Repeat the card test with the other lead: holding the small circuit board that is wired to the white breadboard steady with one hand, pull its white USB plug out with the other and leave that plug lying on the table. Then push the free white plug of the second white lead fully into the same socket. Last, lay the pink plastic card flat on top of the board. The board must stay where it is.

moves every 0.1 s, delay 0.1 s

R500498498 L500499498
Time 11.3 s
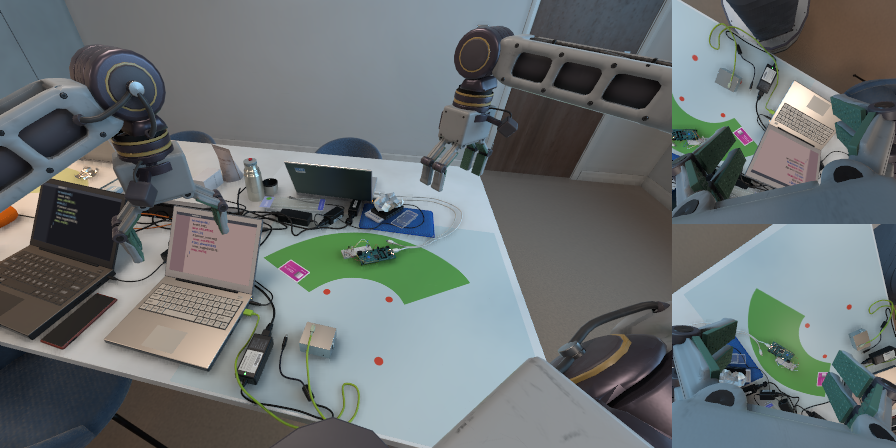C537 R560575389500600499415500447112e622529310 L437576342499600500416499446112e384552263

hold
R501499498
hold
R502500499500499500500
R503501499500498501500
R503501499500498501500
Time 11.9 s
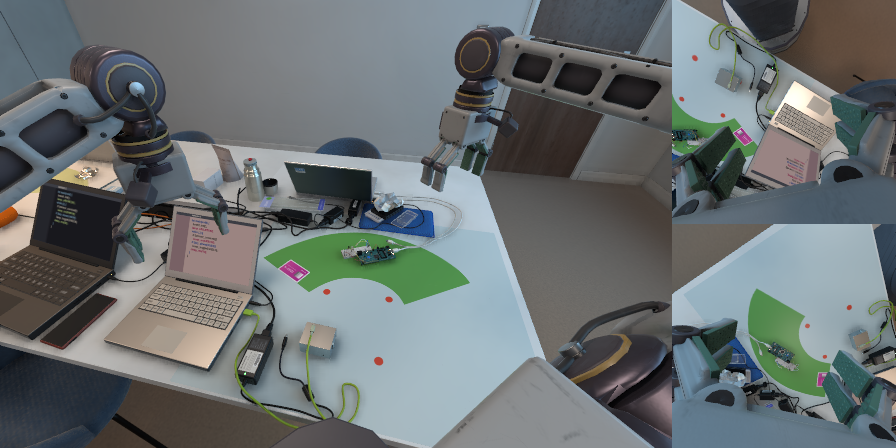C537 R561576389500600499416499446112e622529310 L437576342499600500416499446112e384552263

R504502499500497501500e501508503 L500498499
R504503500500497501500e501510504
R504503500499497501500e501511504
R505504500499496501500e501511504
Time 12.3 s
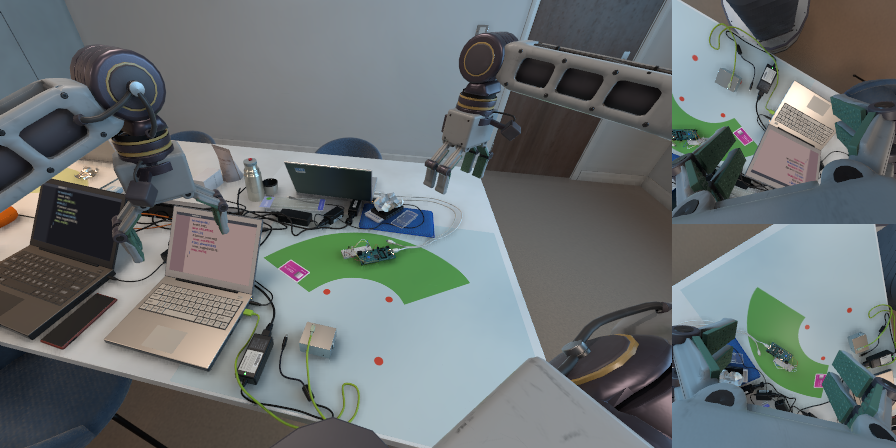C537 R563577390498600498418497442112e623532310 L437576342499600500416499446112e384552264

R505505500499495501500e502513504
R504505500500495501500e502512503
R504506500500495501500e502514503
R503508500499494502500e501516505
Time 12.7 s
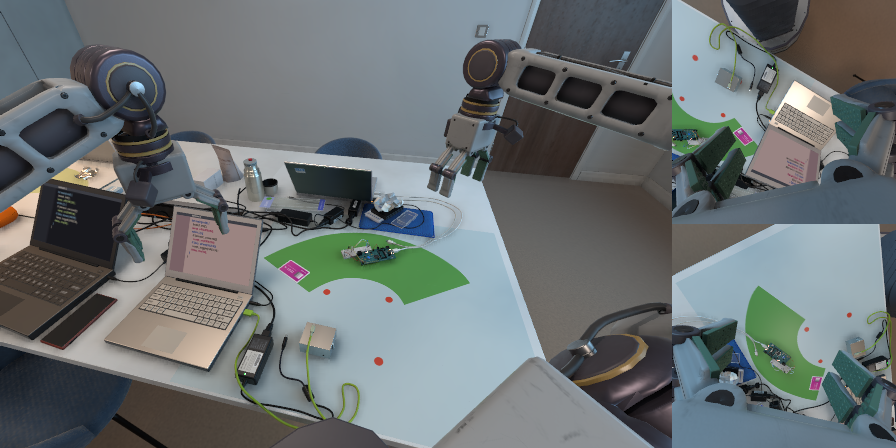C537 R565580391496600497423495437112e624536310 L437576342499600500416499446112e384552263

R503508501499493502500e500517507
R502508501499492502500e499517508
R500509501499492502500e498518509
R500509501499492501500e498517508
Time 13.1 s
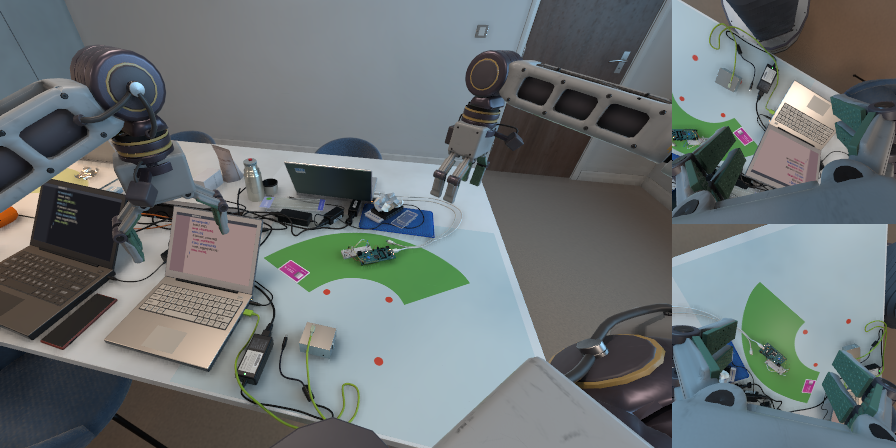C537 R566584392493600495429492430112e625541311 L437576342499600500416499446112e384552263

R498509502499491501500e497518509
R497509502499490502500e497518509
R495510502499489502500e496518510
R494509503500489501500e495517511
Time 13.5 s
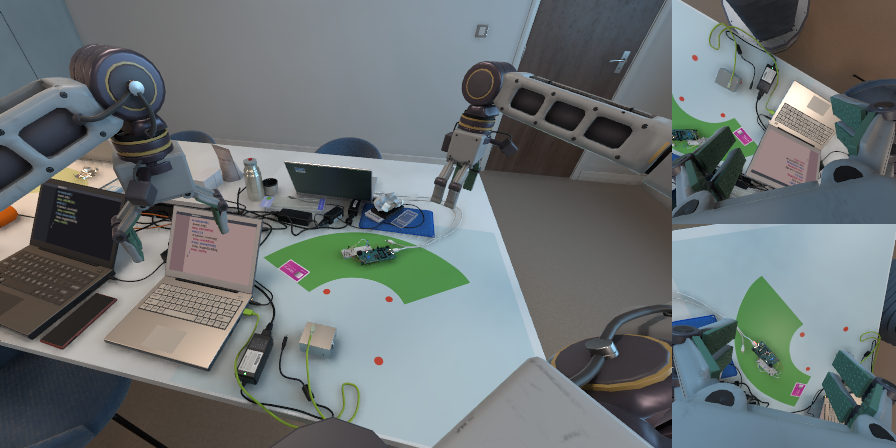C537 R565589393492599492440488421112e624546314 L437576342499600500416499446112e384552263

R493510503500489501500e494516511
R491508503500488501500e493516512
R490508503500488501500
R489507503500487501500
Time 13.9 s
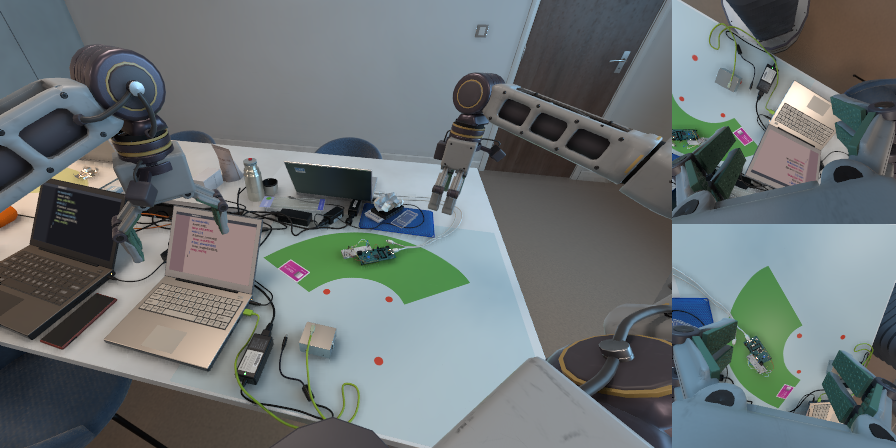C537 R562594395491599489457486411112e621553318 L437576342499600500416499446112e384552263

R488506503500487501500e490512513
R487505503500487501500
R487504503501486500500
R486504504501486499500
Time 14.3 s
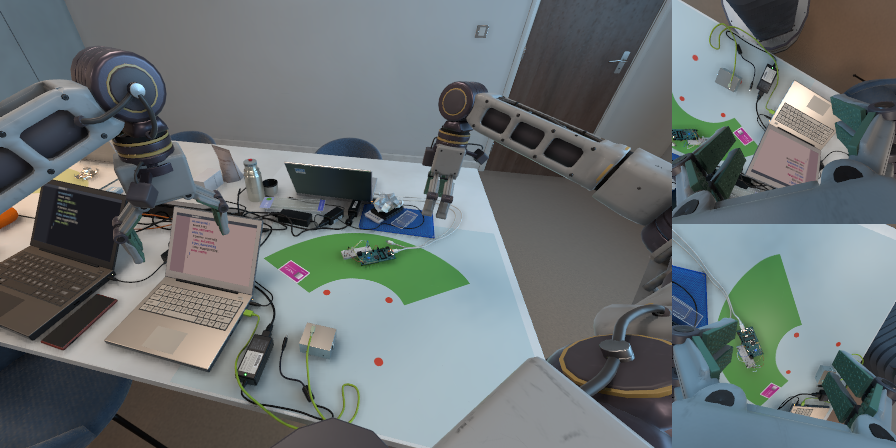C537 R556599397492599487477485404112e617559323 L437577342499600500416499446112e384553263

R485501504501486499500e486509516
R485500504501486499500e488498514
R484498505502486499500e487493514 Le503500502
R483498507502485498500e485495516
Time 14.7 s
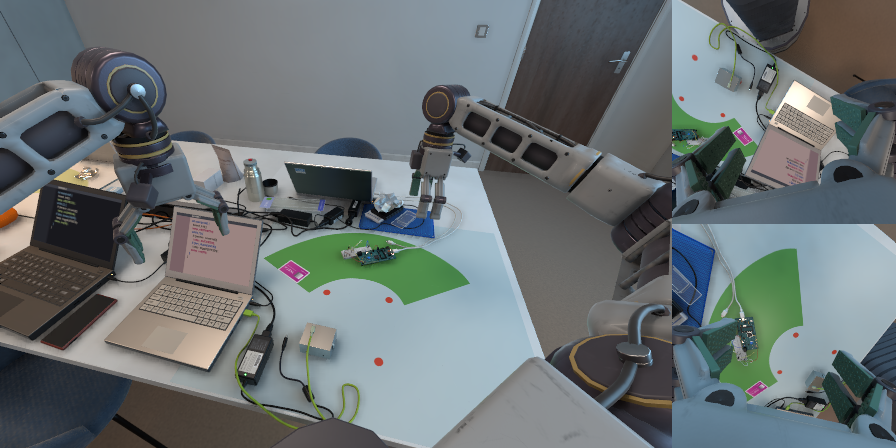C537 R552600399495599487492486401112e614561327 L437577342499600500416499446112e384552263

R484498509503485497500e483497517
R487497511503487496500e483498516
R491495512503491495500e484496515
R495495511503494494500e485496513
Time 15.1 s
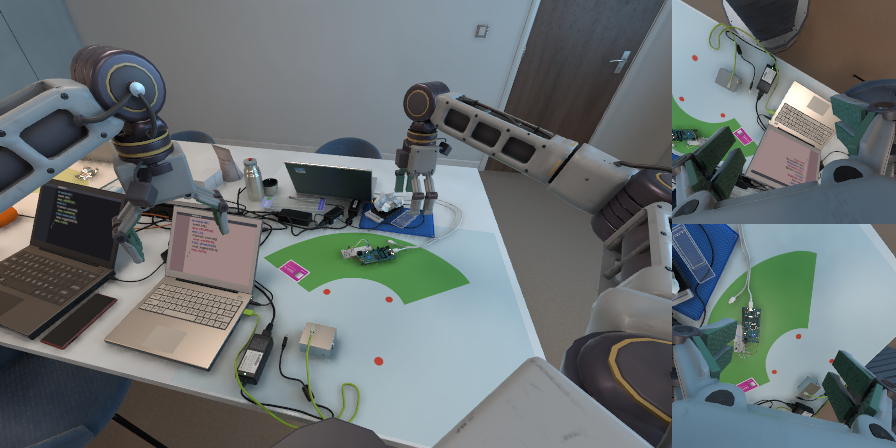C537 R546599403501599489512489401112e609558332 L437576342499600500416499446112e384552263

R497494512504495494500e486495512
R498494513504496494500e486494511 Le502500501
R498492513504497494500e486494510
R499491512504497494500e486493509
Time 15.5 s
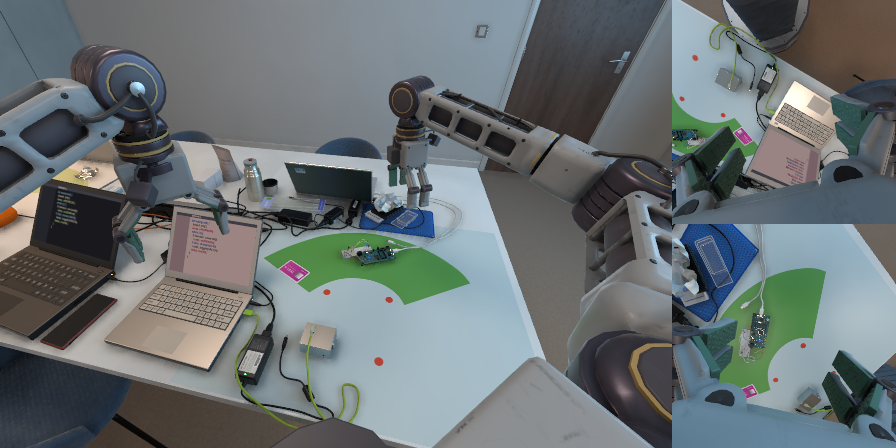C537 R544598409510599494519492402112e603556337 L437576342499600500416499446112e384552263

R499490512504497494500
R500490511504498494500
R500489509504498494500e488492507
R501489509504498494500e489490506
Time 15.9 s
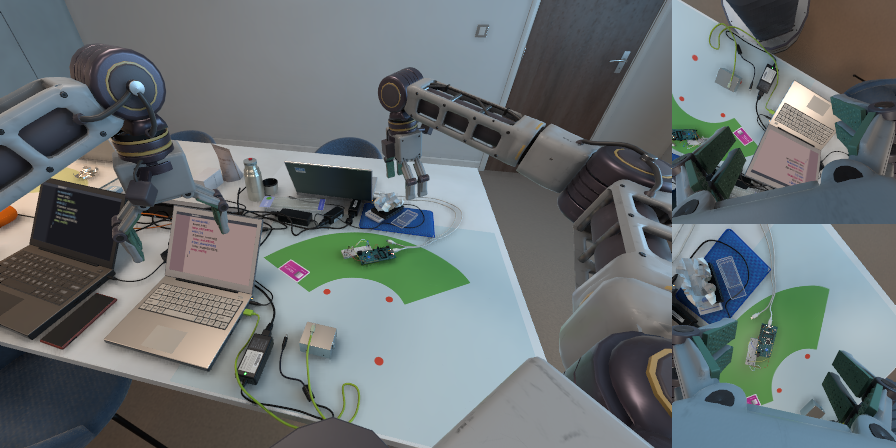C537 R544594416520598500523496403112e598552340 L437576342499600500416499446112e384552263

R501489508504498495500
R501489507503499495500
R501490506502499496500
R501491505502499496500e492494504
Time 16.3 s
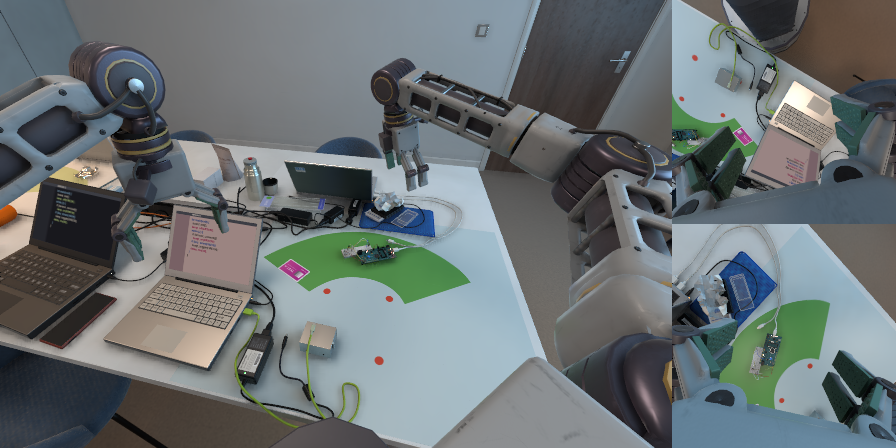C537 R545590420527596505525498403112e595549342 L437576342499600500416499446112e384552263

R501492503502499497500e494494503
R500492502502499497500e493494503
R500495502
R500495501502500499500
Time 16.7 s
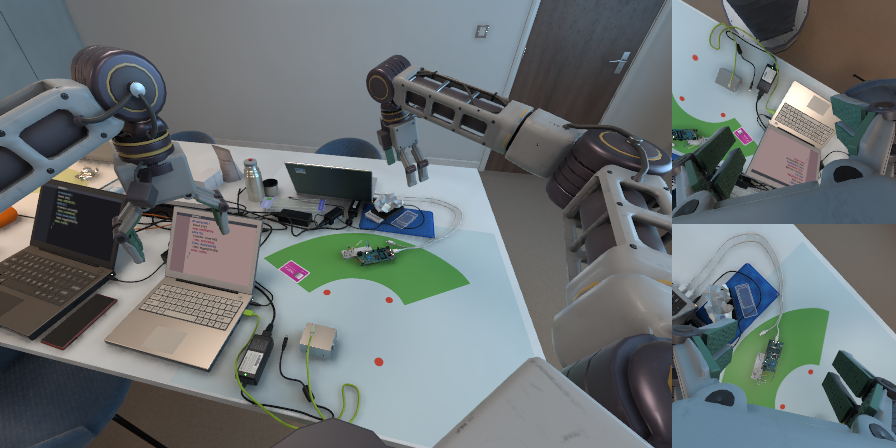C537 R545587422532594508526499403112e593547343 L437576342499600500416499446112e384552263

R500495500501500499500
hold
R500498498
hold
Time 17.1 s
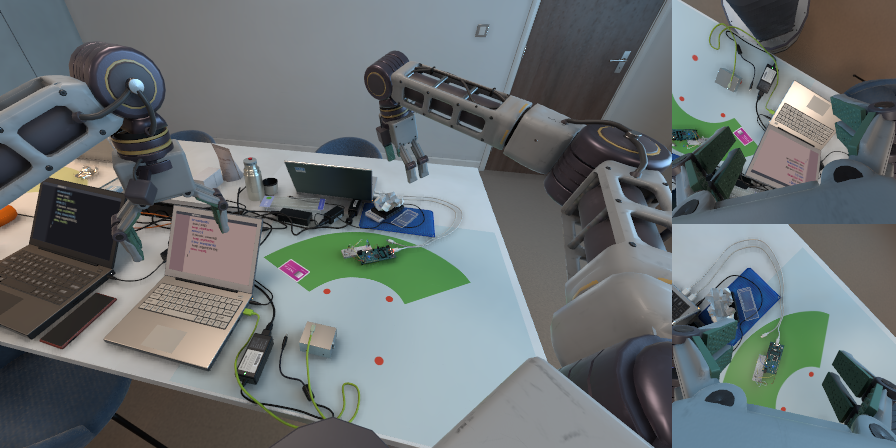C537 R545586423533594509526500403112e593547343 L437576342499600500416499446112e384552263

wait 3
R500497498
R500496497
hold
hold
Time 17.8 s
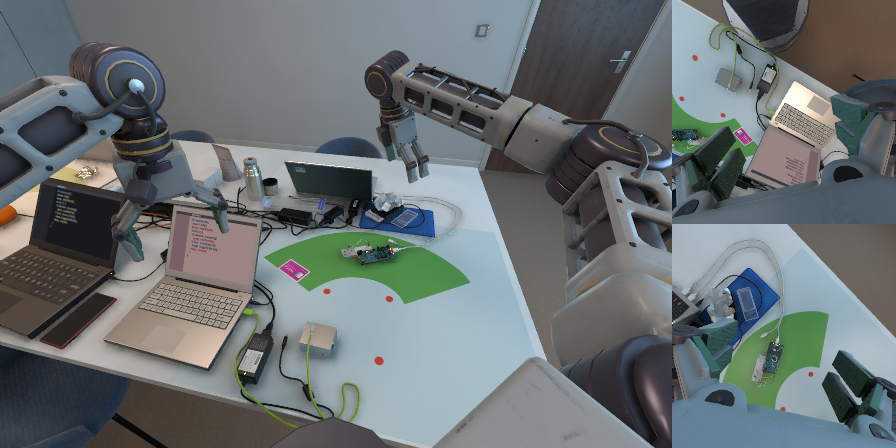C537 R546586422533594509526500403112e593547343 L437576342499600500416499446112e384552263

R499498498
hold
L502499500501498499494
L511500506504493497500e502495501
L519502512506488495488e504492503
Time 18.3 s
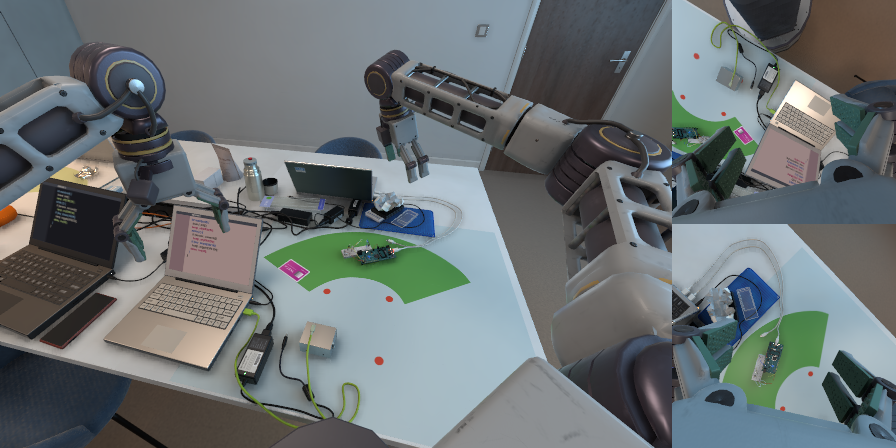C537 R545586422533594508526500403112e593547343 L438576343501600501417501444108e384552263

L522502515507486494500e506498505
L523502515508486493493
L523504515507486492500
L523502515507486492493
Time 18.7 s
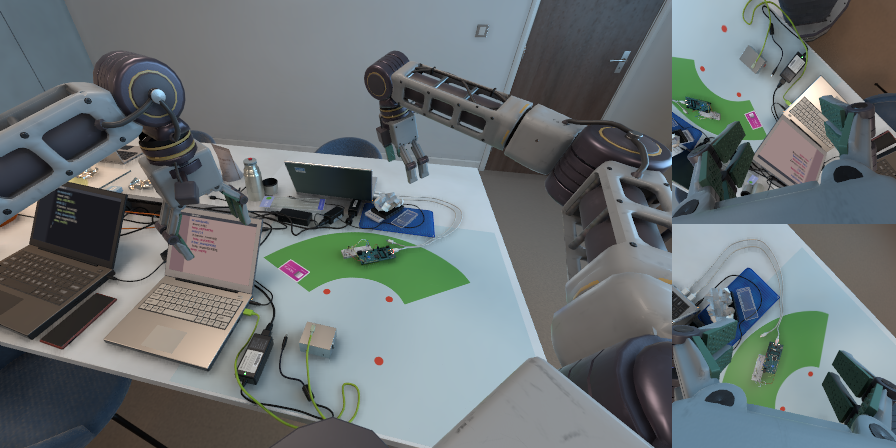C537 R545586422533594508526500403112e593547343 L448578350508599512431515429093e386551265

L522502515507486491500
L523502515506486491494
L523503515506486491500
L523502515506487490493
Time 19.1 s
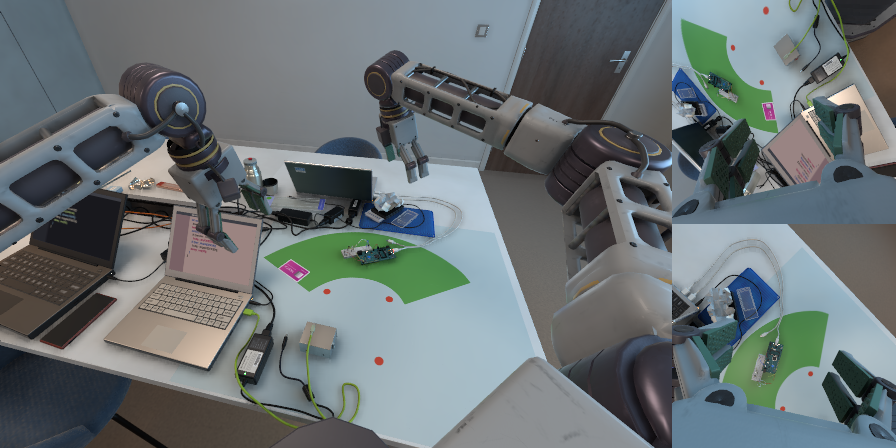C537 R545586422533594509526500403112e593547343 L458579357517596524451529418081e389554267

L522502515506487490500
L522502515505487489494
L522502515505487489500
L522502515505487489493
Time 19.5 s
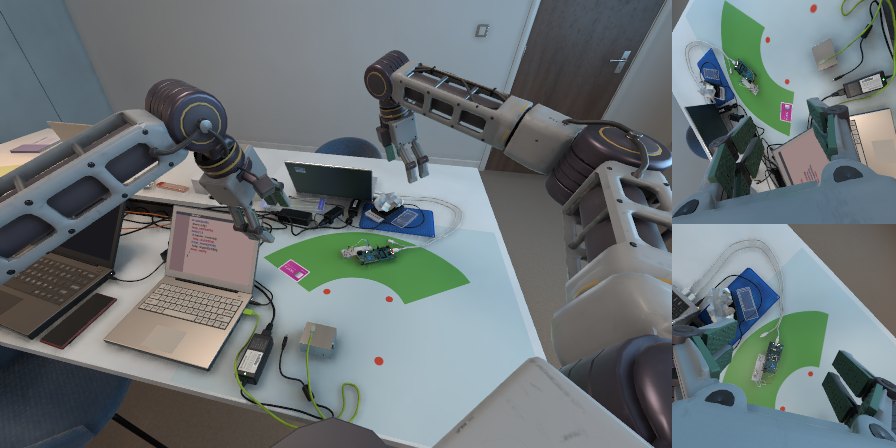C537 R545586422533594509526500403112e593547343 L468581365525590535473541413068e392558269

L523502515504487488500
L523502515504487488494
L523502515504488487500
L522502515504489487493
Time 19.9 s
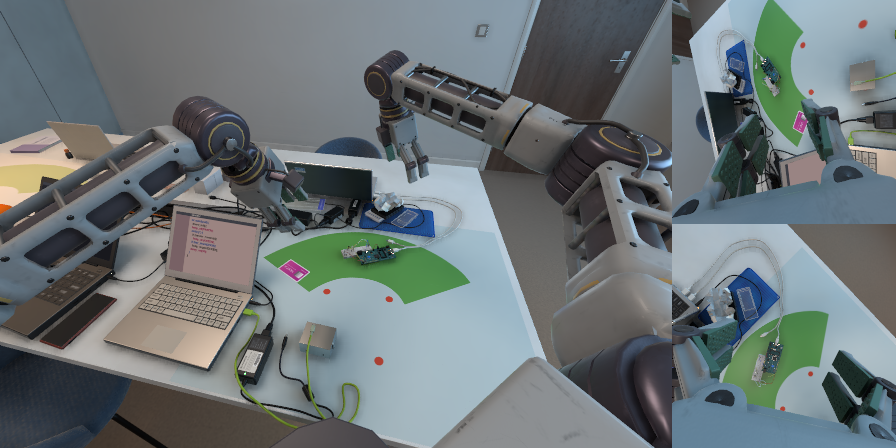C537 R545586422533594509526500403112e593547343 L479583373533582546501549413056e397564272

L522501515503489487500
L522502515503489487494
L523502515503489486500
L523502515503489486494
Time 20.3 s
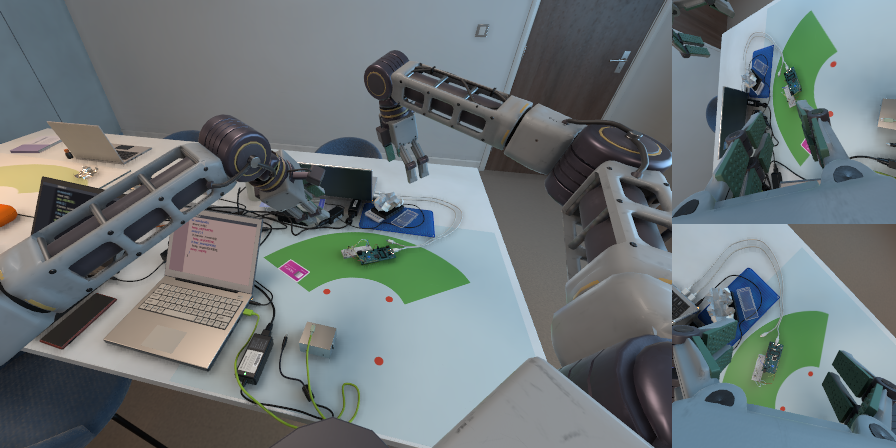C537 R545586422533594509526500403112e593547343 L488584379539574554522550416043e401567274

L522501515502490485500
L522502515502490485493e519518505
L522501515502490485500e520519504
L522502515502491485494
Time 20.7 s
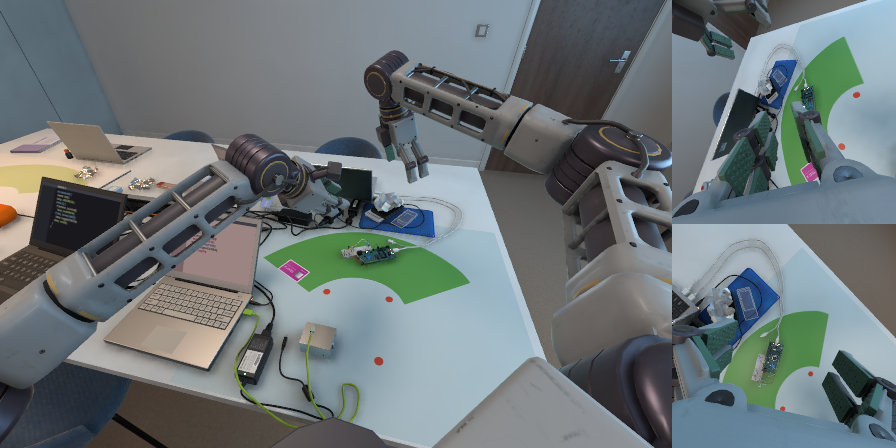C537 R545586422533594509526500403112e593547343 L498586387545563563545544423030e407574276

L522502515502492485500
L523502515502492484493
L522501515501492484500
L522502515501492484494
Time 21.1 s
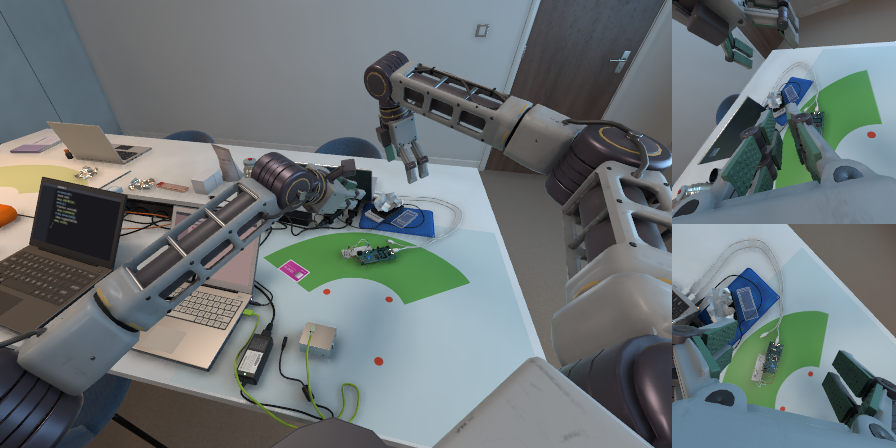C537 R545586422533594509526500403112e593547343 L508588394551551569563533430017e416581278

L522502514501493484500
L522502514501494483496
L522501515501494483500
L521501514501494484495e527504503
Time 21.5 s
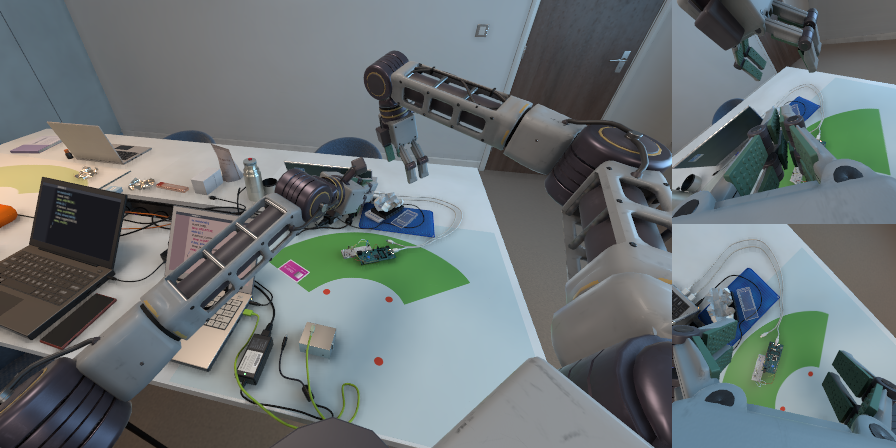C537 R545586422533594509526500403112e593547343 L518589401555538575576515437004e426587278

L519501512500495486500e522496504
L514501509500497489500e517494504
L507500503501498494500e510497502
L501499499501499498500
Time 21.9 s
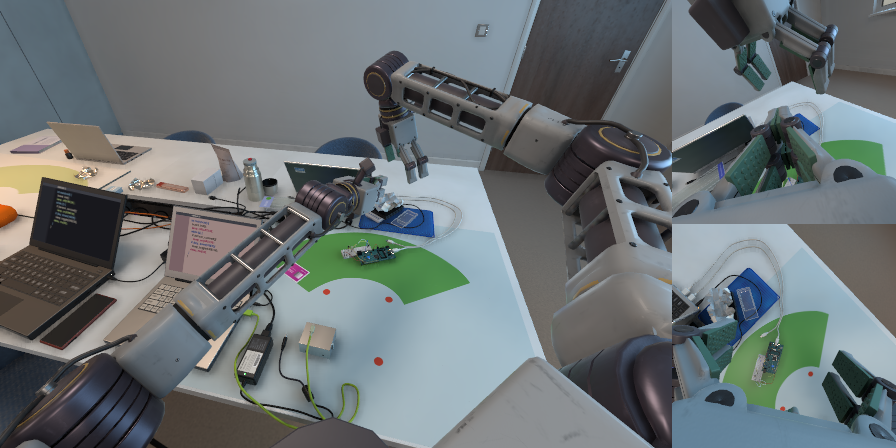C537 R545586422533594509526500403112e592547343 L525590407556528578581501441000e435587279

hold
hold
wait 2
L500497497
L500496496
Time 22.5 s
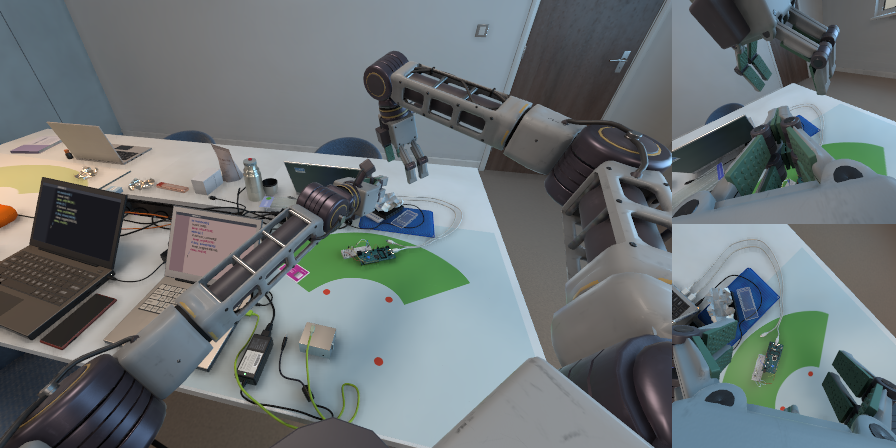C537 R545586422533594509526500403112e593547343 L525590407556527578581500442000e435587279

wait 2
L499498498
hold
R500499498 L499499498
R500502498e498505501 L500502498e503502501
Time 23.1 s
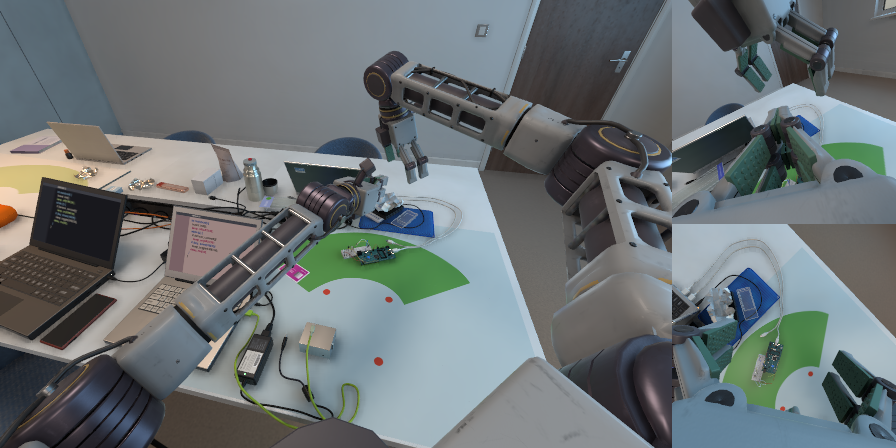C537 R545586422533594508526500403112e593547343 L525590407556527578581500442000e435587279

R500508498e497511502 L500508498e503508501
R500513499e497517502 L500513498e503513501
R500517499e497519502 L500517498e503517501
R499521498e498521501 L500521498e503520501
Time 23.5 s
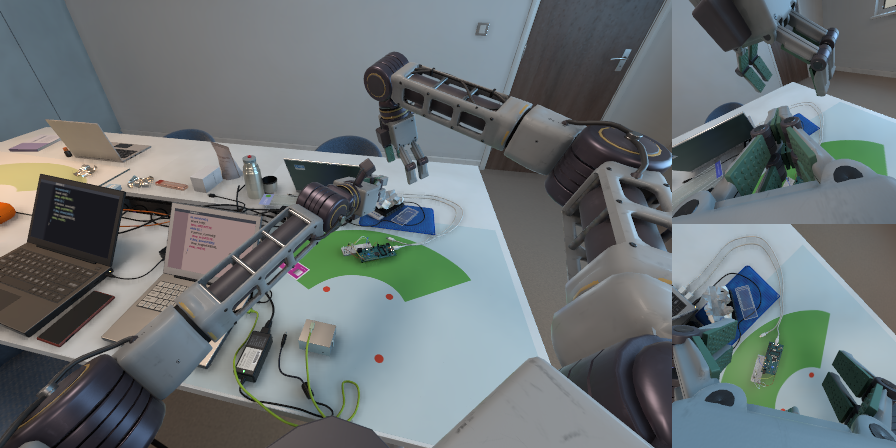C537 R545587422533594509526500403112e593547343 L525590407556527578581500442000e435587279

R499525498e498524501 L499526497e503523500
R500521499e498522501 L499521497e503519500
R500516499e498518501 L500515498e503515501
R500515498e498518501 L500515498e503515502
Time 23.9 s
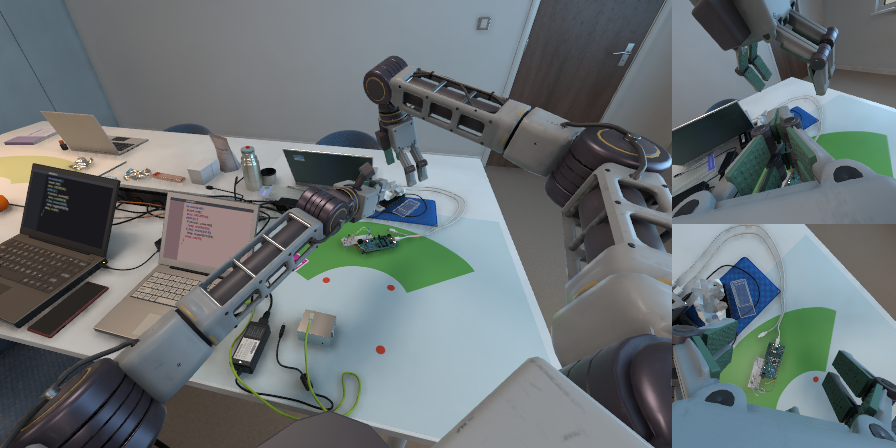C537 R545589422533594508526499403112e593548343 L525592406556527578581500442000e435589279

R499516498e497520501 L500517498e502517502
R499519499e497522502 L500519498e502519501
R499519499e497522502 L500519498e503519501
R500519498e498522501 L500519498e503519501
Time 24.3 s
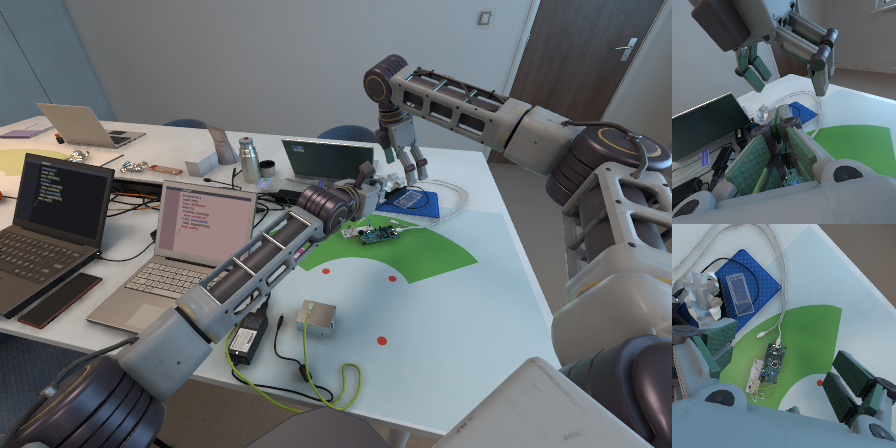C537 R545588422533594509526500403112e593547343 L525591407556527578581500442000e435588279

R500518498e498521501 L500518498e503519501
R500519498e498522501 L500519497e502520501
R500519499e498522501 L499519498e502519501
R500519499e498522501 L499519498e503519501
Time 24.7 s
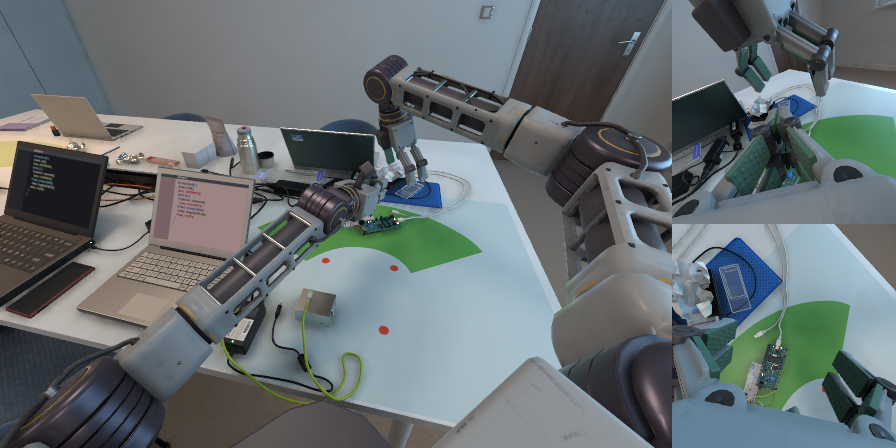C537 R545588422533594509526500403112e593547343 L525591407556527578581500442000e435588279

R500518499e498520501 L500518498e503518501
R500517498e498520501 L500517498e503518501
R499517498e498520501 L500517498e502517501
R499518499e497521501 L500518498e502518501
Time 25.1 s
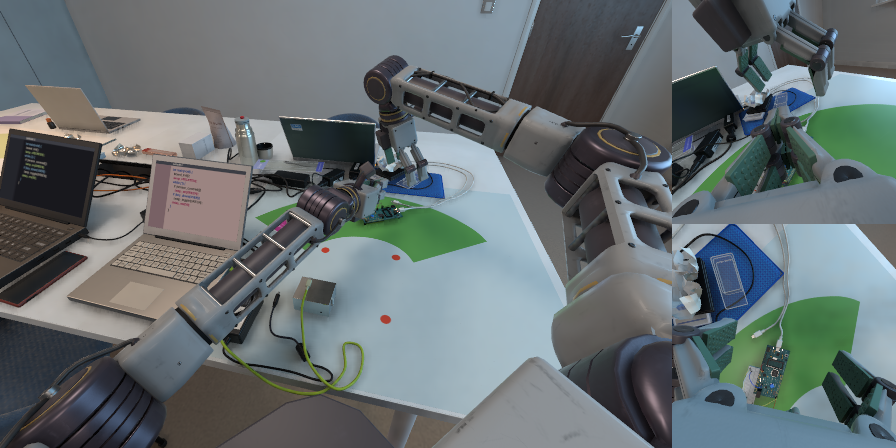C537 R545588422533594509526500403112e593547343 L525592407556527578581500442000e435588279

R500519499e497522501 L500519498e502519501
R500517499e498522501 L499518498e502519501
R500513498e497519501 L499513498e502516501
R499507498e497514501 L500507498e502511502
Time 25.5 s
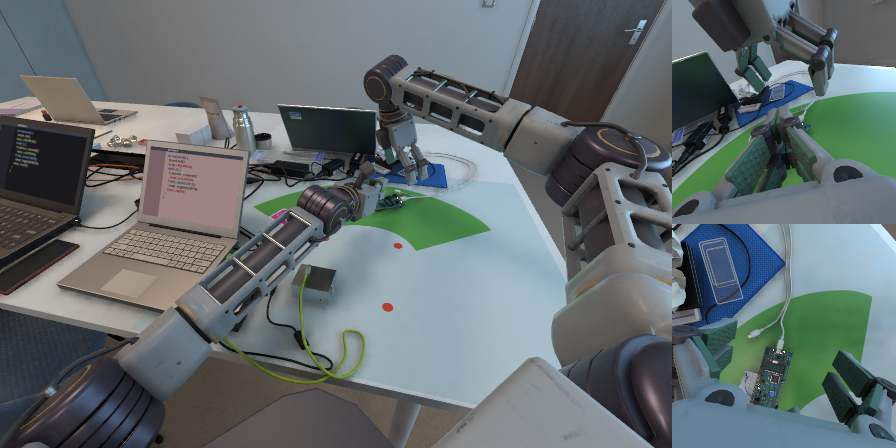C537 R545588422533594509526500403112e593547343 L525591407556527578581500442000e435588279

R500502499 Le503504502
R500499499 L500499498
hold
hold
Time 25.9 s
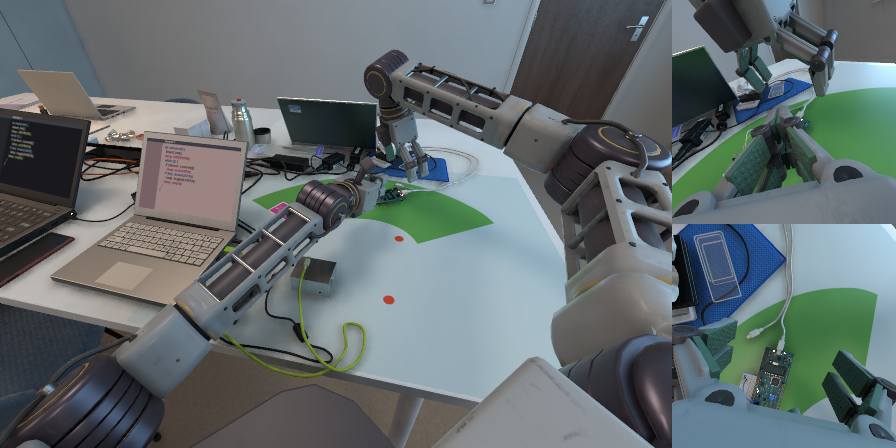C537 R545586423533594509526500403112e592547343 L525589407556527578581500442000e435587280

hold
R502503499501500500483 L499504503499501498500
R505506500501500500465 L499509506498501497500e505490504
R506508500 L500510505499501498500e504490504
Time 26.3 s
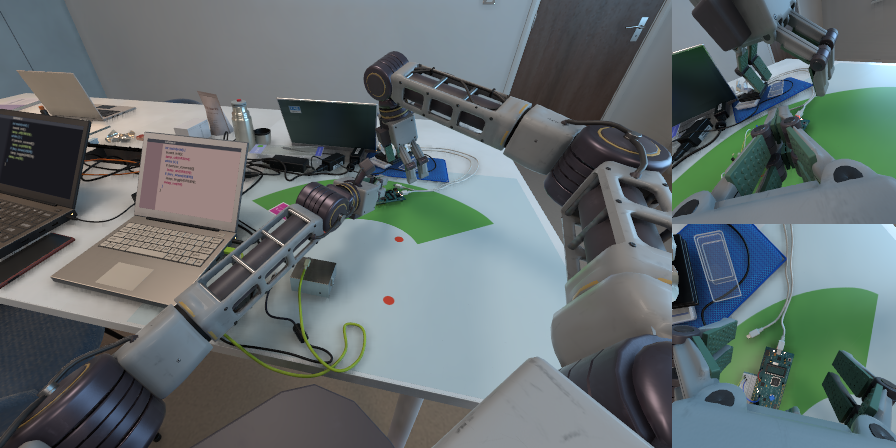C537 R545587423533594509526500403110e593547343 L525591408557527578581499441000e436587280

R505507500500500500461 L500508503500501499500e503492503
R504507500 L499509500e503497501
R505507500500501500479 L499507498
R505507500 L500504497
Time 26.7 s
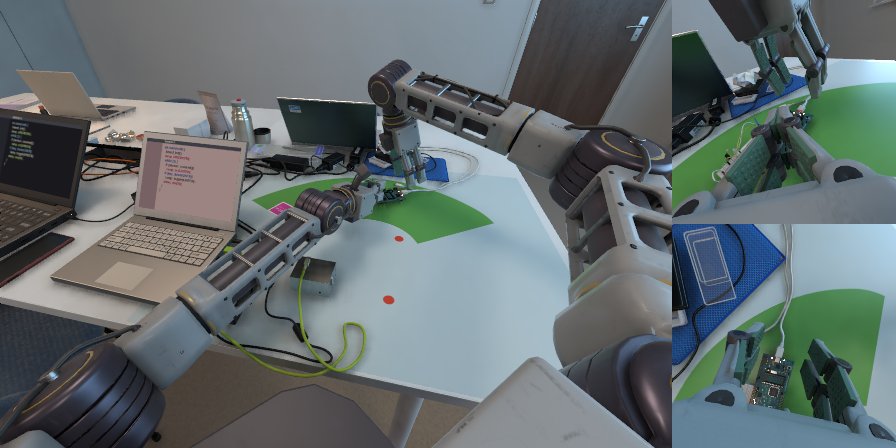C537 R548591423533594509526500403059e594548342 L525595410558526577580497440000e436584281

R506508500500500500477
R505507500501500500500
R504505500
hold
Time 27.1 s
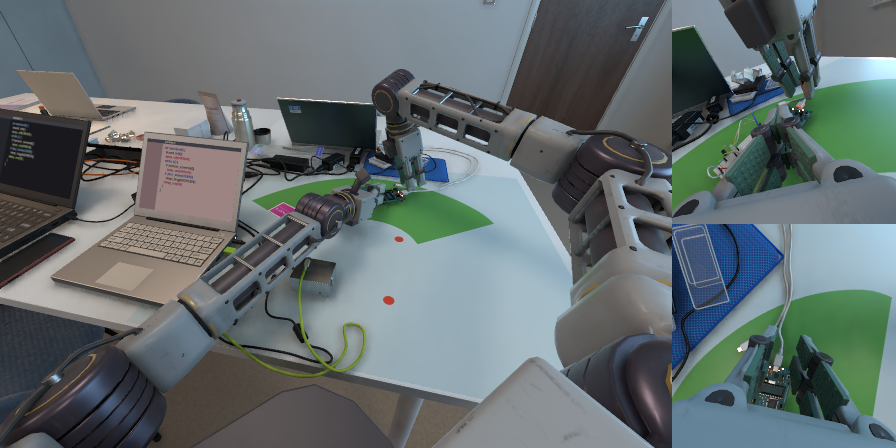C537 R550595424533594509525500403028e596550341 L525597410558526577580497440000e436585281

R500499499
hold
hold
L500500498
L500502498
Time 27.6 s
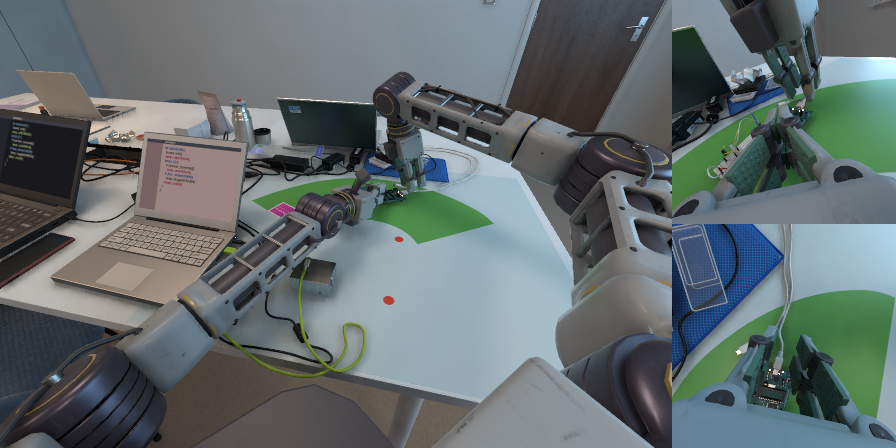C537 R551596424533594509525501403028e596550341 L525597410558526577580497440000e436585281

L500503498
L499503498
L499505498
L499505498499500500500e501497501
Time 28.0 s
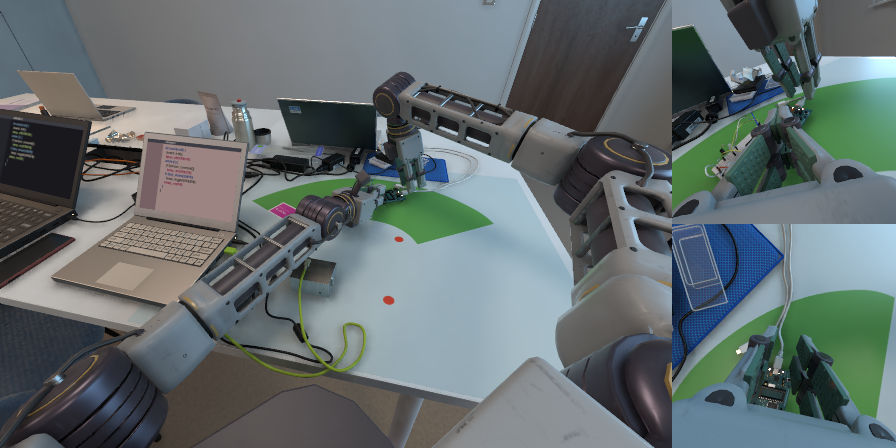C537 R551596424533594509525501403028e596550341 L525598410559526577580497440000e437585281

L499506498
hold
hold
L499505499498499500500
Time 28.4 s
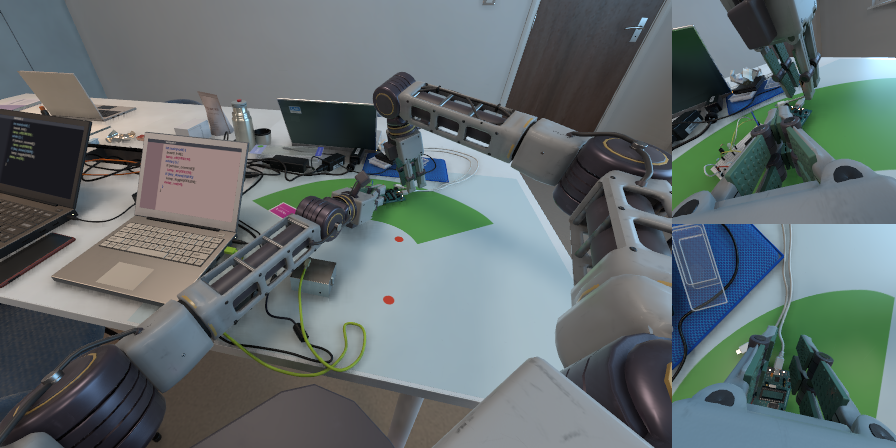C537 R551596424533594509525501403028e596550342 L525598410559525577580497440000e436584281

L498506500496499497500
L497506500494500494500
L497507500493500493500
L497507500493500494500
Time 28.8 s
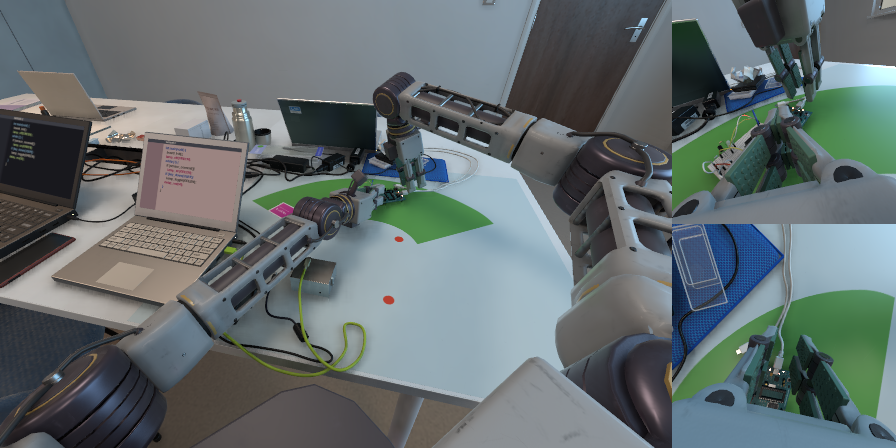C537 R551596424533594509525501403028e596550342 L524598411561524575579486440000e437585281

L497507500495500497500
hold
hold
R500504500499501500495 L498507499498499501500
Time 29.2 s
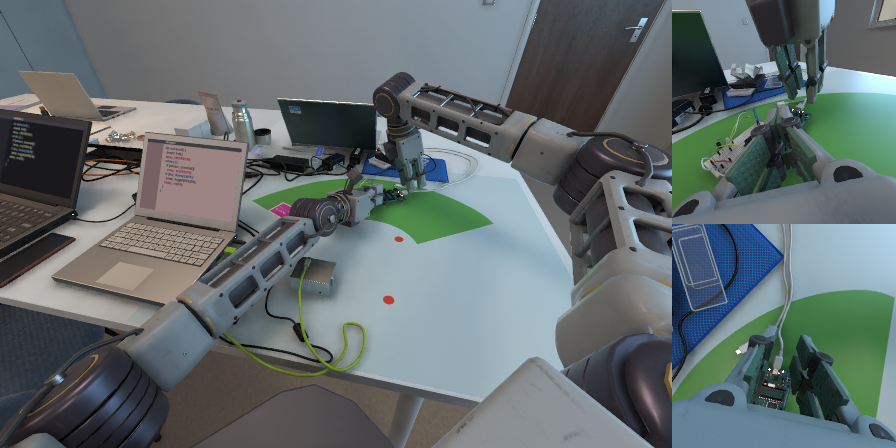C537 R551596424533594509525501403028e596550342 L524598411562524575578482440000e437585281

R500508500
R499509500
R500507499
R500503499
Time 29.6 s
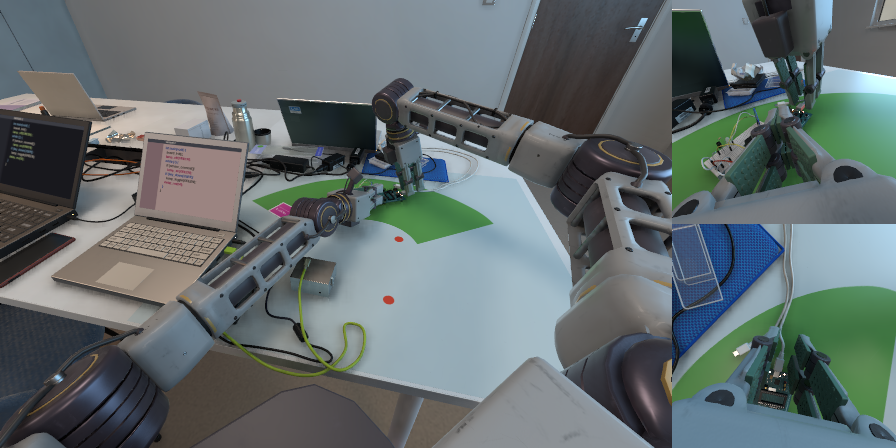C537 R551600424533594508524500403023e596551342 L524598411562524575579482441000e437585281

hold
R500498499500500500487
hold
hold
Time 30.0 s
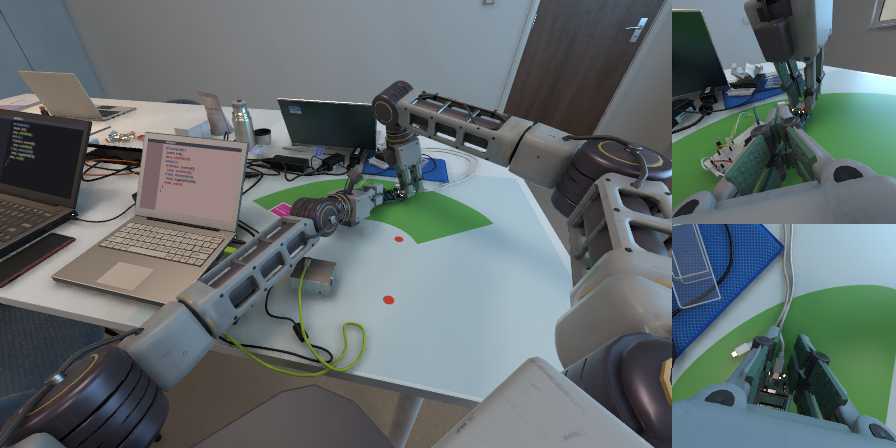C537 R551600424533594508524500403017e596551342 L524598411562524575579482441000e437585281

hold
R499499499500500500494
R499499499500500500494
R499499499500500500494
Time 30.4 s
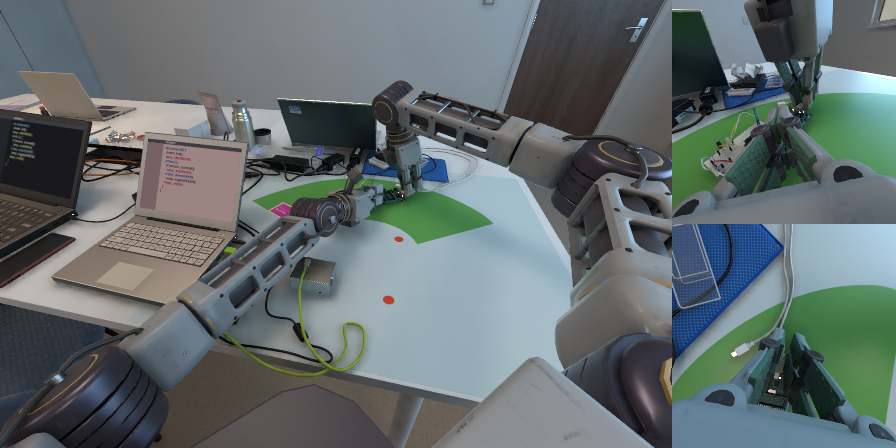C537 R551600424533594508524500403011e596551342 L524598411562524575579482441000e437585281

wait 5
R501499500
R503499500
R505499501
R506499501
R504499500
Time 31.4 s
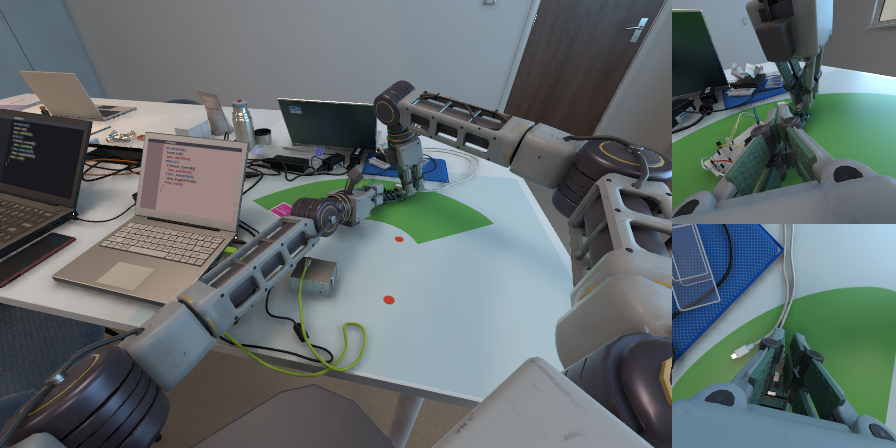C537 R552600425533594508524500403010e596551342 L524598411562524575579482441000e437585281

hold
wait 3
R500499500
R500499501
hold
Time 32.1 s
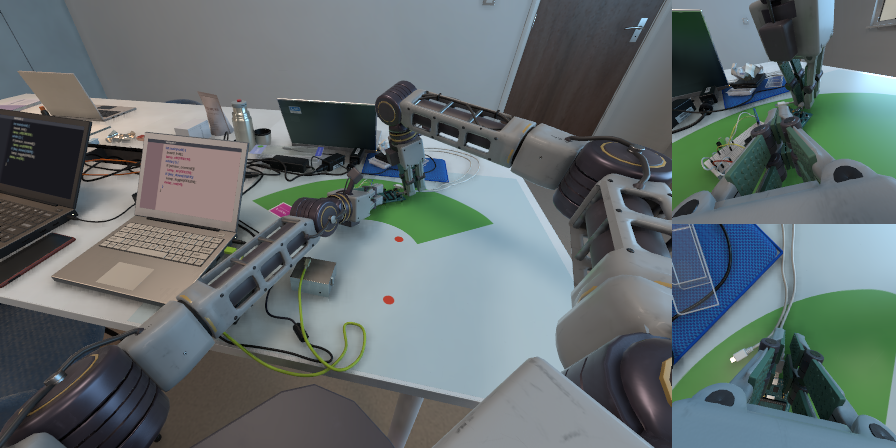C537 R553600425533594508524500403010e596551342 L524598411562524575579482441000e437585281

hold
hold
R504498499
R508498497
R510498491
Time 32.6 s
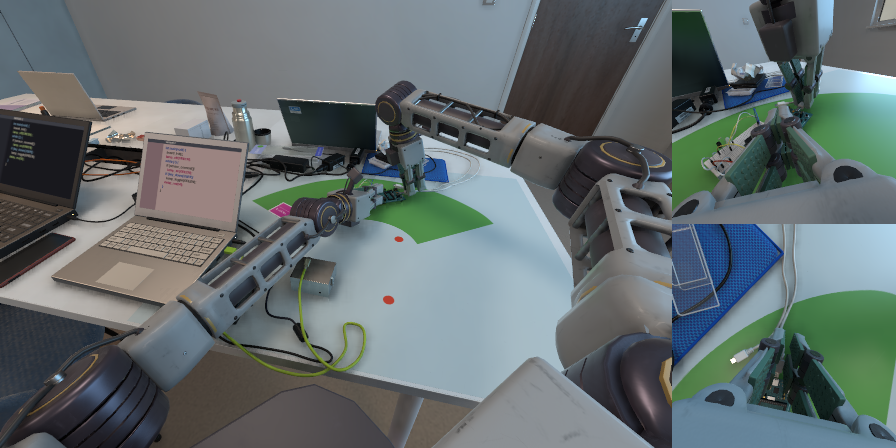C537 R553600425533594508524500403010e597551342 L524598411562524575579482441000e437585281

R509498484
R508499480
R508500480
R506502486
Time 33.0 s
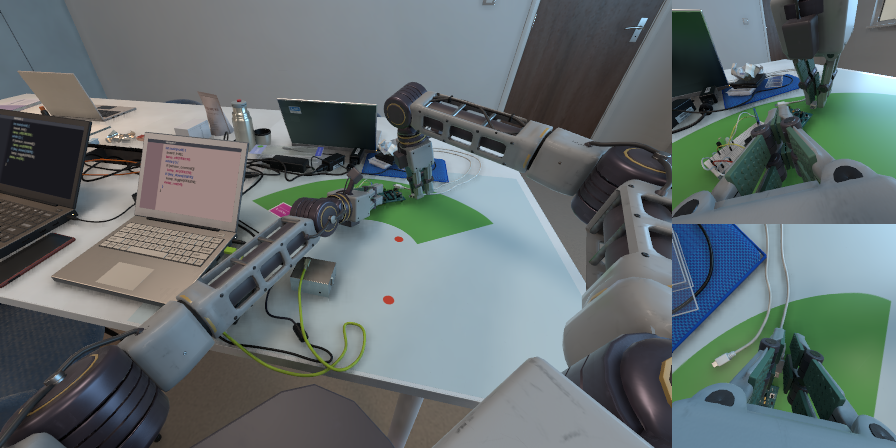C537 R557600419533594509525500403010e603552337 L524598411562524575579482441000e437585281

R503504492
R500503496
R500501498
hold
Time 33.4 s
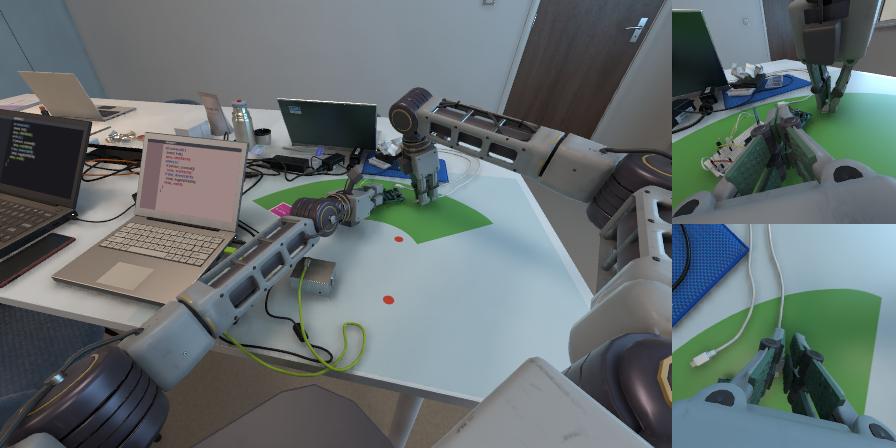C537 R559602415533594508524500403010e606553335 L524598411562524575579482441000e437585281

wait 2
R500500500
R500502500
R500503500
R500499499
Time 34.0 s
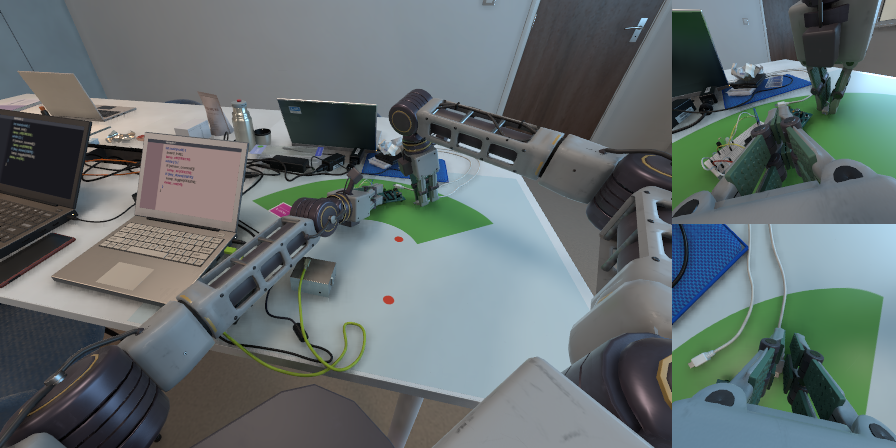C537 R559602416533594508524500403010e606553335 L524598411562524575579482441000e437585281

hold
hold
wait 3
R500499500500500500514
R500499499500500500505
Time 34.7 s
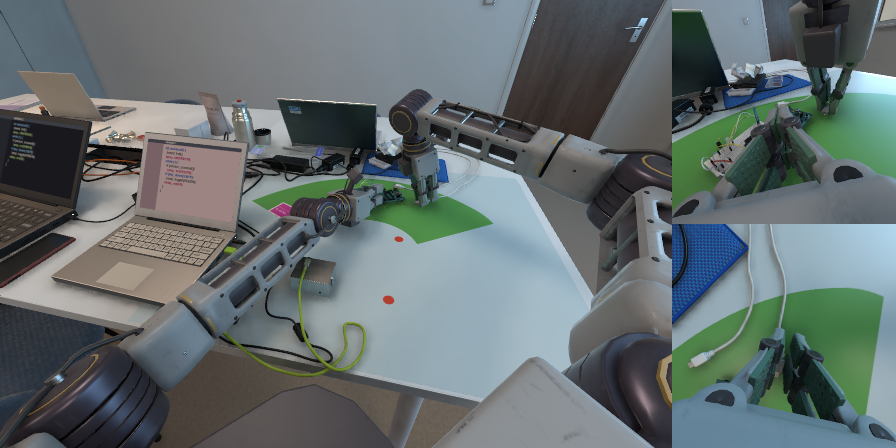C537 R559602415533594508524500403010e606553335 L524598411562524575579482441000e437585281

R500499499500500500514
hold
hold
hold
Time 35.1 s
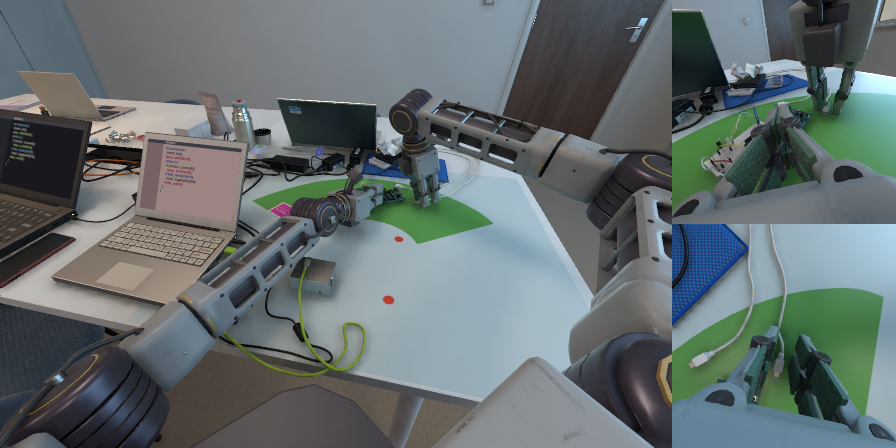C537 R559602416533594508524500403026e606553335 L524598411562524575579482441000e437585281

hold
R499492500
R499482501
R497480504501505500500
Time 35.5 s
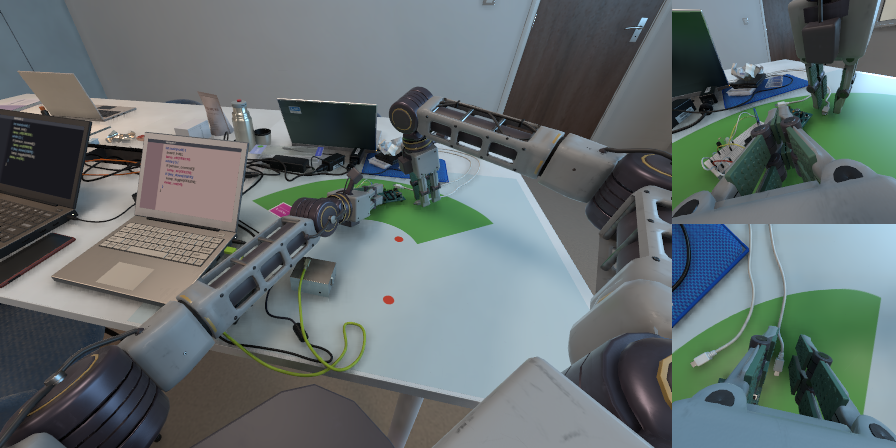C537 R559600416533594508524499403026e606553335 L524598411562524575579482441000e437585281

R495487508500512500505
R493493512500516500500
R493496514500517499503
R492497515500517500500
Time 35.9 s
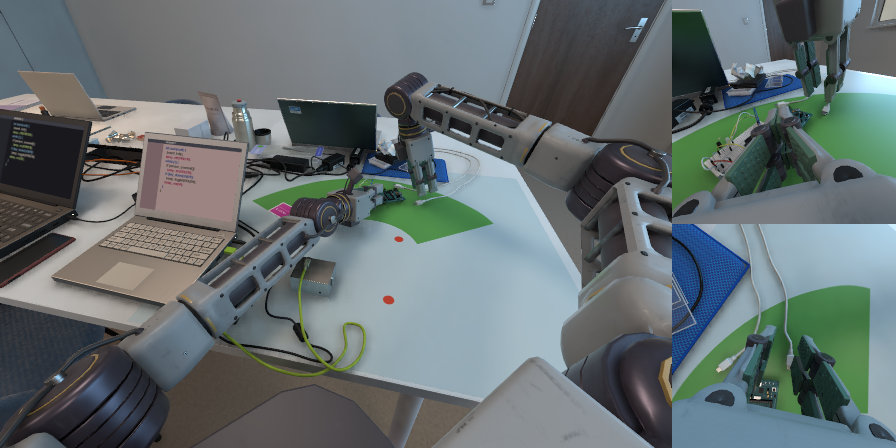C537 R556595421534594501503499400029e597551341 L524598411562524575579482441000e437585281

R492498514500517500500
R492498514501518500500
R492497515501518500500
R492497515501517500500
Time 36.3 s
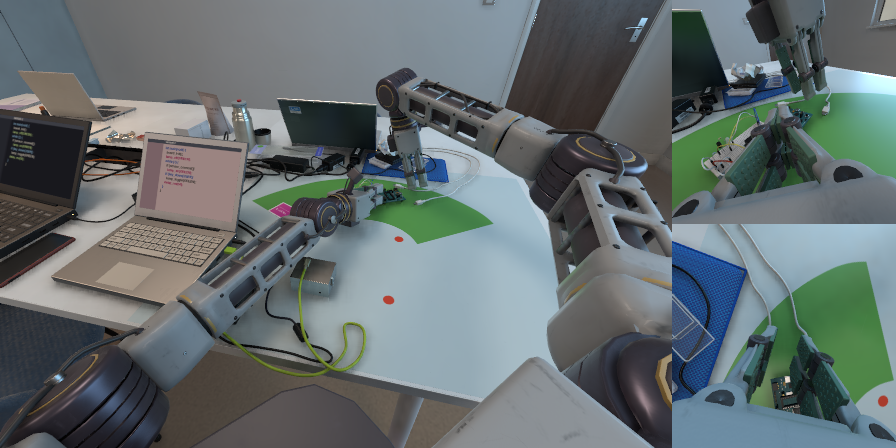C537 R553595427533594492479499402029e589551346 L524598411562524575579482441000e437585281

R492498515501517499503
R493498513500516499500
R493498511500514500500
R496498506501509500500
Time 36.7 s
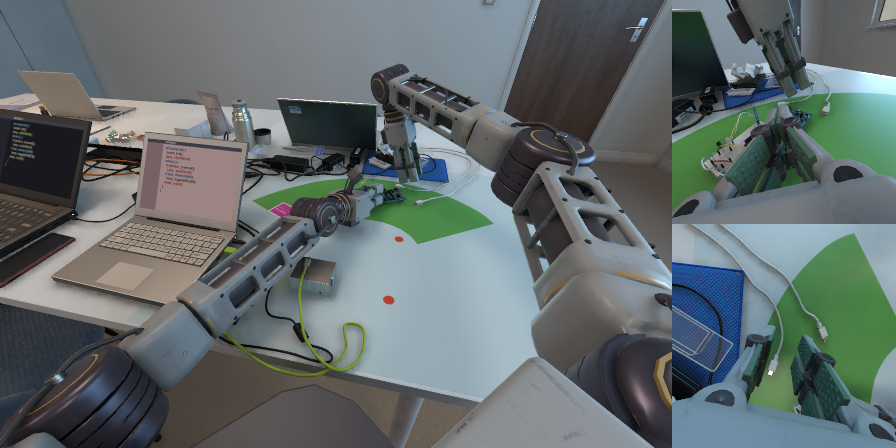C537 R550594433531594484455499411032e576550351 L524598411562524575579482441000e437585281

hold
hold
hold
R498507500500499500490e495500501
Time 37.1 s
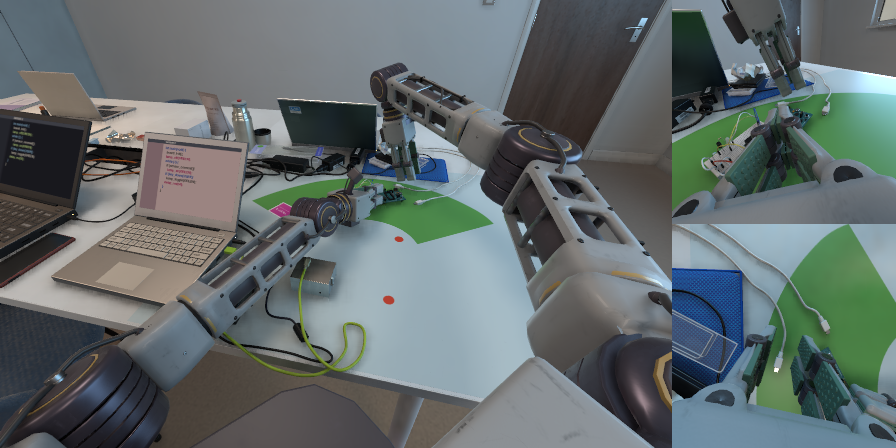C537 R550594434530594483451500413032e572550352 L524598411562524575579482441000e437585281

R497515501
R497515500
R499511499
R500505499
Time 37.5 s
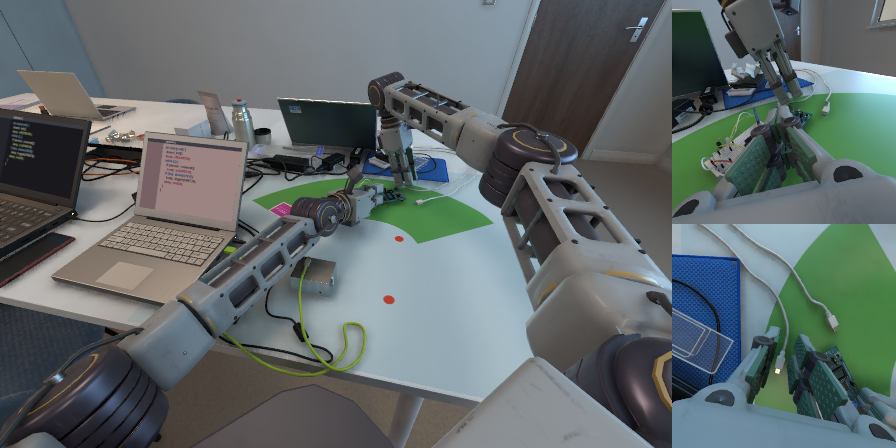C537 R549600435530594483451500413022e571551352 L524598411562524575579482441000e437585281

hold
hold
hold
R500500498
R500502498
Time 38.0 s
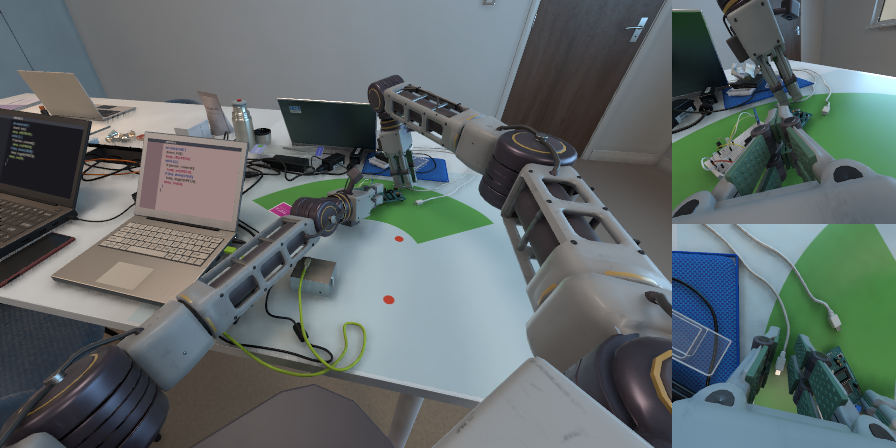C537 R549601435530594483451500413022e571551352 L524598411562524575579482441000e437585281

R500503499
R500503499
R500499499
hold
hold
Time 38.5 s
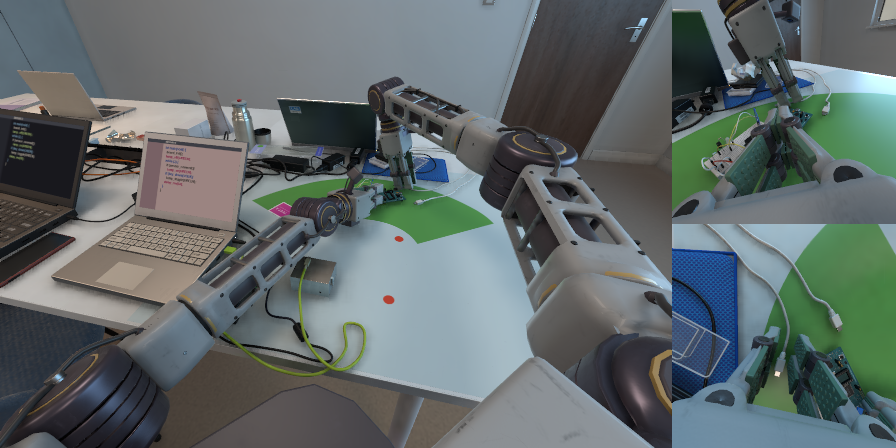C537 R549602435530594483451500413022e572552352 L524598411562524575579482441000e437585281

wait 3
R500499499500500500487
hold
R500498499
hold
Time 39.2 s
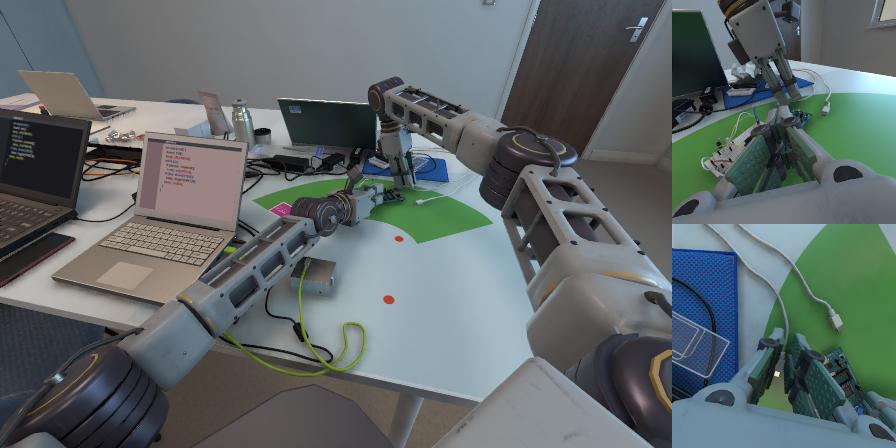C537 R549602435530594483451500413011e572552352 L524598411562524575579482441000e437585281

R500498499501500500494
R500499499501500500494
R500499499500500500495
hold
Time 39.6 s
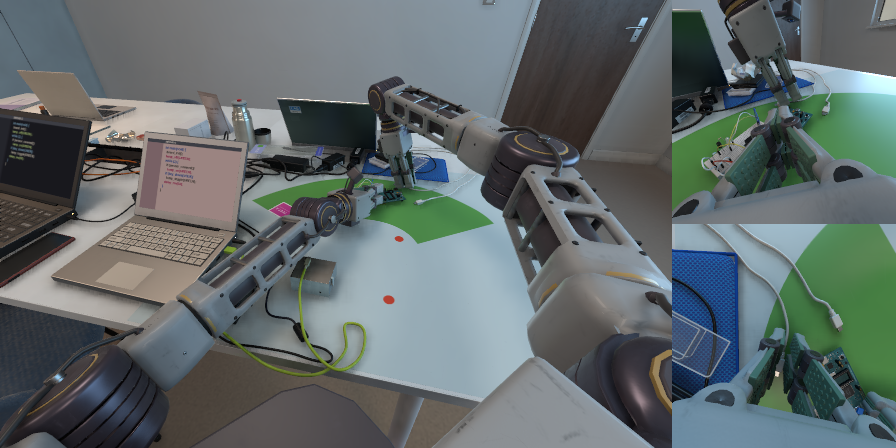C537 R549602435530594484451500413011e572552352 L524598411562524575579482441000e437585281

R499498499
R502493496500499500500
R504487493500498500500
R505487493500493500500
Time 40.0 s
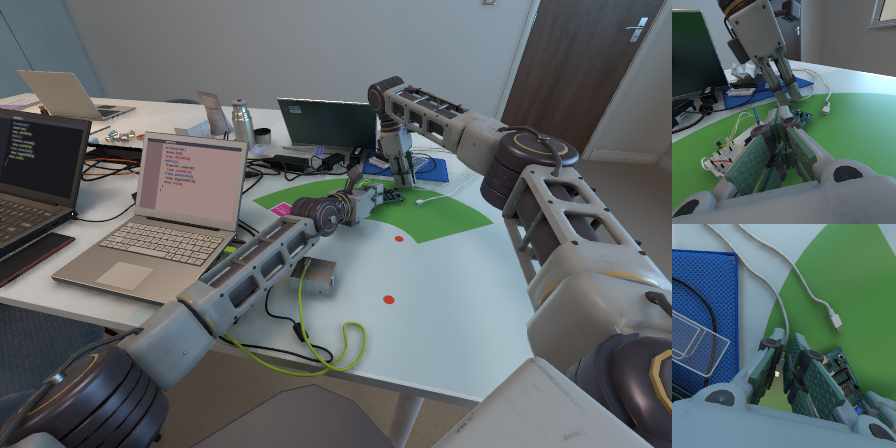C537 R549601434530594484452500412011e573552352 L524598411562524575579482441000e437585281

R505492494500487500500
R505497494500484500500
R505498494500483500500
R505498494500483500500
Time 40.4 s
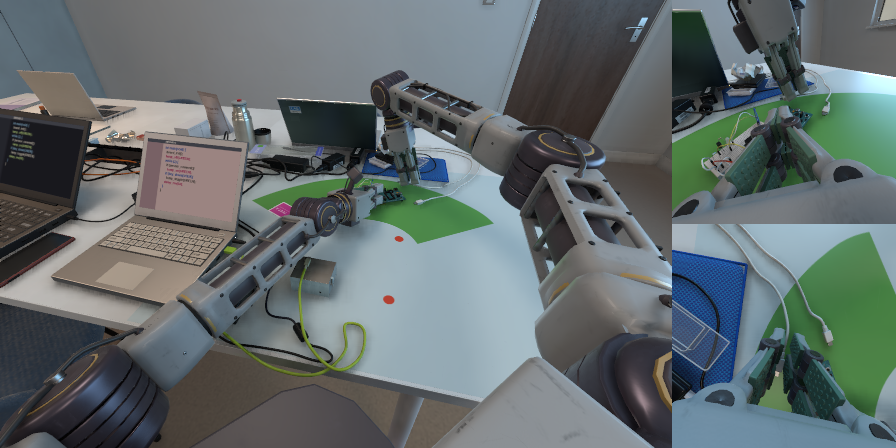C537 R552598432533594490470500404011e582551349 L524598411562524575579482441000e437585281

R505499494500484500500
R504500494500484500500
R503500493499483500500
R502500492500484500500
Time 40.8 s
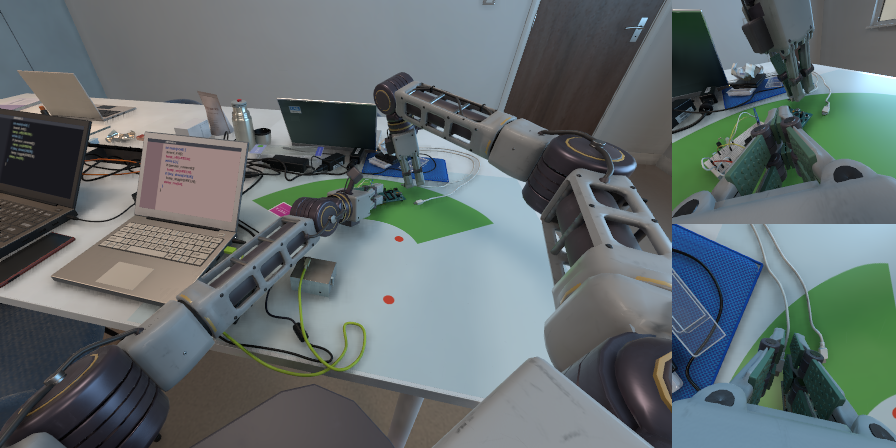C537 R553598430534594498492501400011e588552346 L524598411562524575579482441000e437585281

R502501492500484500500
R501501492500484500500
R501501493500486500500
R500500495500491500500
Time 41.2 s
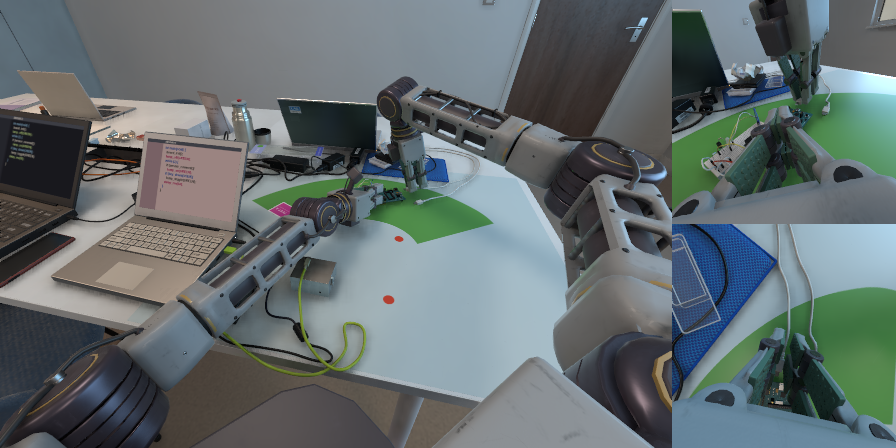C537 R554599427533594506517500402011e595553343 L524598411562524575579482441000e437585281

hold
R500499499
Re498497501
hold
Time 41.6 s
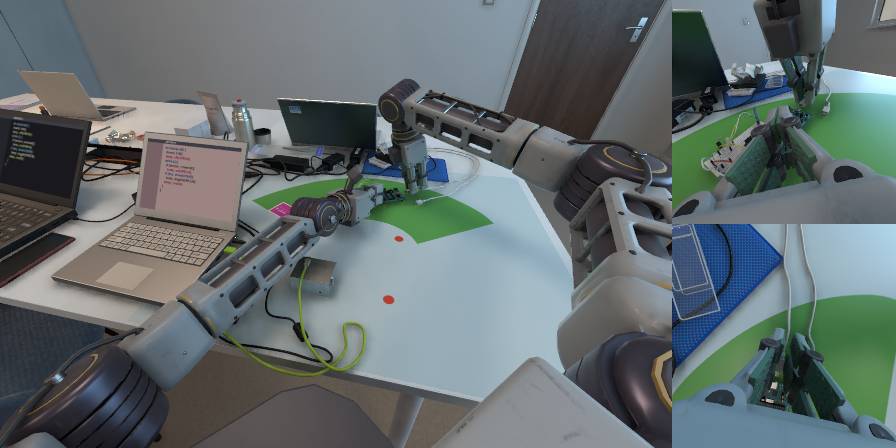C537 R554599426533594509525500403011e597553341 L524598411562524575579482441000e437585281

hold
hold
R498499499
R496499498
R495499497
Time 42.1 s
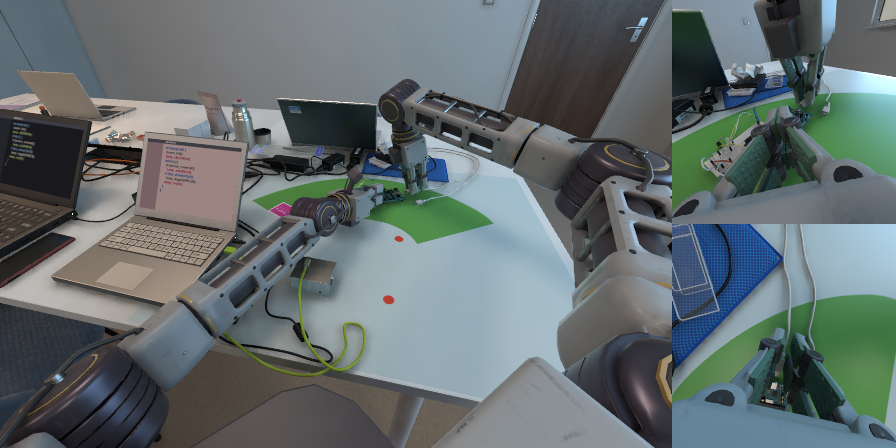C537 R554600425533594509525500403011e597552341 L524598411562524575579482441000e437585281

R496499498
R496498498
R496498498
R496499498
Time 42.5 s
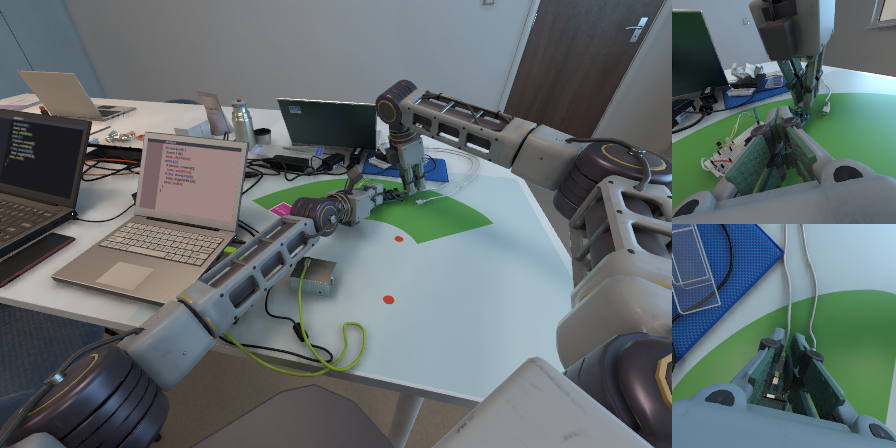C537 R552600425533594509525500403011e597552342 L524598411562524575579482441000e437585281

R496499498
R496498498
R496498498
hold
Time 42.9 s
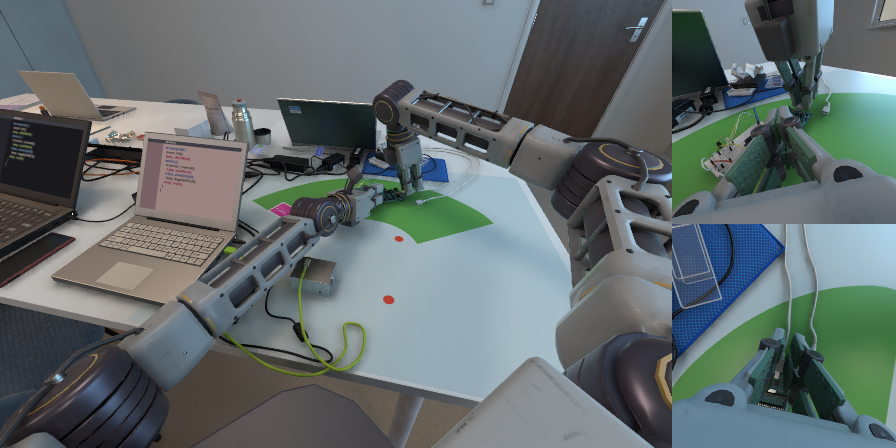C537 R551600424533594509525500403011e596552342 L524598411562524575579482441000e437585281

hold
R498498499
R499498500 L499507498
R500498500
R501498500
hold
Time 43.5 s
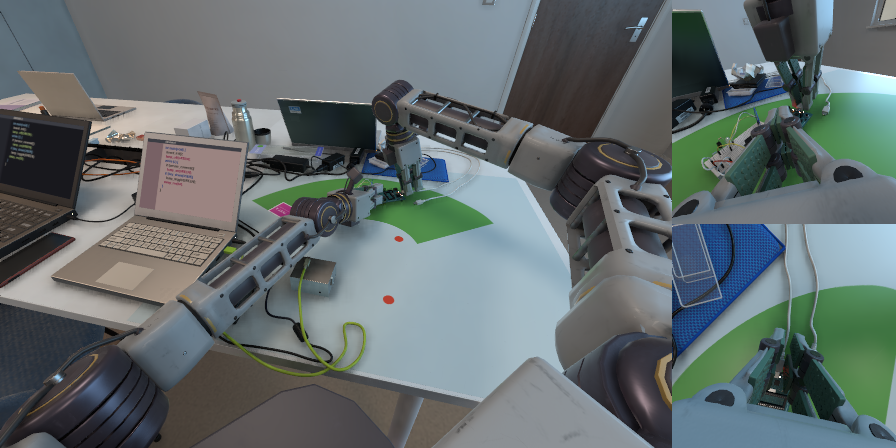C537 R551600424533594509525500403011e596552342 L524598411562524575579482441000e437585281

L498507498
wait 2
R501498500500501500514
R501498500500501500506
hold
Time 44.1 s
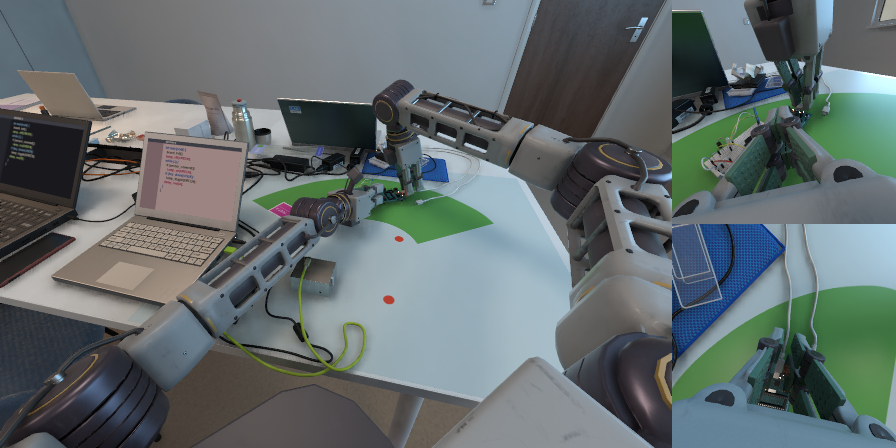C537 R551599425533594508525500403020e596552342 L524598411562524575579482441000e437585281

hold
R500499499500500500511
hold
hold
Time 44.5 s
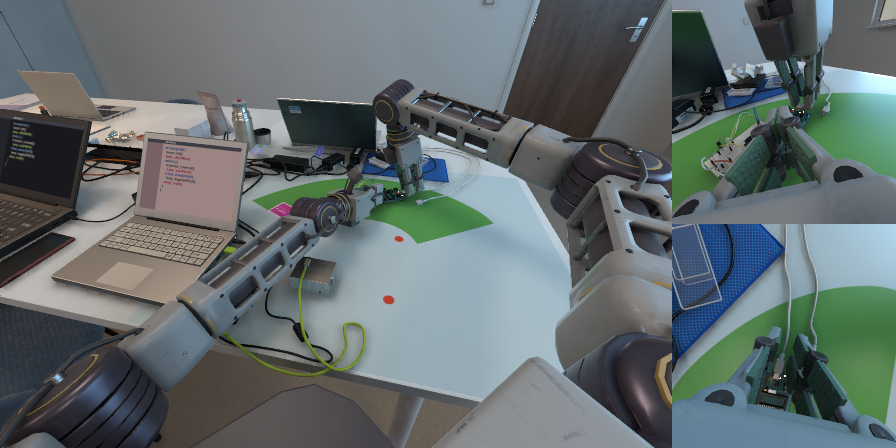C537 R551600425533594508525500403025e596552342 L524598411562524575579482441000e437585281

hold
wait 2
R500488499 L498497498
R499478499 L498487497
R498472498 L495478493
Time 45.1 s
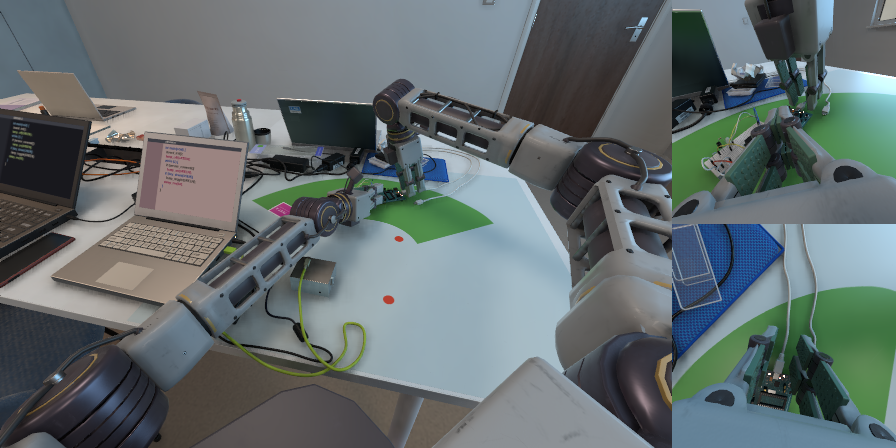C537 R551598424533594508525500403028e596552342 L524598411562525575579482441000e437584281

R497473496 L492475487
R492475495 L486476479
R486478495 L481476472
R479481493 L476476468
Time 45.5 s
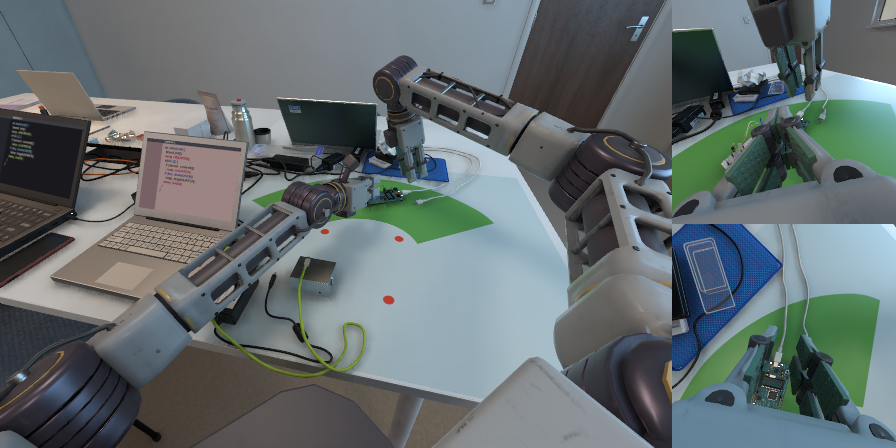C537 R548586423533594508525500403028e593549343 L519587405561526575579482442000e423584279

R473484491500500500505e484491507 L473476465500501500500
R469487489501502501500 L469479464498501503500
R466490489501504502505 L465482465496501506500
R465495489501508504500 L463484467495501508500
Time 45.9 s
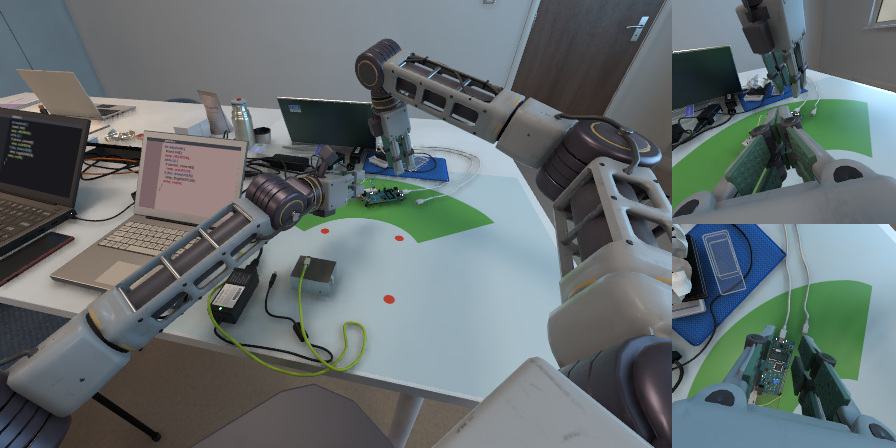C537 R536580420532594509523501403034e587545346 L506578390560529575580483442000e405584272

R465499489503513505505 L461487468494501508500e462481484
R465502488503515506500 L460487468494501509500
R464502488503515507504 L459488468494501509500
R464503488502515507500 L459489468493502509500
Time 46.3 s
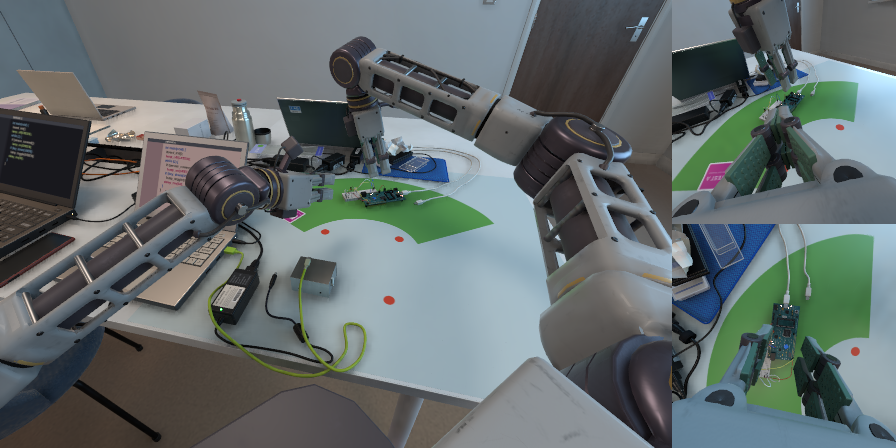C537 R521581415526596506503506400042e581546349 L489573376556542572582489443000e389578264

R464503488502515507505 L459488468493502509500
R464503488502516507500 L459488468494502509500
R464503488502516507504 L459488468494502508500
R464502488501515507500 L458488468493502508500
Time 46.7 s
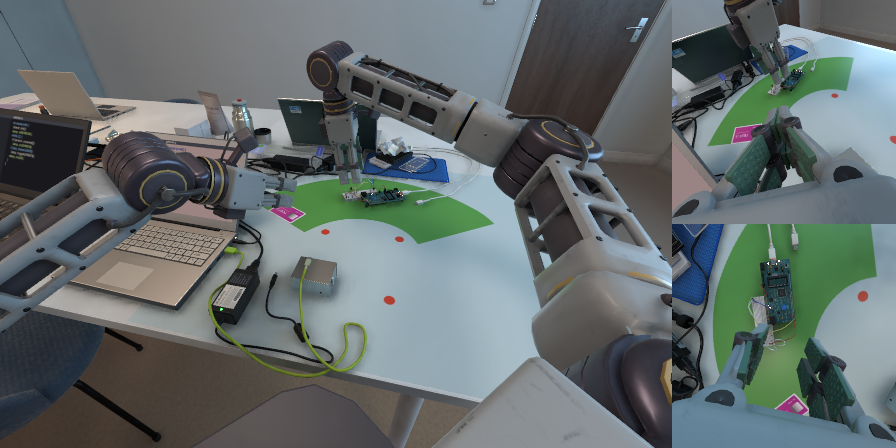C537 R507583411519598504482508402049e576547350 L473569365551554567582493443000e379573257

R464503488501515507505e481502505 L459487468493501509500
R464502489500516507500e481501504 L461488469493502509500
R464502489500516506505e479502504 L462488470493502508500
R464502488500515506500e481502503 L468491476494502506500
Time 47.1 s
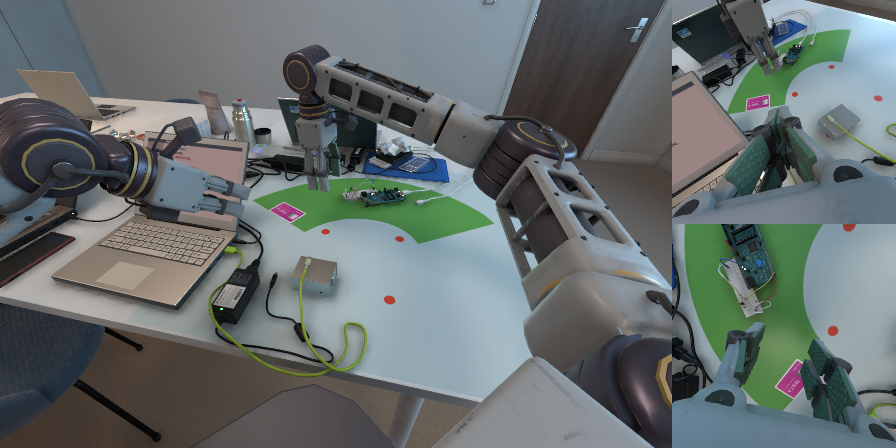C537 R489585407509600502455506411061e566548353 L453564350544567560581498442000e368565244

R464503488500515506500 L478493482496501504500
R470502490499513506500 L488496490
R477502492499510504500 L496497496499501501500
R487500495500506503500
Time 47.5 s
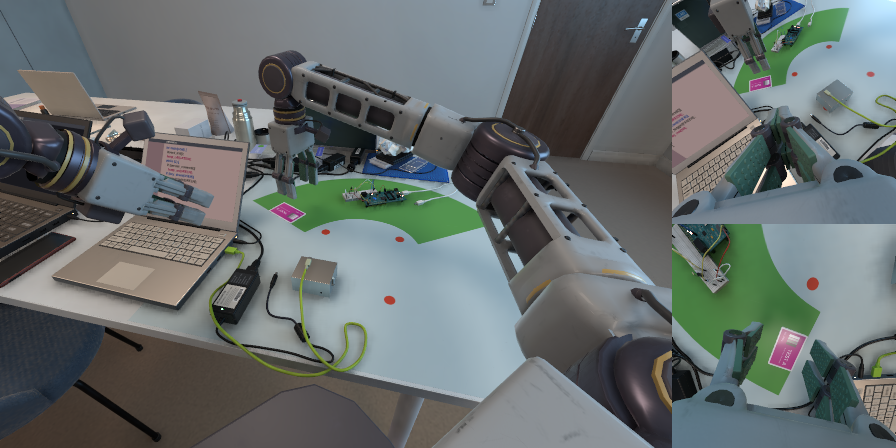C537 R476586403502600500439501421064e561549354 L445562344541572557581500441000e366563240

R494499497500503502505
hold
hold
R501498499500499500497
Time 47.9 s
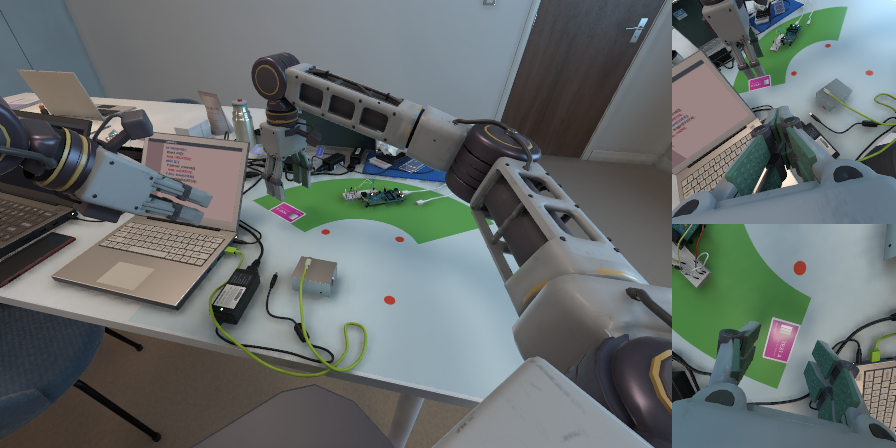C537 R473587402500600500434499425069e559550354 L445562344541572556580500441000e366563240

hold
R500498499
hold
hold
hold
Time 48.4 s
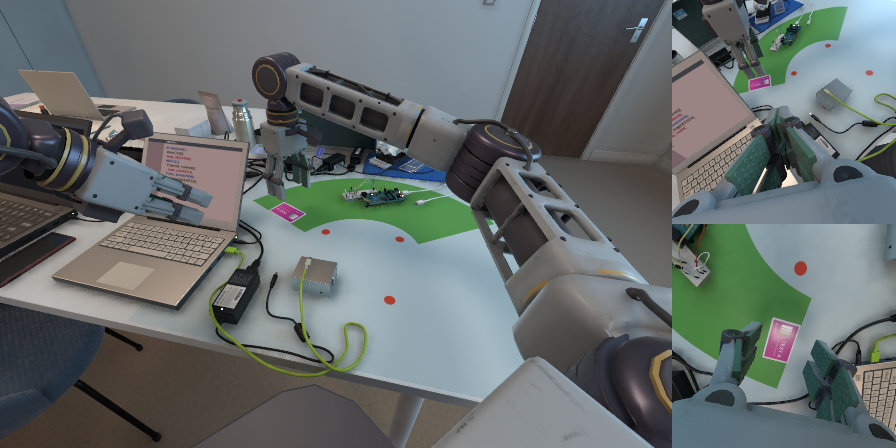C537 R473587402500600499435499424066e559550354 L445562344541572556580500441000e366563240

hold
R501511498501500500503
R502524498501500499497
R502529498
R501525498
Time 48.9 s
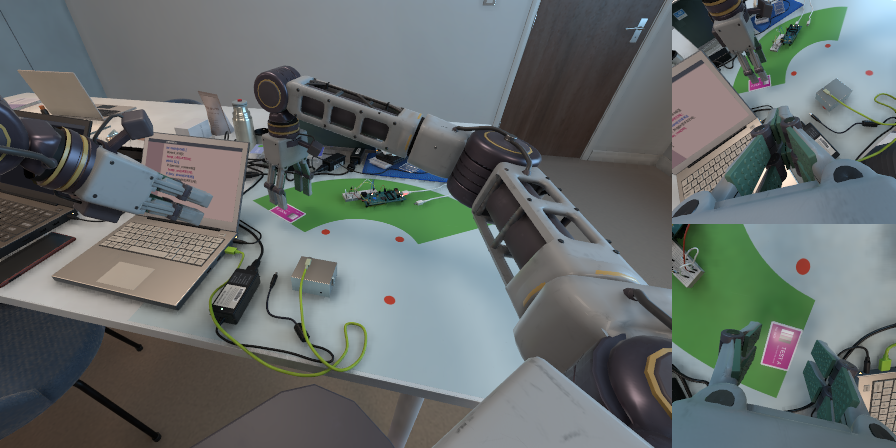C537 R473594401501600500435501424063e560552354 L445562344541572556580500441000e366563240

R501520498e502506500 Le501501502
R501514499
R500507499
hold
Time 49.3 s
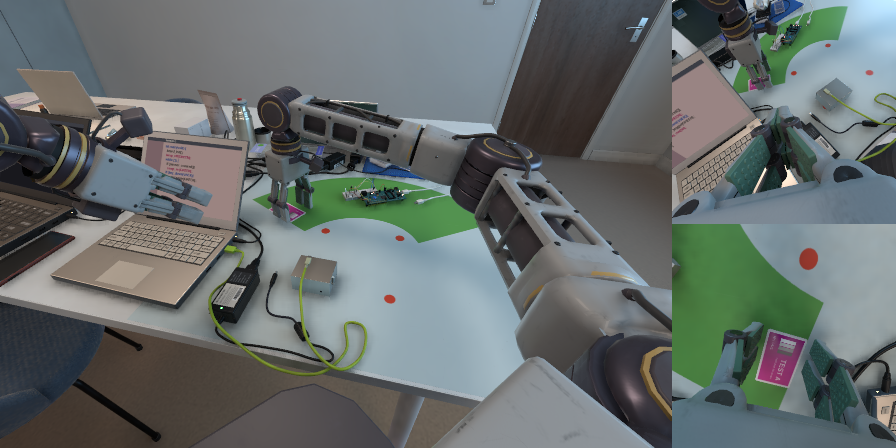C537 R474602401501600500434501424063e562554354 L445561344541572556580500441000e366562240

hold
L500499498
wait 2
R500499499
R500501499
R500502499
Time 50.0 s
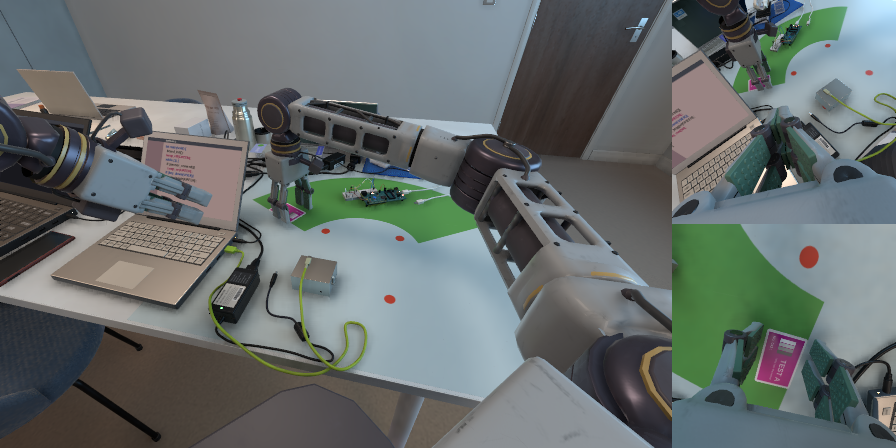C537 R473602401500600500435501424063e562555354 L445561343541572556580500441000e366562240

R501503498
R501502498
R500502499
R500498499
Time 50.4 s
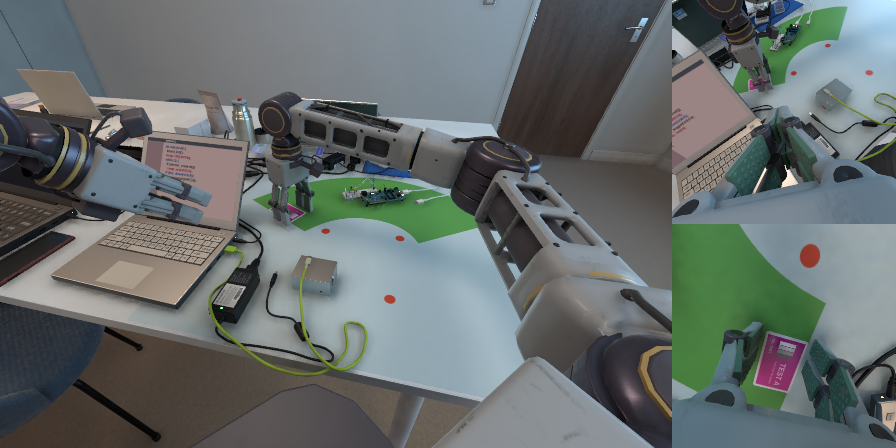C537 R474604401500600500435500424063e562556354 L445561344541572556580500441000e366562240

hold
hold
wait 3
R500500499500500500493
R500502499500500500488
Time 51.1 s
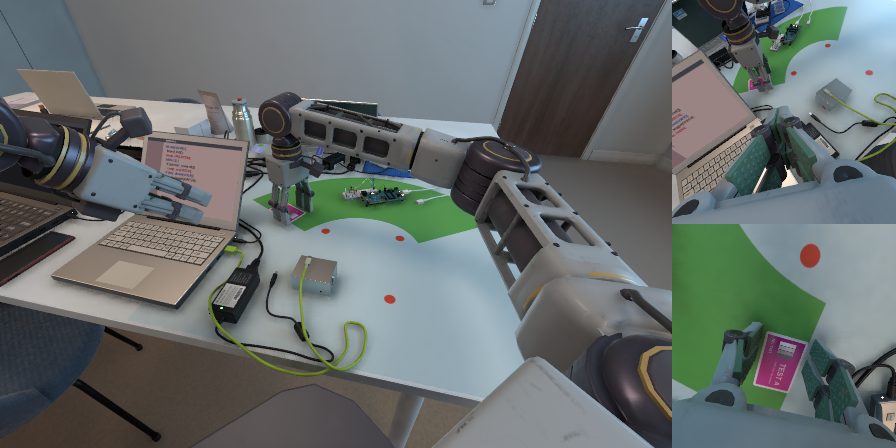C537 R474604401500600500435500424062e562556354 L445561343541572556580500441000e366562240

hold
R501503501
hold
hold
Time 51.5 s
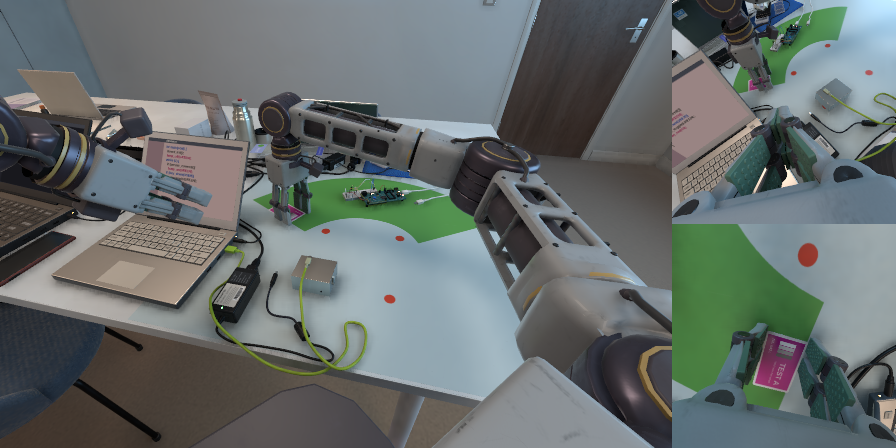C537 R473604401500600499435500424052e562556354 L445561344541572556580500441000e366562240

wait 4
R501499500
R501495500
R501491500
R501486499
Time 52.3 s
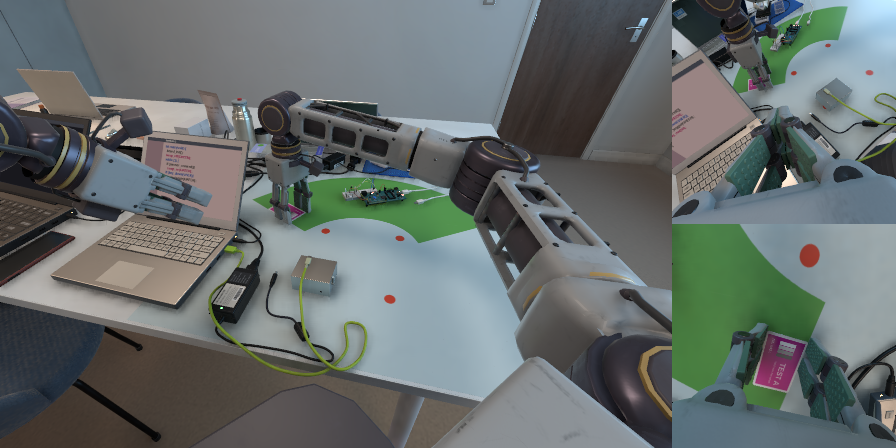C537 R473603401501600500435500424052e562555354 L445561344541572556580500441000e366562240

R500483498
R500482498
R500488499
hold
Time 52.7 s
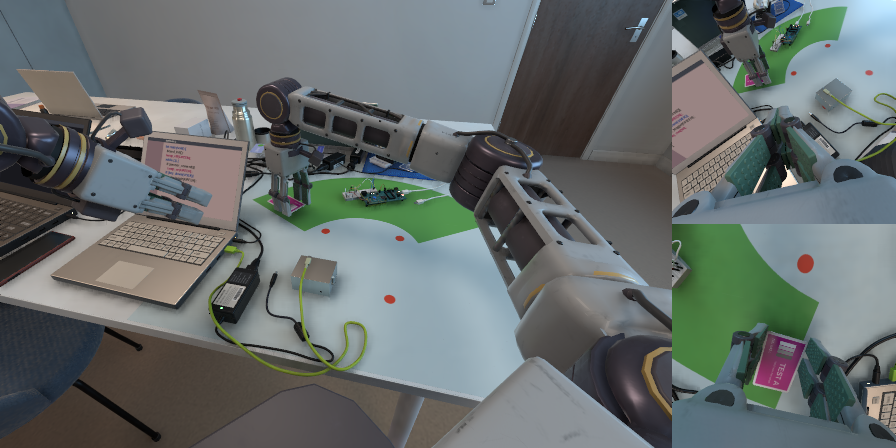C537 R474597401500600500435500424052e562554354 L445561343541572556580500441000e366562240

hold
hold
R500486498
R501474499
R508470501501498500500
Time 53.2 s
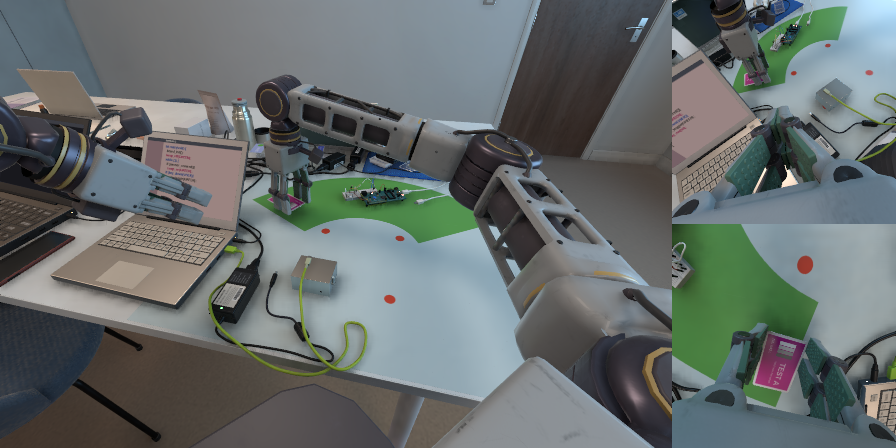C537 R474595401500600500435500424052e561553354 L445561343541572556580500441000e366562240

R516476503501494500500
R528485506500489500500e517493497
R536494508499486500500
R541498510500484500500
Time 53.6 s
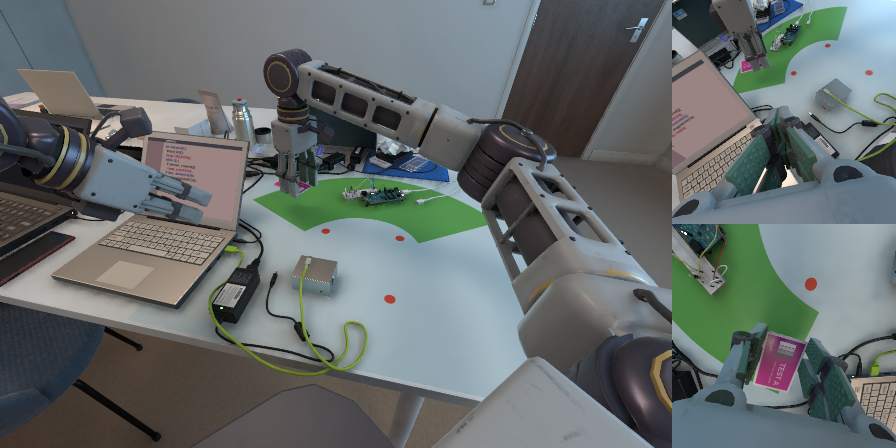C537 R480585403500600501442501419052e566549353 L445561343541572556580500441000e366562240

R541500510500483500500
R541499510500484500500
R540499509500484499500
R541499509500484499500
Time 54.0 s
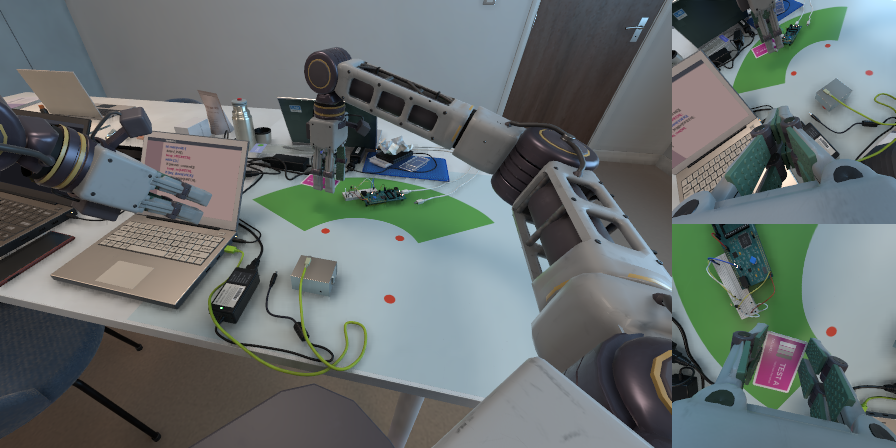C537 R498585408499600500463500407052e578550350 L445561343541572556580500441000e365562240

R541499509500484500500
R541499510500484500500e519499492
R541499510500484499500
R541498509500484499500
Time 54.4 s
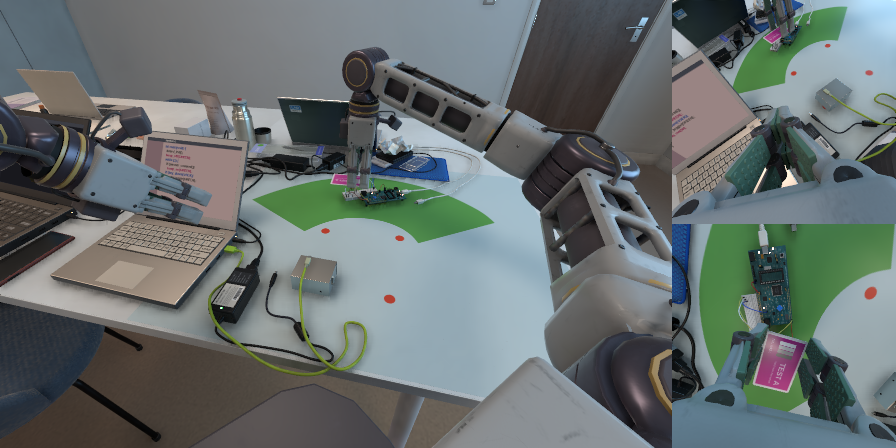C537 R516586412499600500487500401052e589551346 L445561344541572556580500441000e365562240

R540499509500484500500
R541499510500484500500
R539500509501485500500
R529506507501488499500
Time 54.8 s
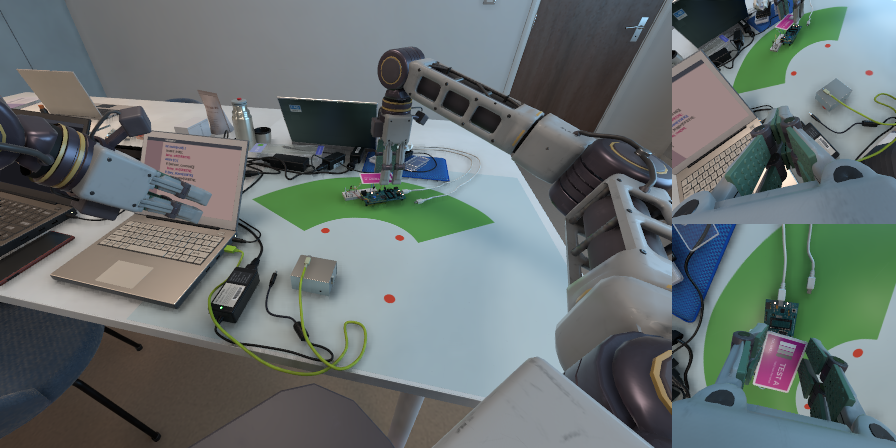C537 R537586417499600500515500401052e599552340 L445561344541572556580500441000e365562240

R519512504500492499500
R509516501
R502517500500499500500
R499514499
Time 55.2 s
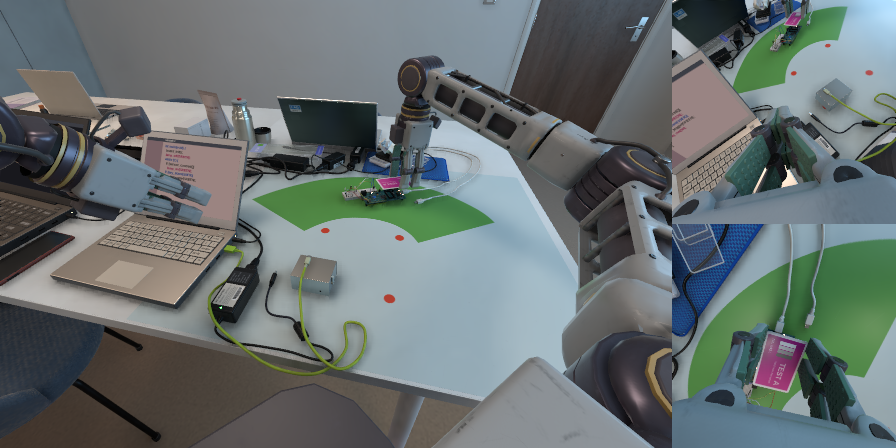C537 R544591419499600500525500403052e601553339 L445561344541572556580500441000e365562240

R500509499
R500504499
hold
hold
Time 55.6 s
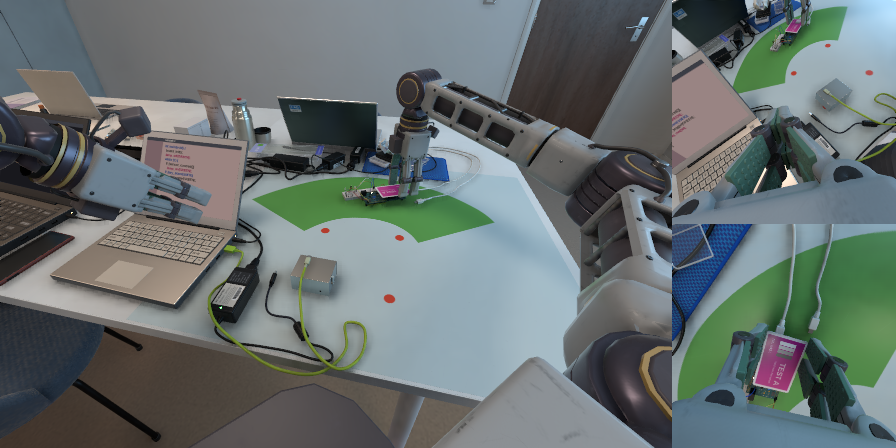C537 R544596420499600500525500403052e602555338 L445561344541572556580500441000e365562240

hold
hold
hold
R500497498
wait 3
R499499499
R499500499
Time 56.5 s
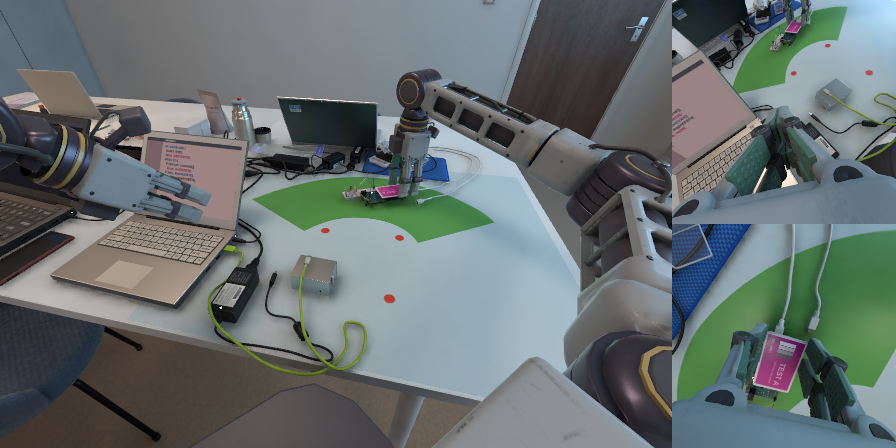C537 R544596419499600500525500403052e602555338 L445561344541572556580500441000e365562240

R499501499
R499501499
R498501499
R498501499
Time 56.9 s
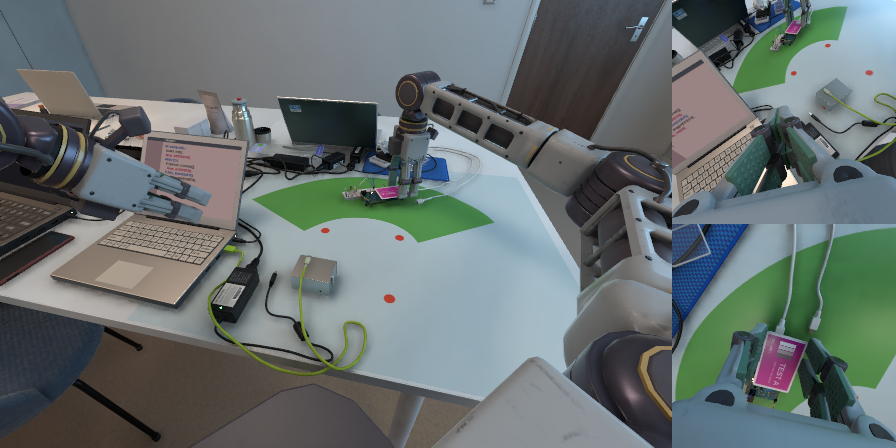C537 R543597419499600500525500403052e602555338 L445561344541572556580500441000e365562240

R499500499
hold
hold
R500498499501500500509
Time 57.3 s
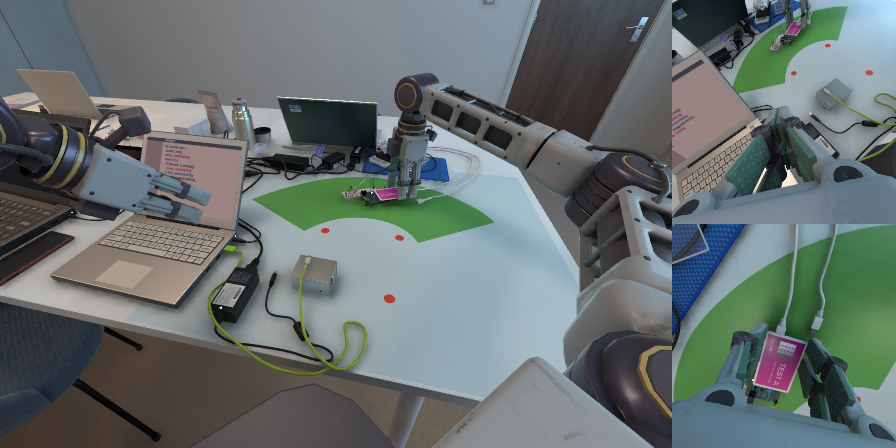C537 R543598419499600500525500403052e602555338 L445561344541572556580500441000e365562240

Re498497501
R500498499500500500500
hold
hold
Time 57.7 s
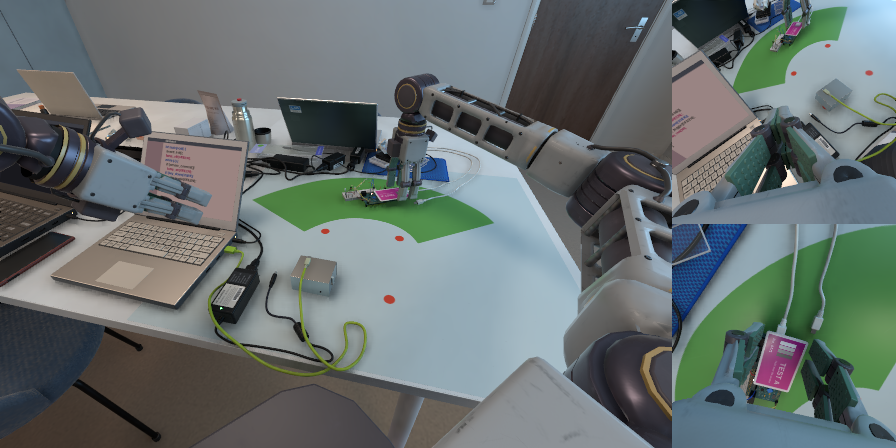C537 R543598420499600500525500403061e602555338 L445561344541572556580500441000e365562240

hold
R499492498
R500483498
R500475498 L500498498500500500528
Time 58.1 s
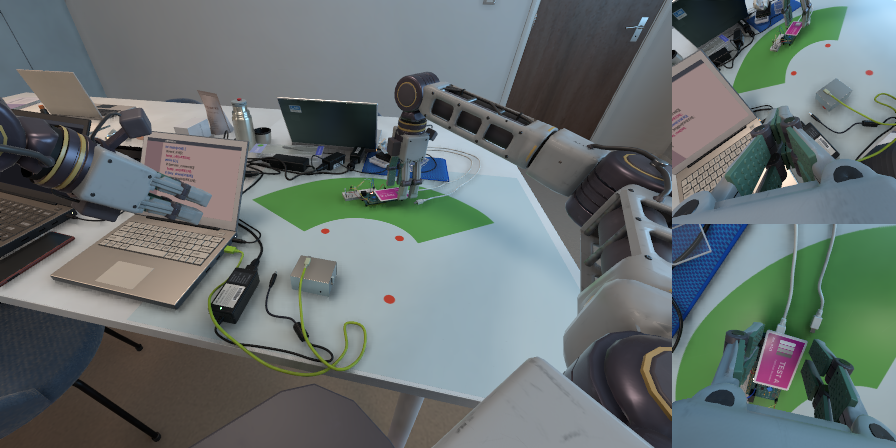C537 R543595419499600500525500403061e602554338 L445561343541572556580500441000e365562240

R500473496
R500473490500500500514 L500499499500500500540
R501471481 L499499499500500500540
R501468473500500499530 L499498499500500500540
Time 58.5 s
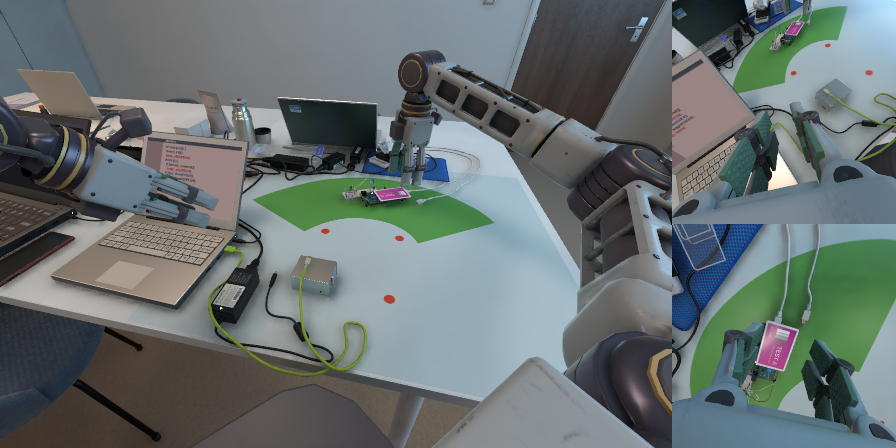C537 R543584415499600500525500403074e603552337 L445561343541572555580500441048e365562240

R502468468 L500498498501500500536
R501471469500499500515 L500499498501500500540
R501477476 L500499499500500500530
R501485485
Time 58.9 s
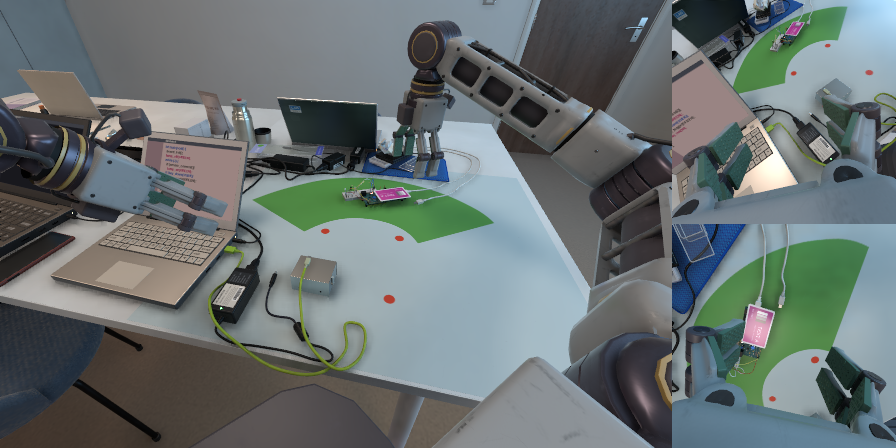C537 R544572404500600501526501403100e607551334 L445561344541572556580500441112e365563240

hold
hold
hold
R499498498
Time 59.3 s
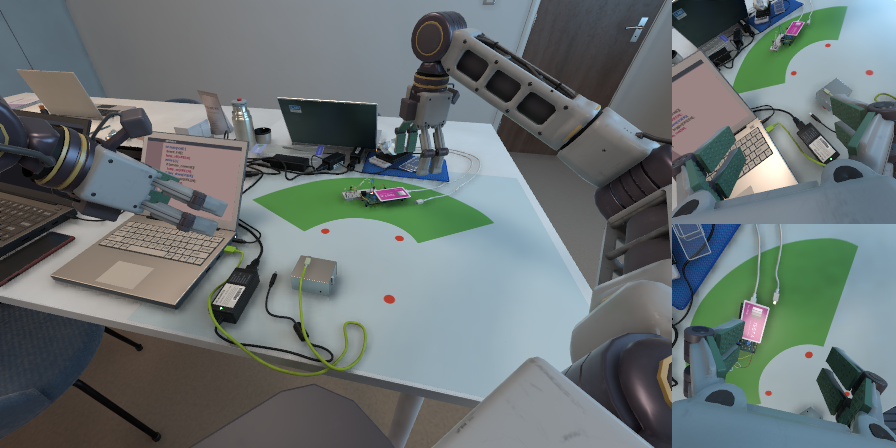C537 R544571402500600500526500403100e608551333 L445561344541572556580500441112e365562240

hold
hold
R500498499
hold
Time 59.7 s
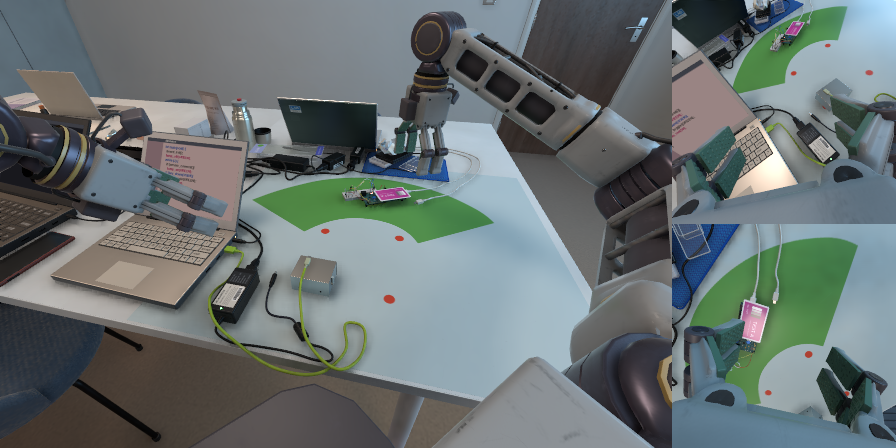C537 R544571402500600500526500403100e608551334 L445561344541572556580500441112e365562240

hold
hold
hold
hold
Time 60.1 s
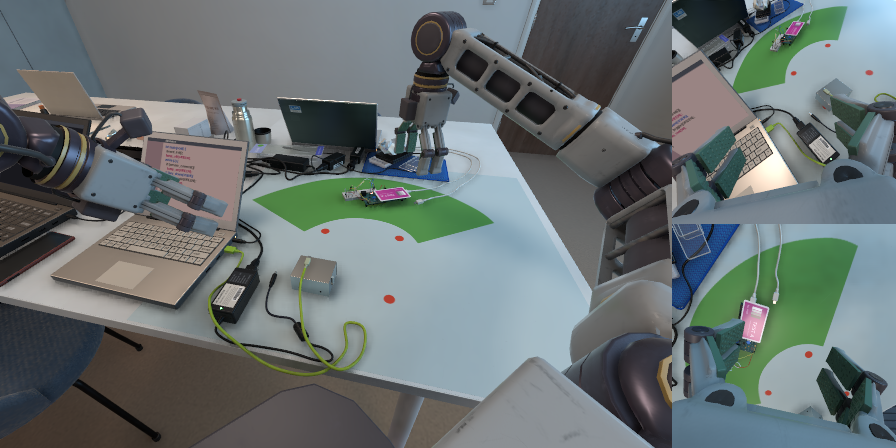C537 R544571402500600500526500403100e608551334 L445561344541572556580500441112e365562240

hold
hold
hold
hold
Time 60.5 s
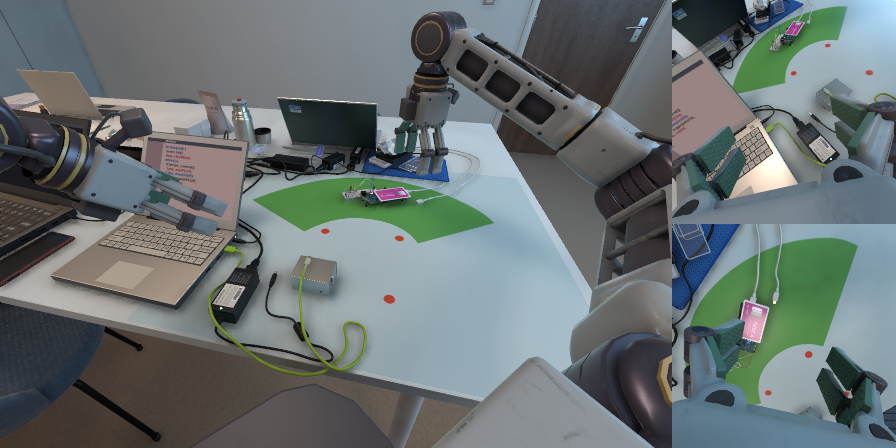C537 R544571402500600500526500403100e608551334 L445561344541572556580500441112e365562240

done
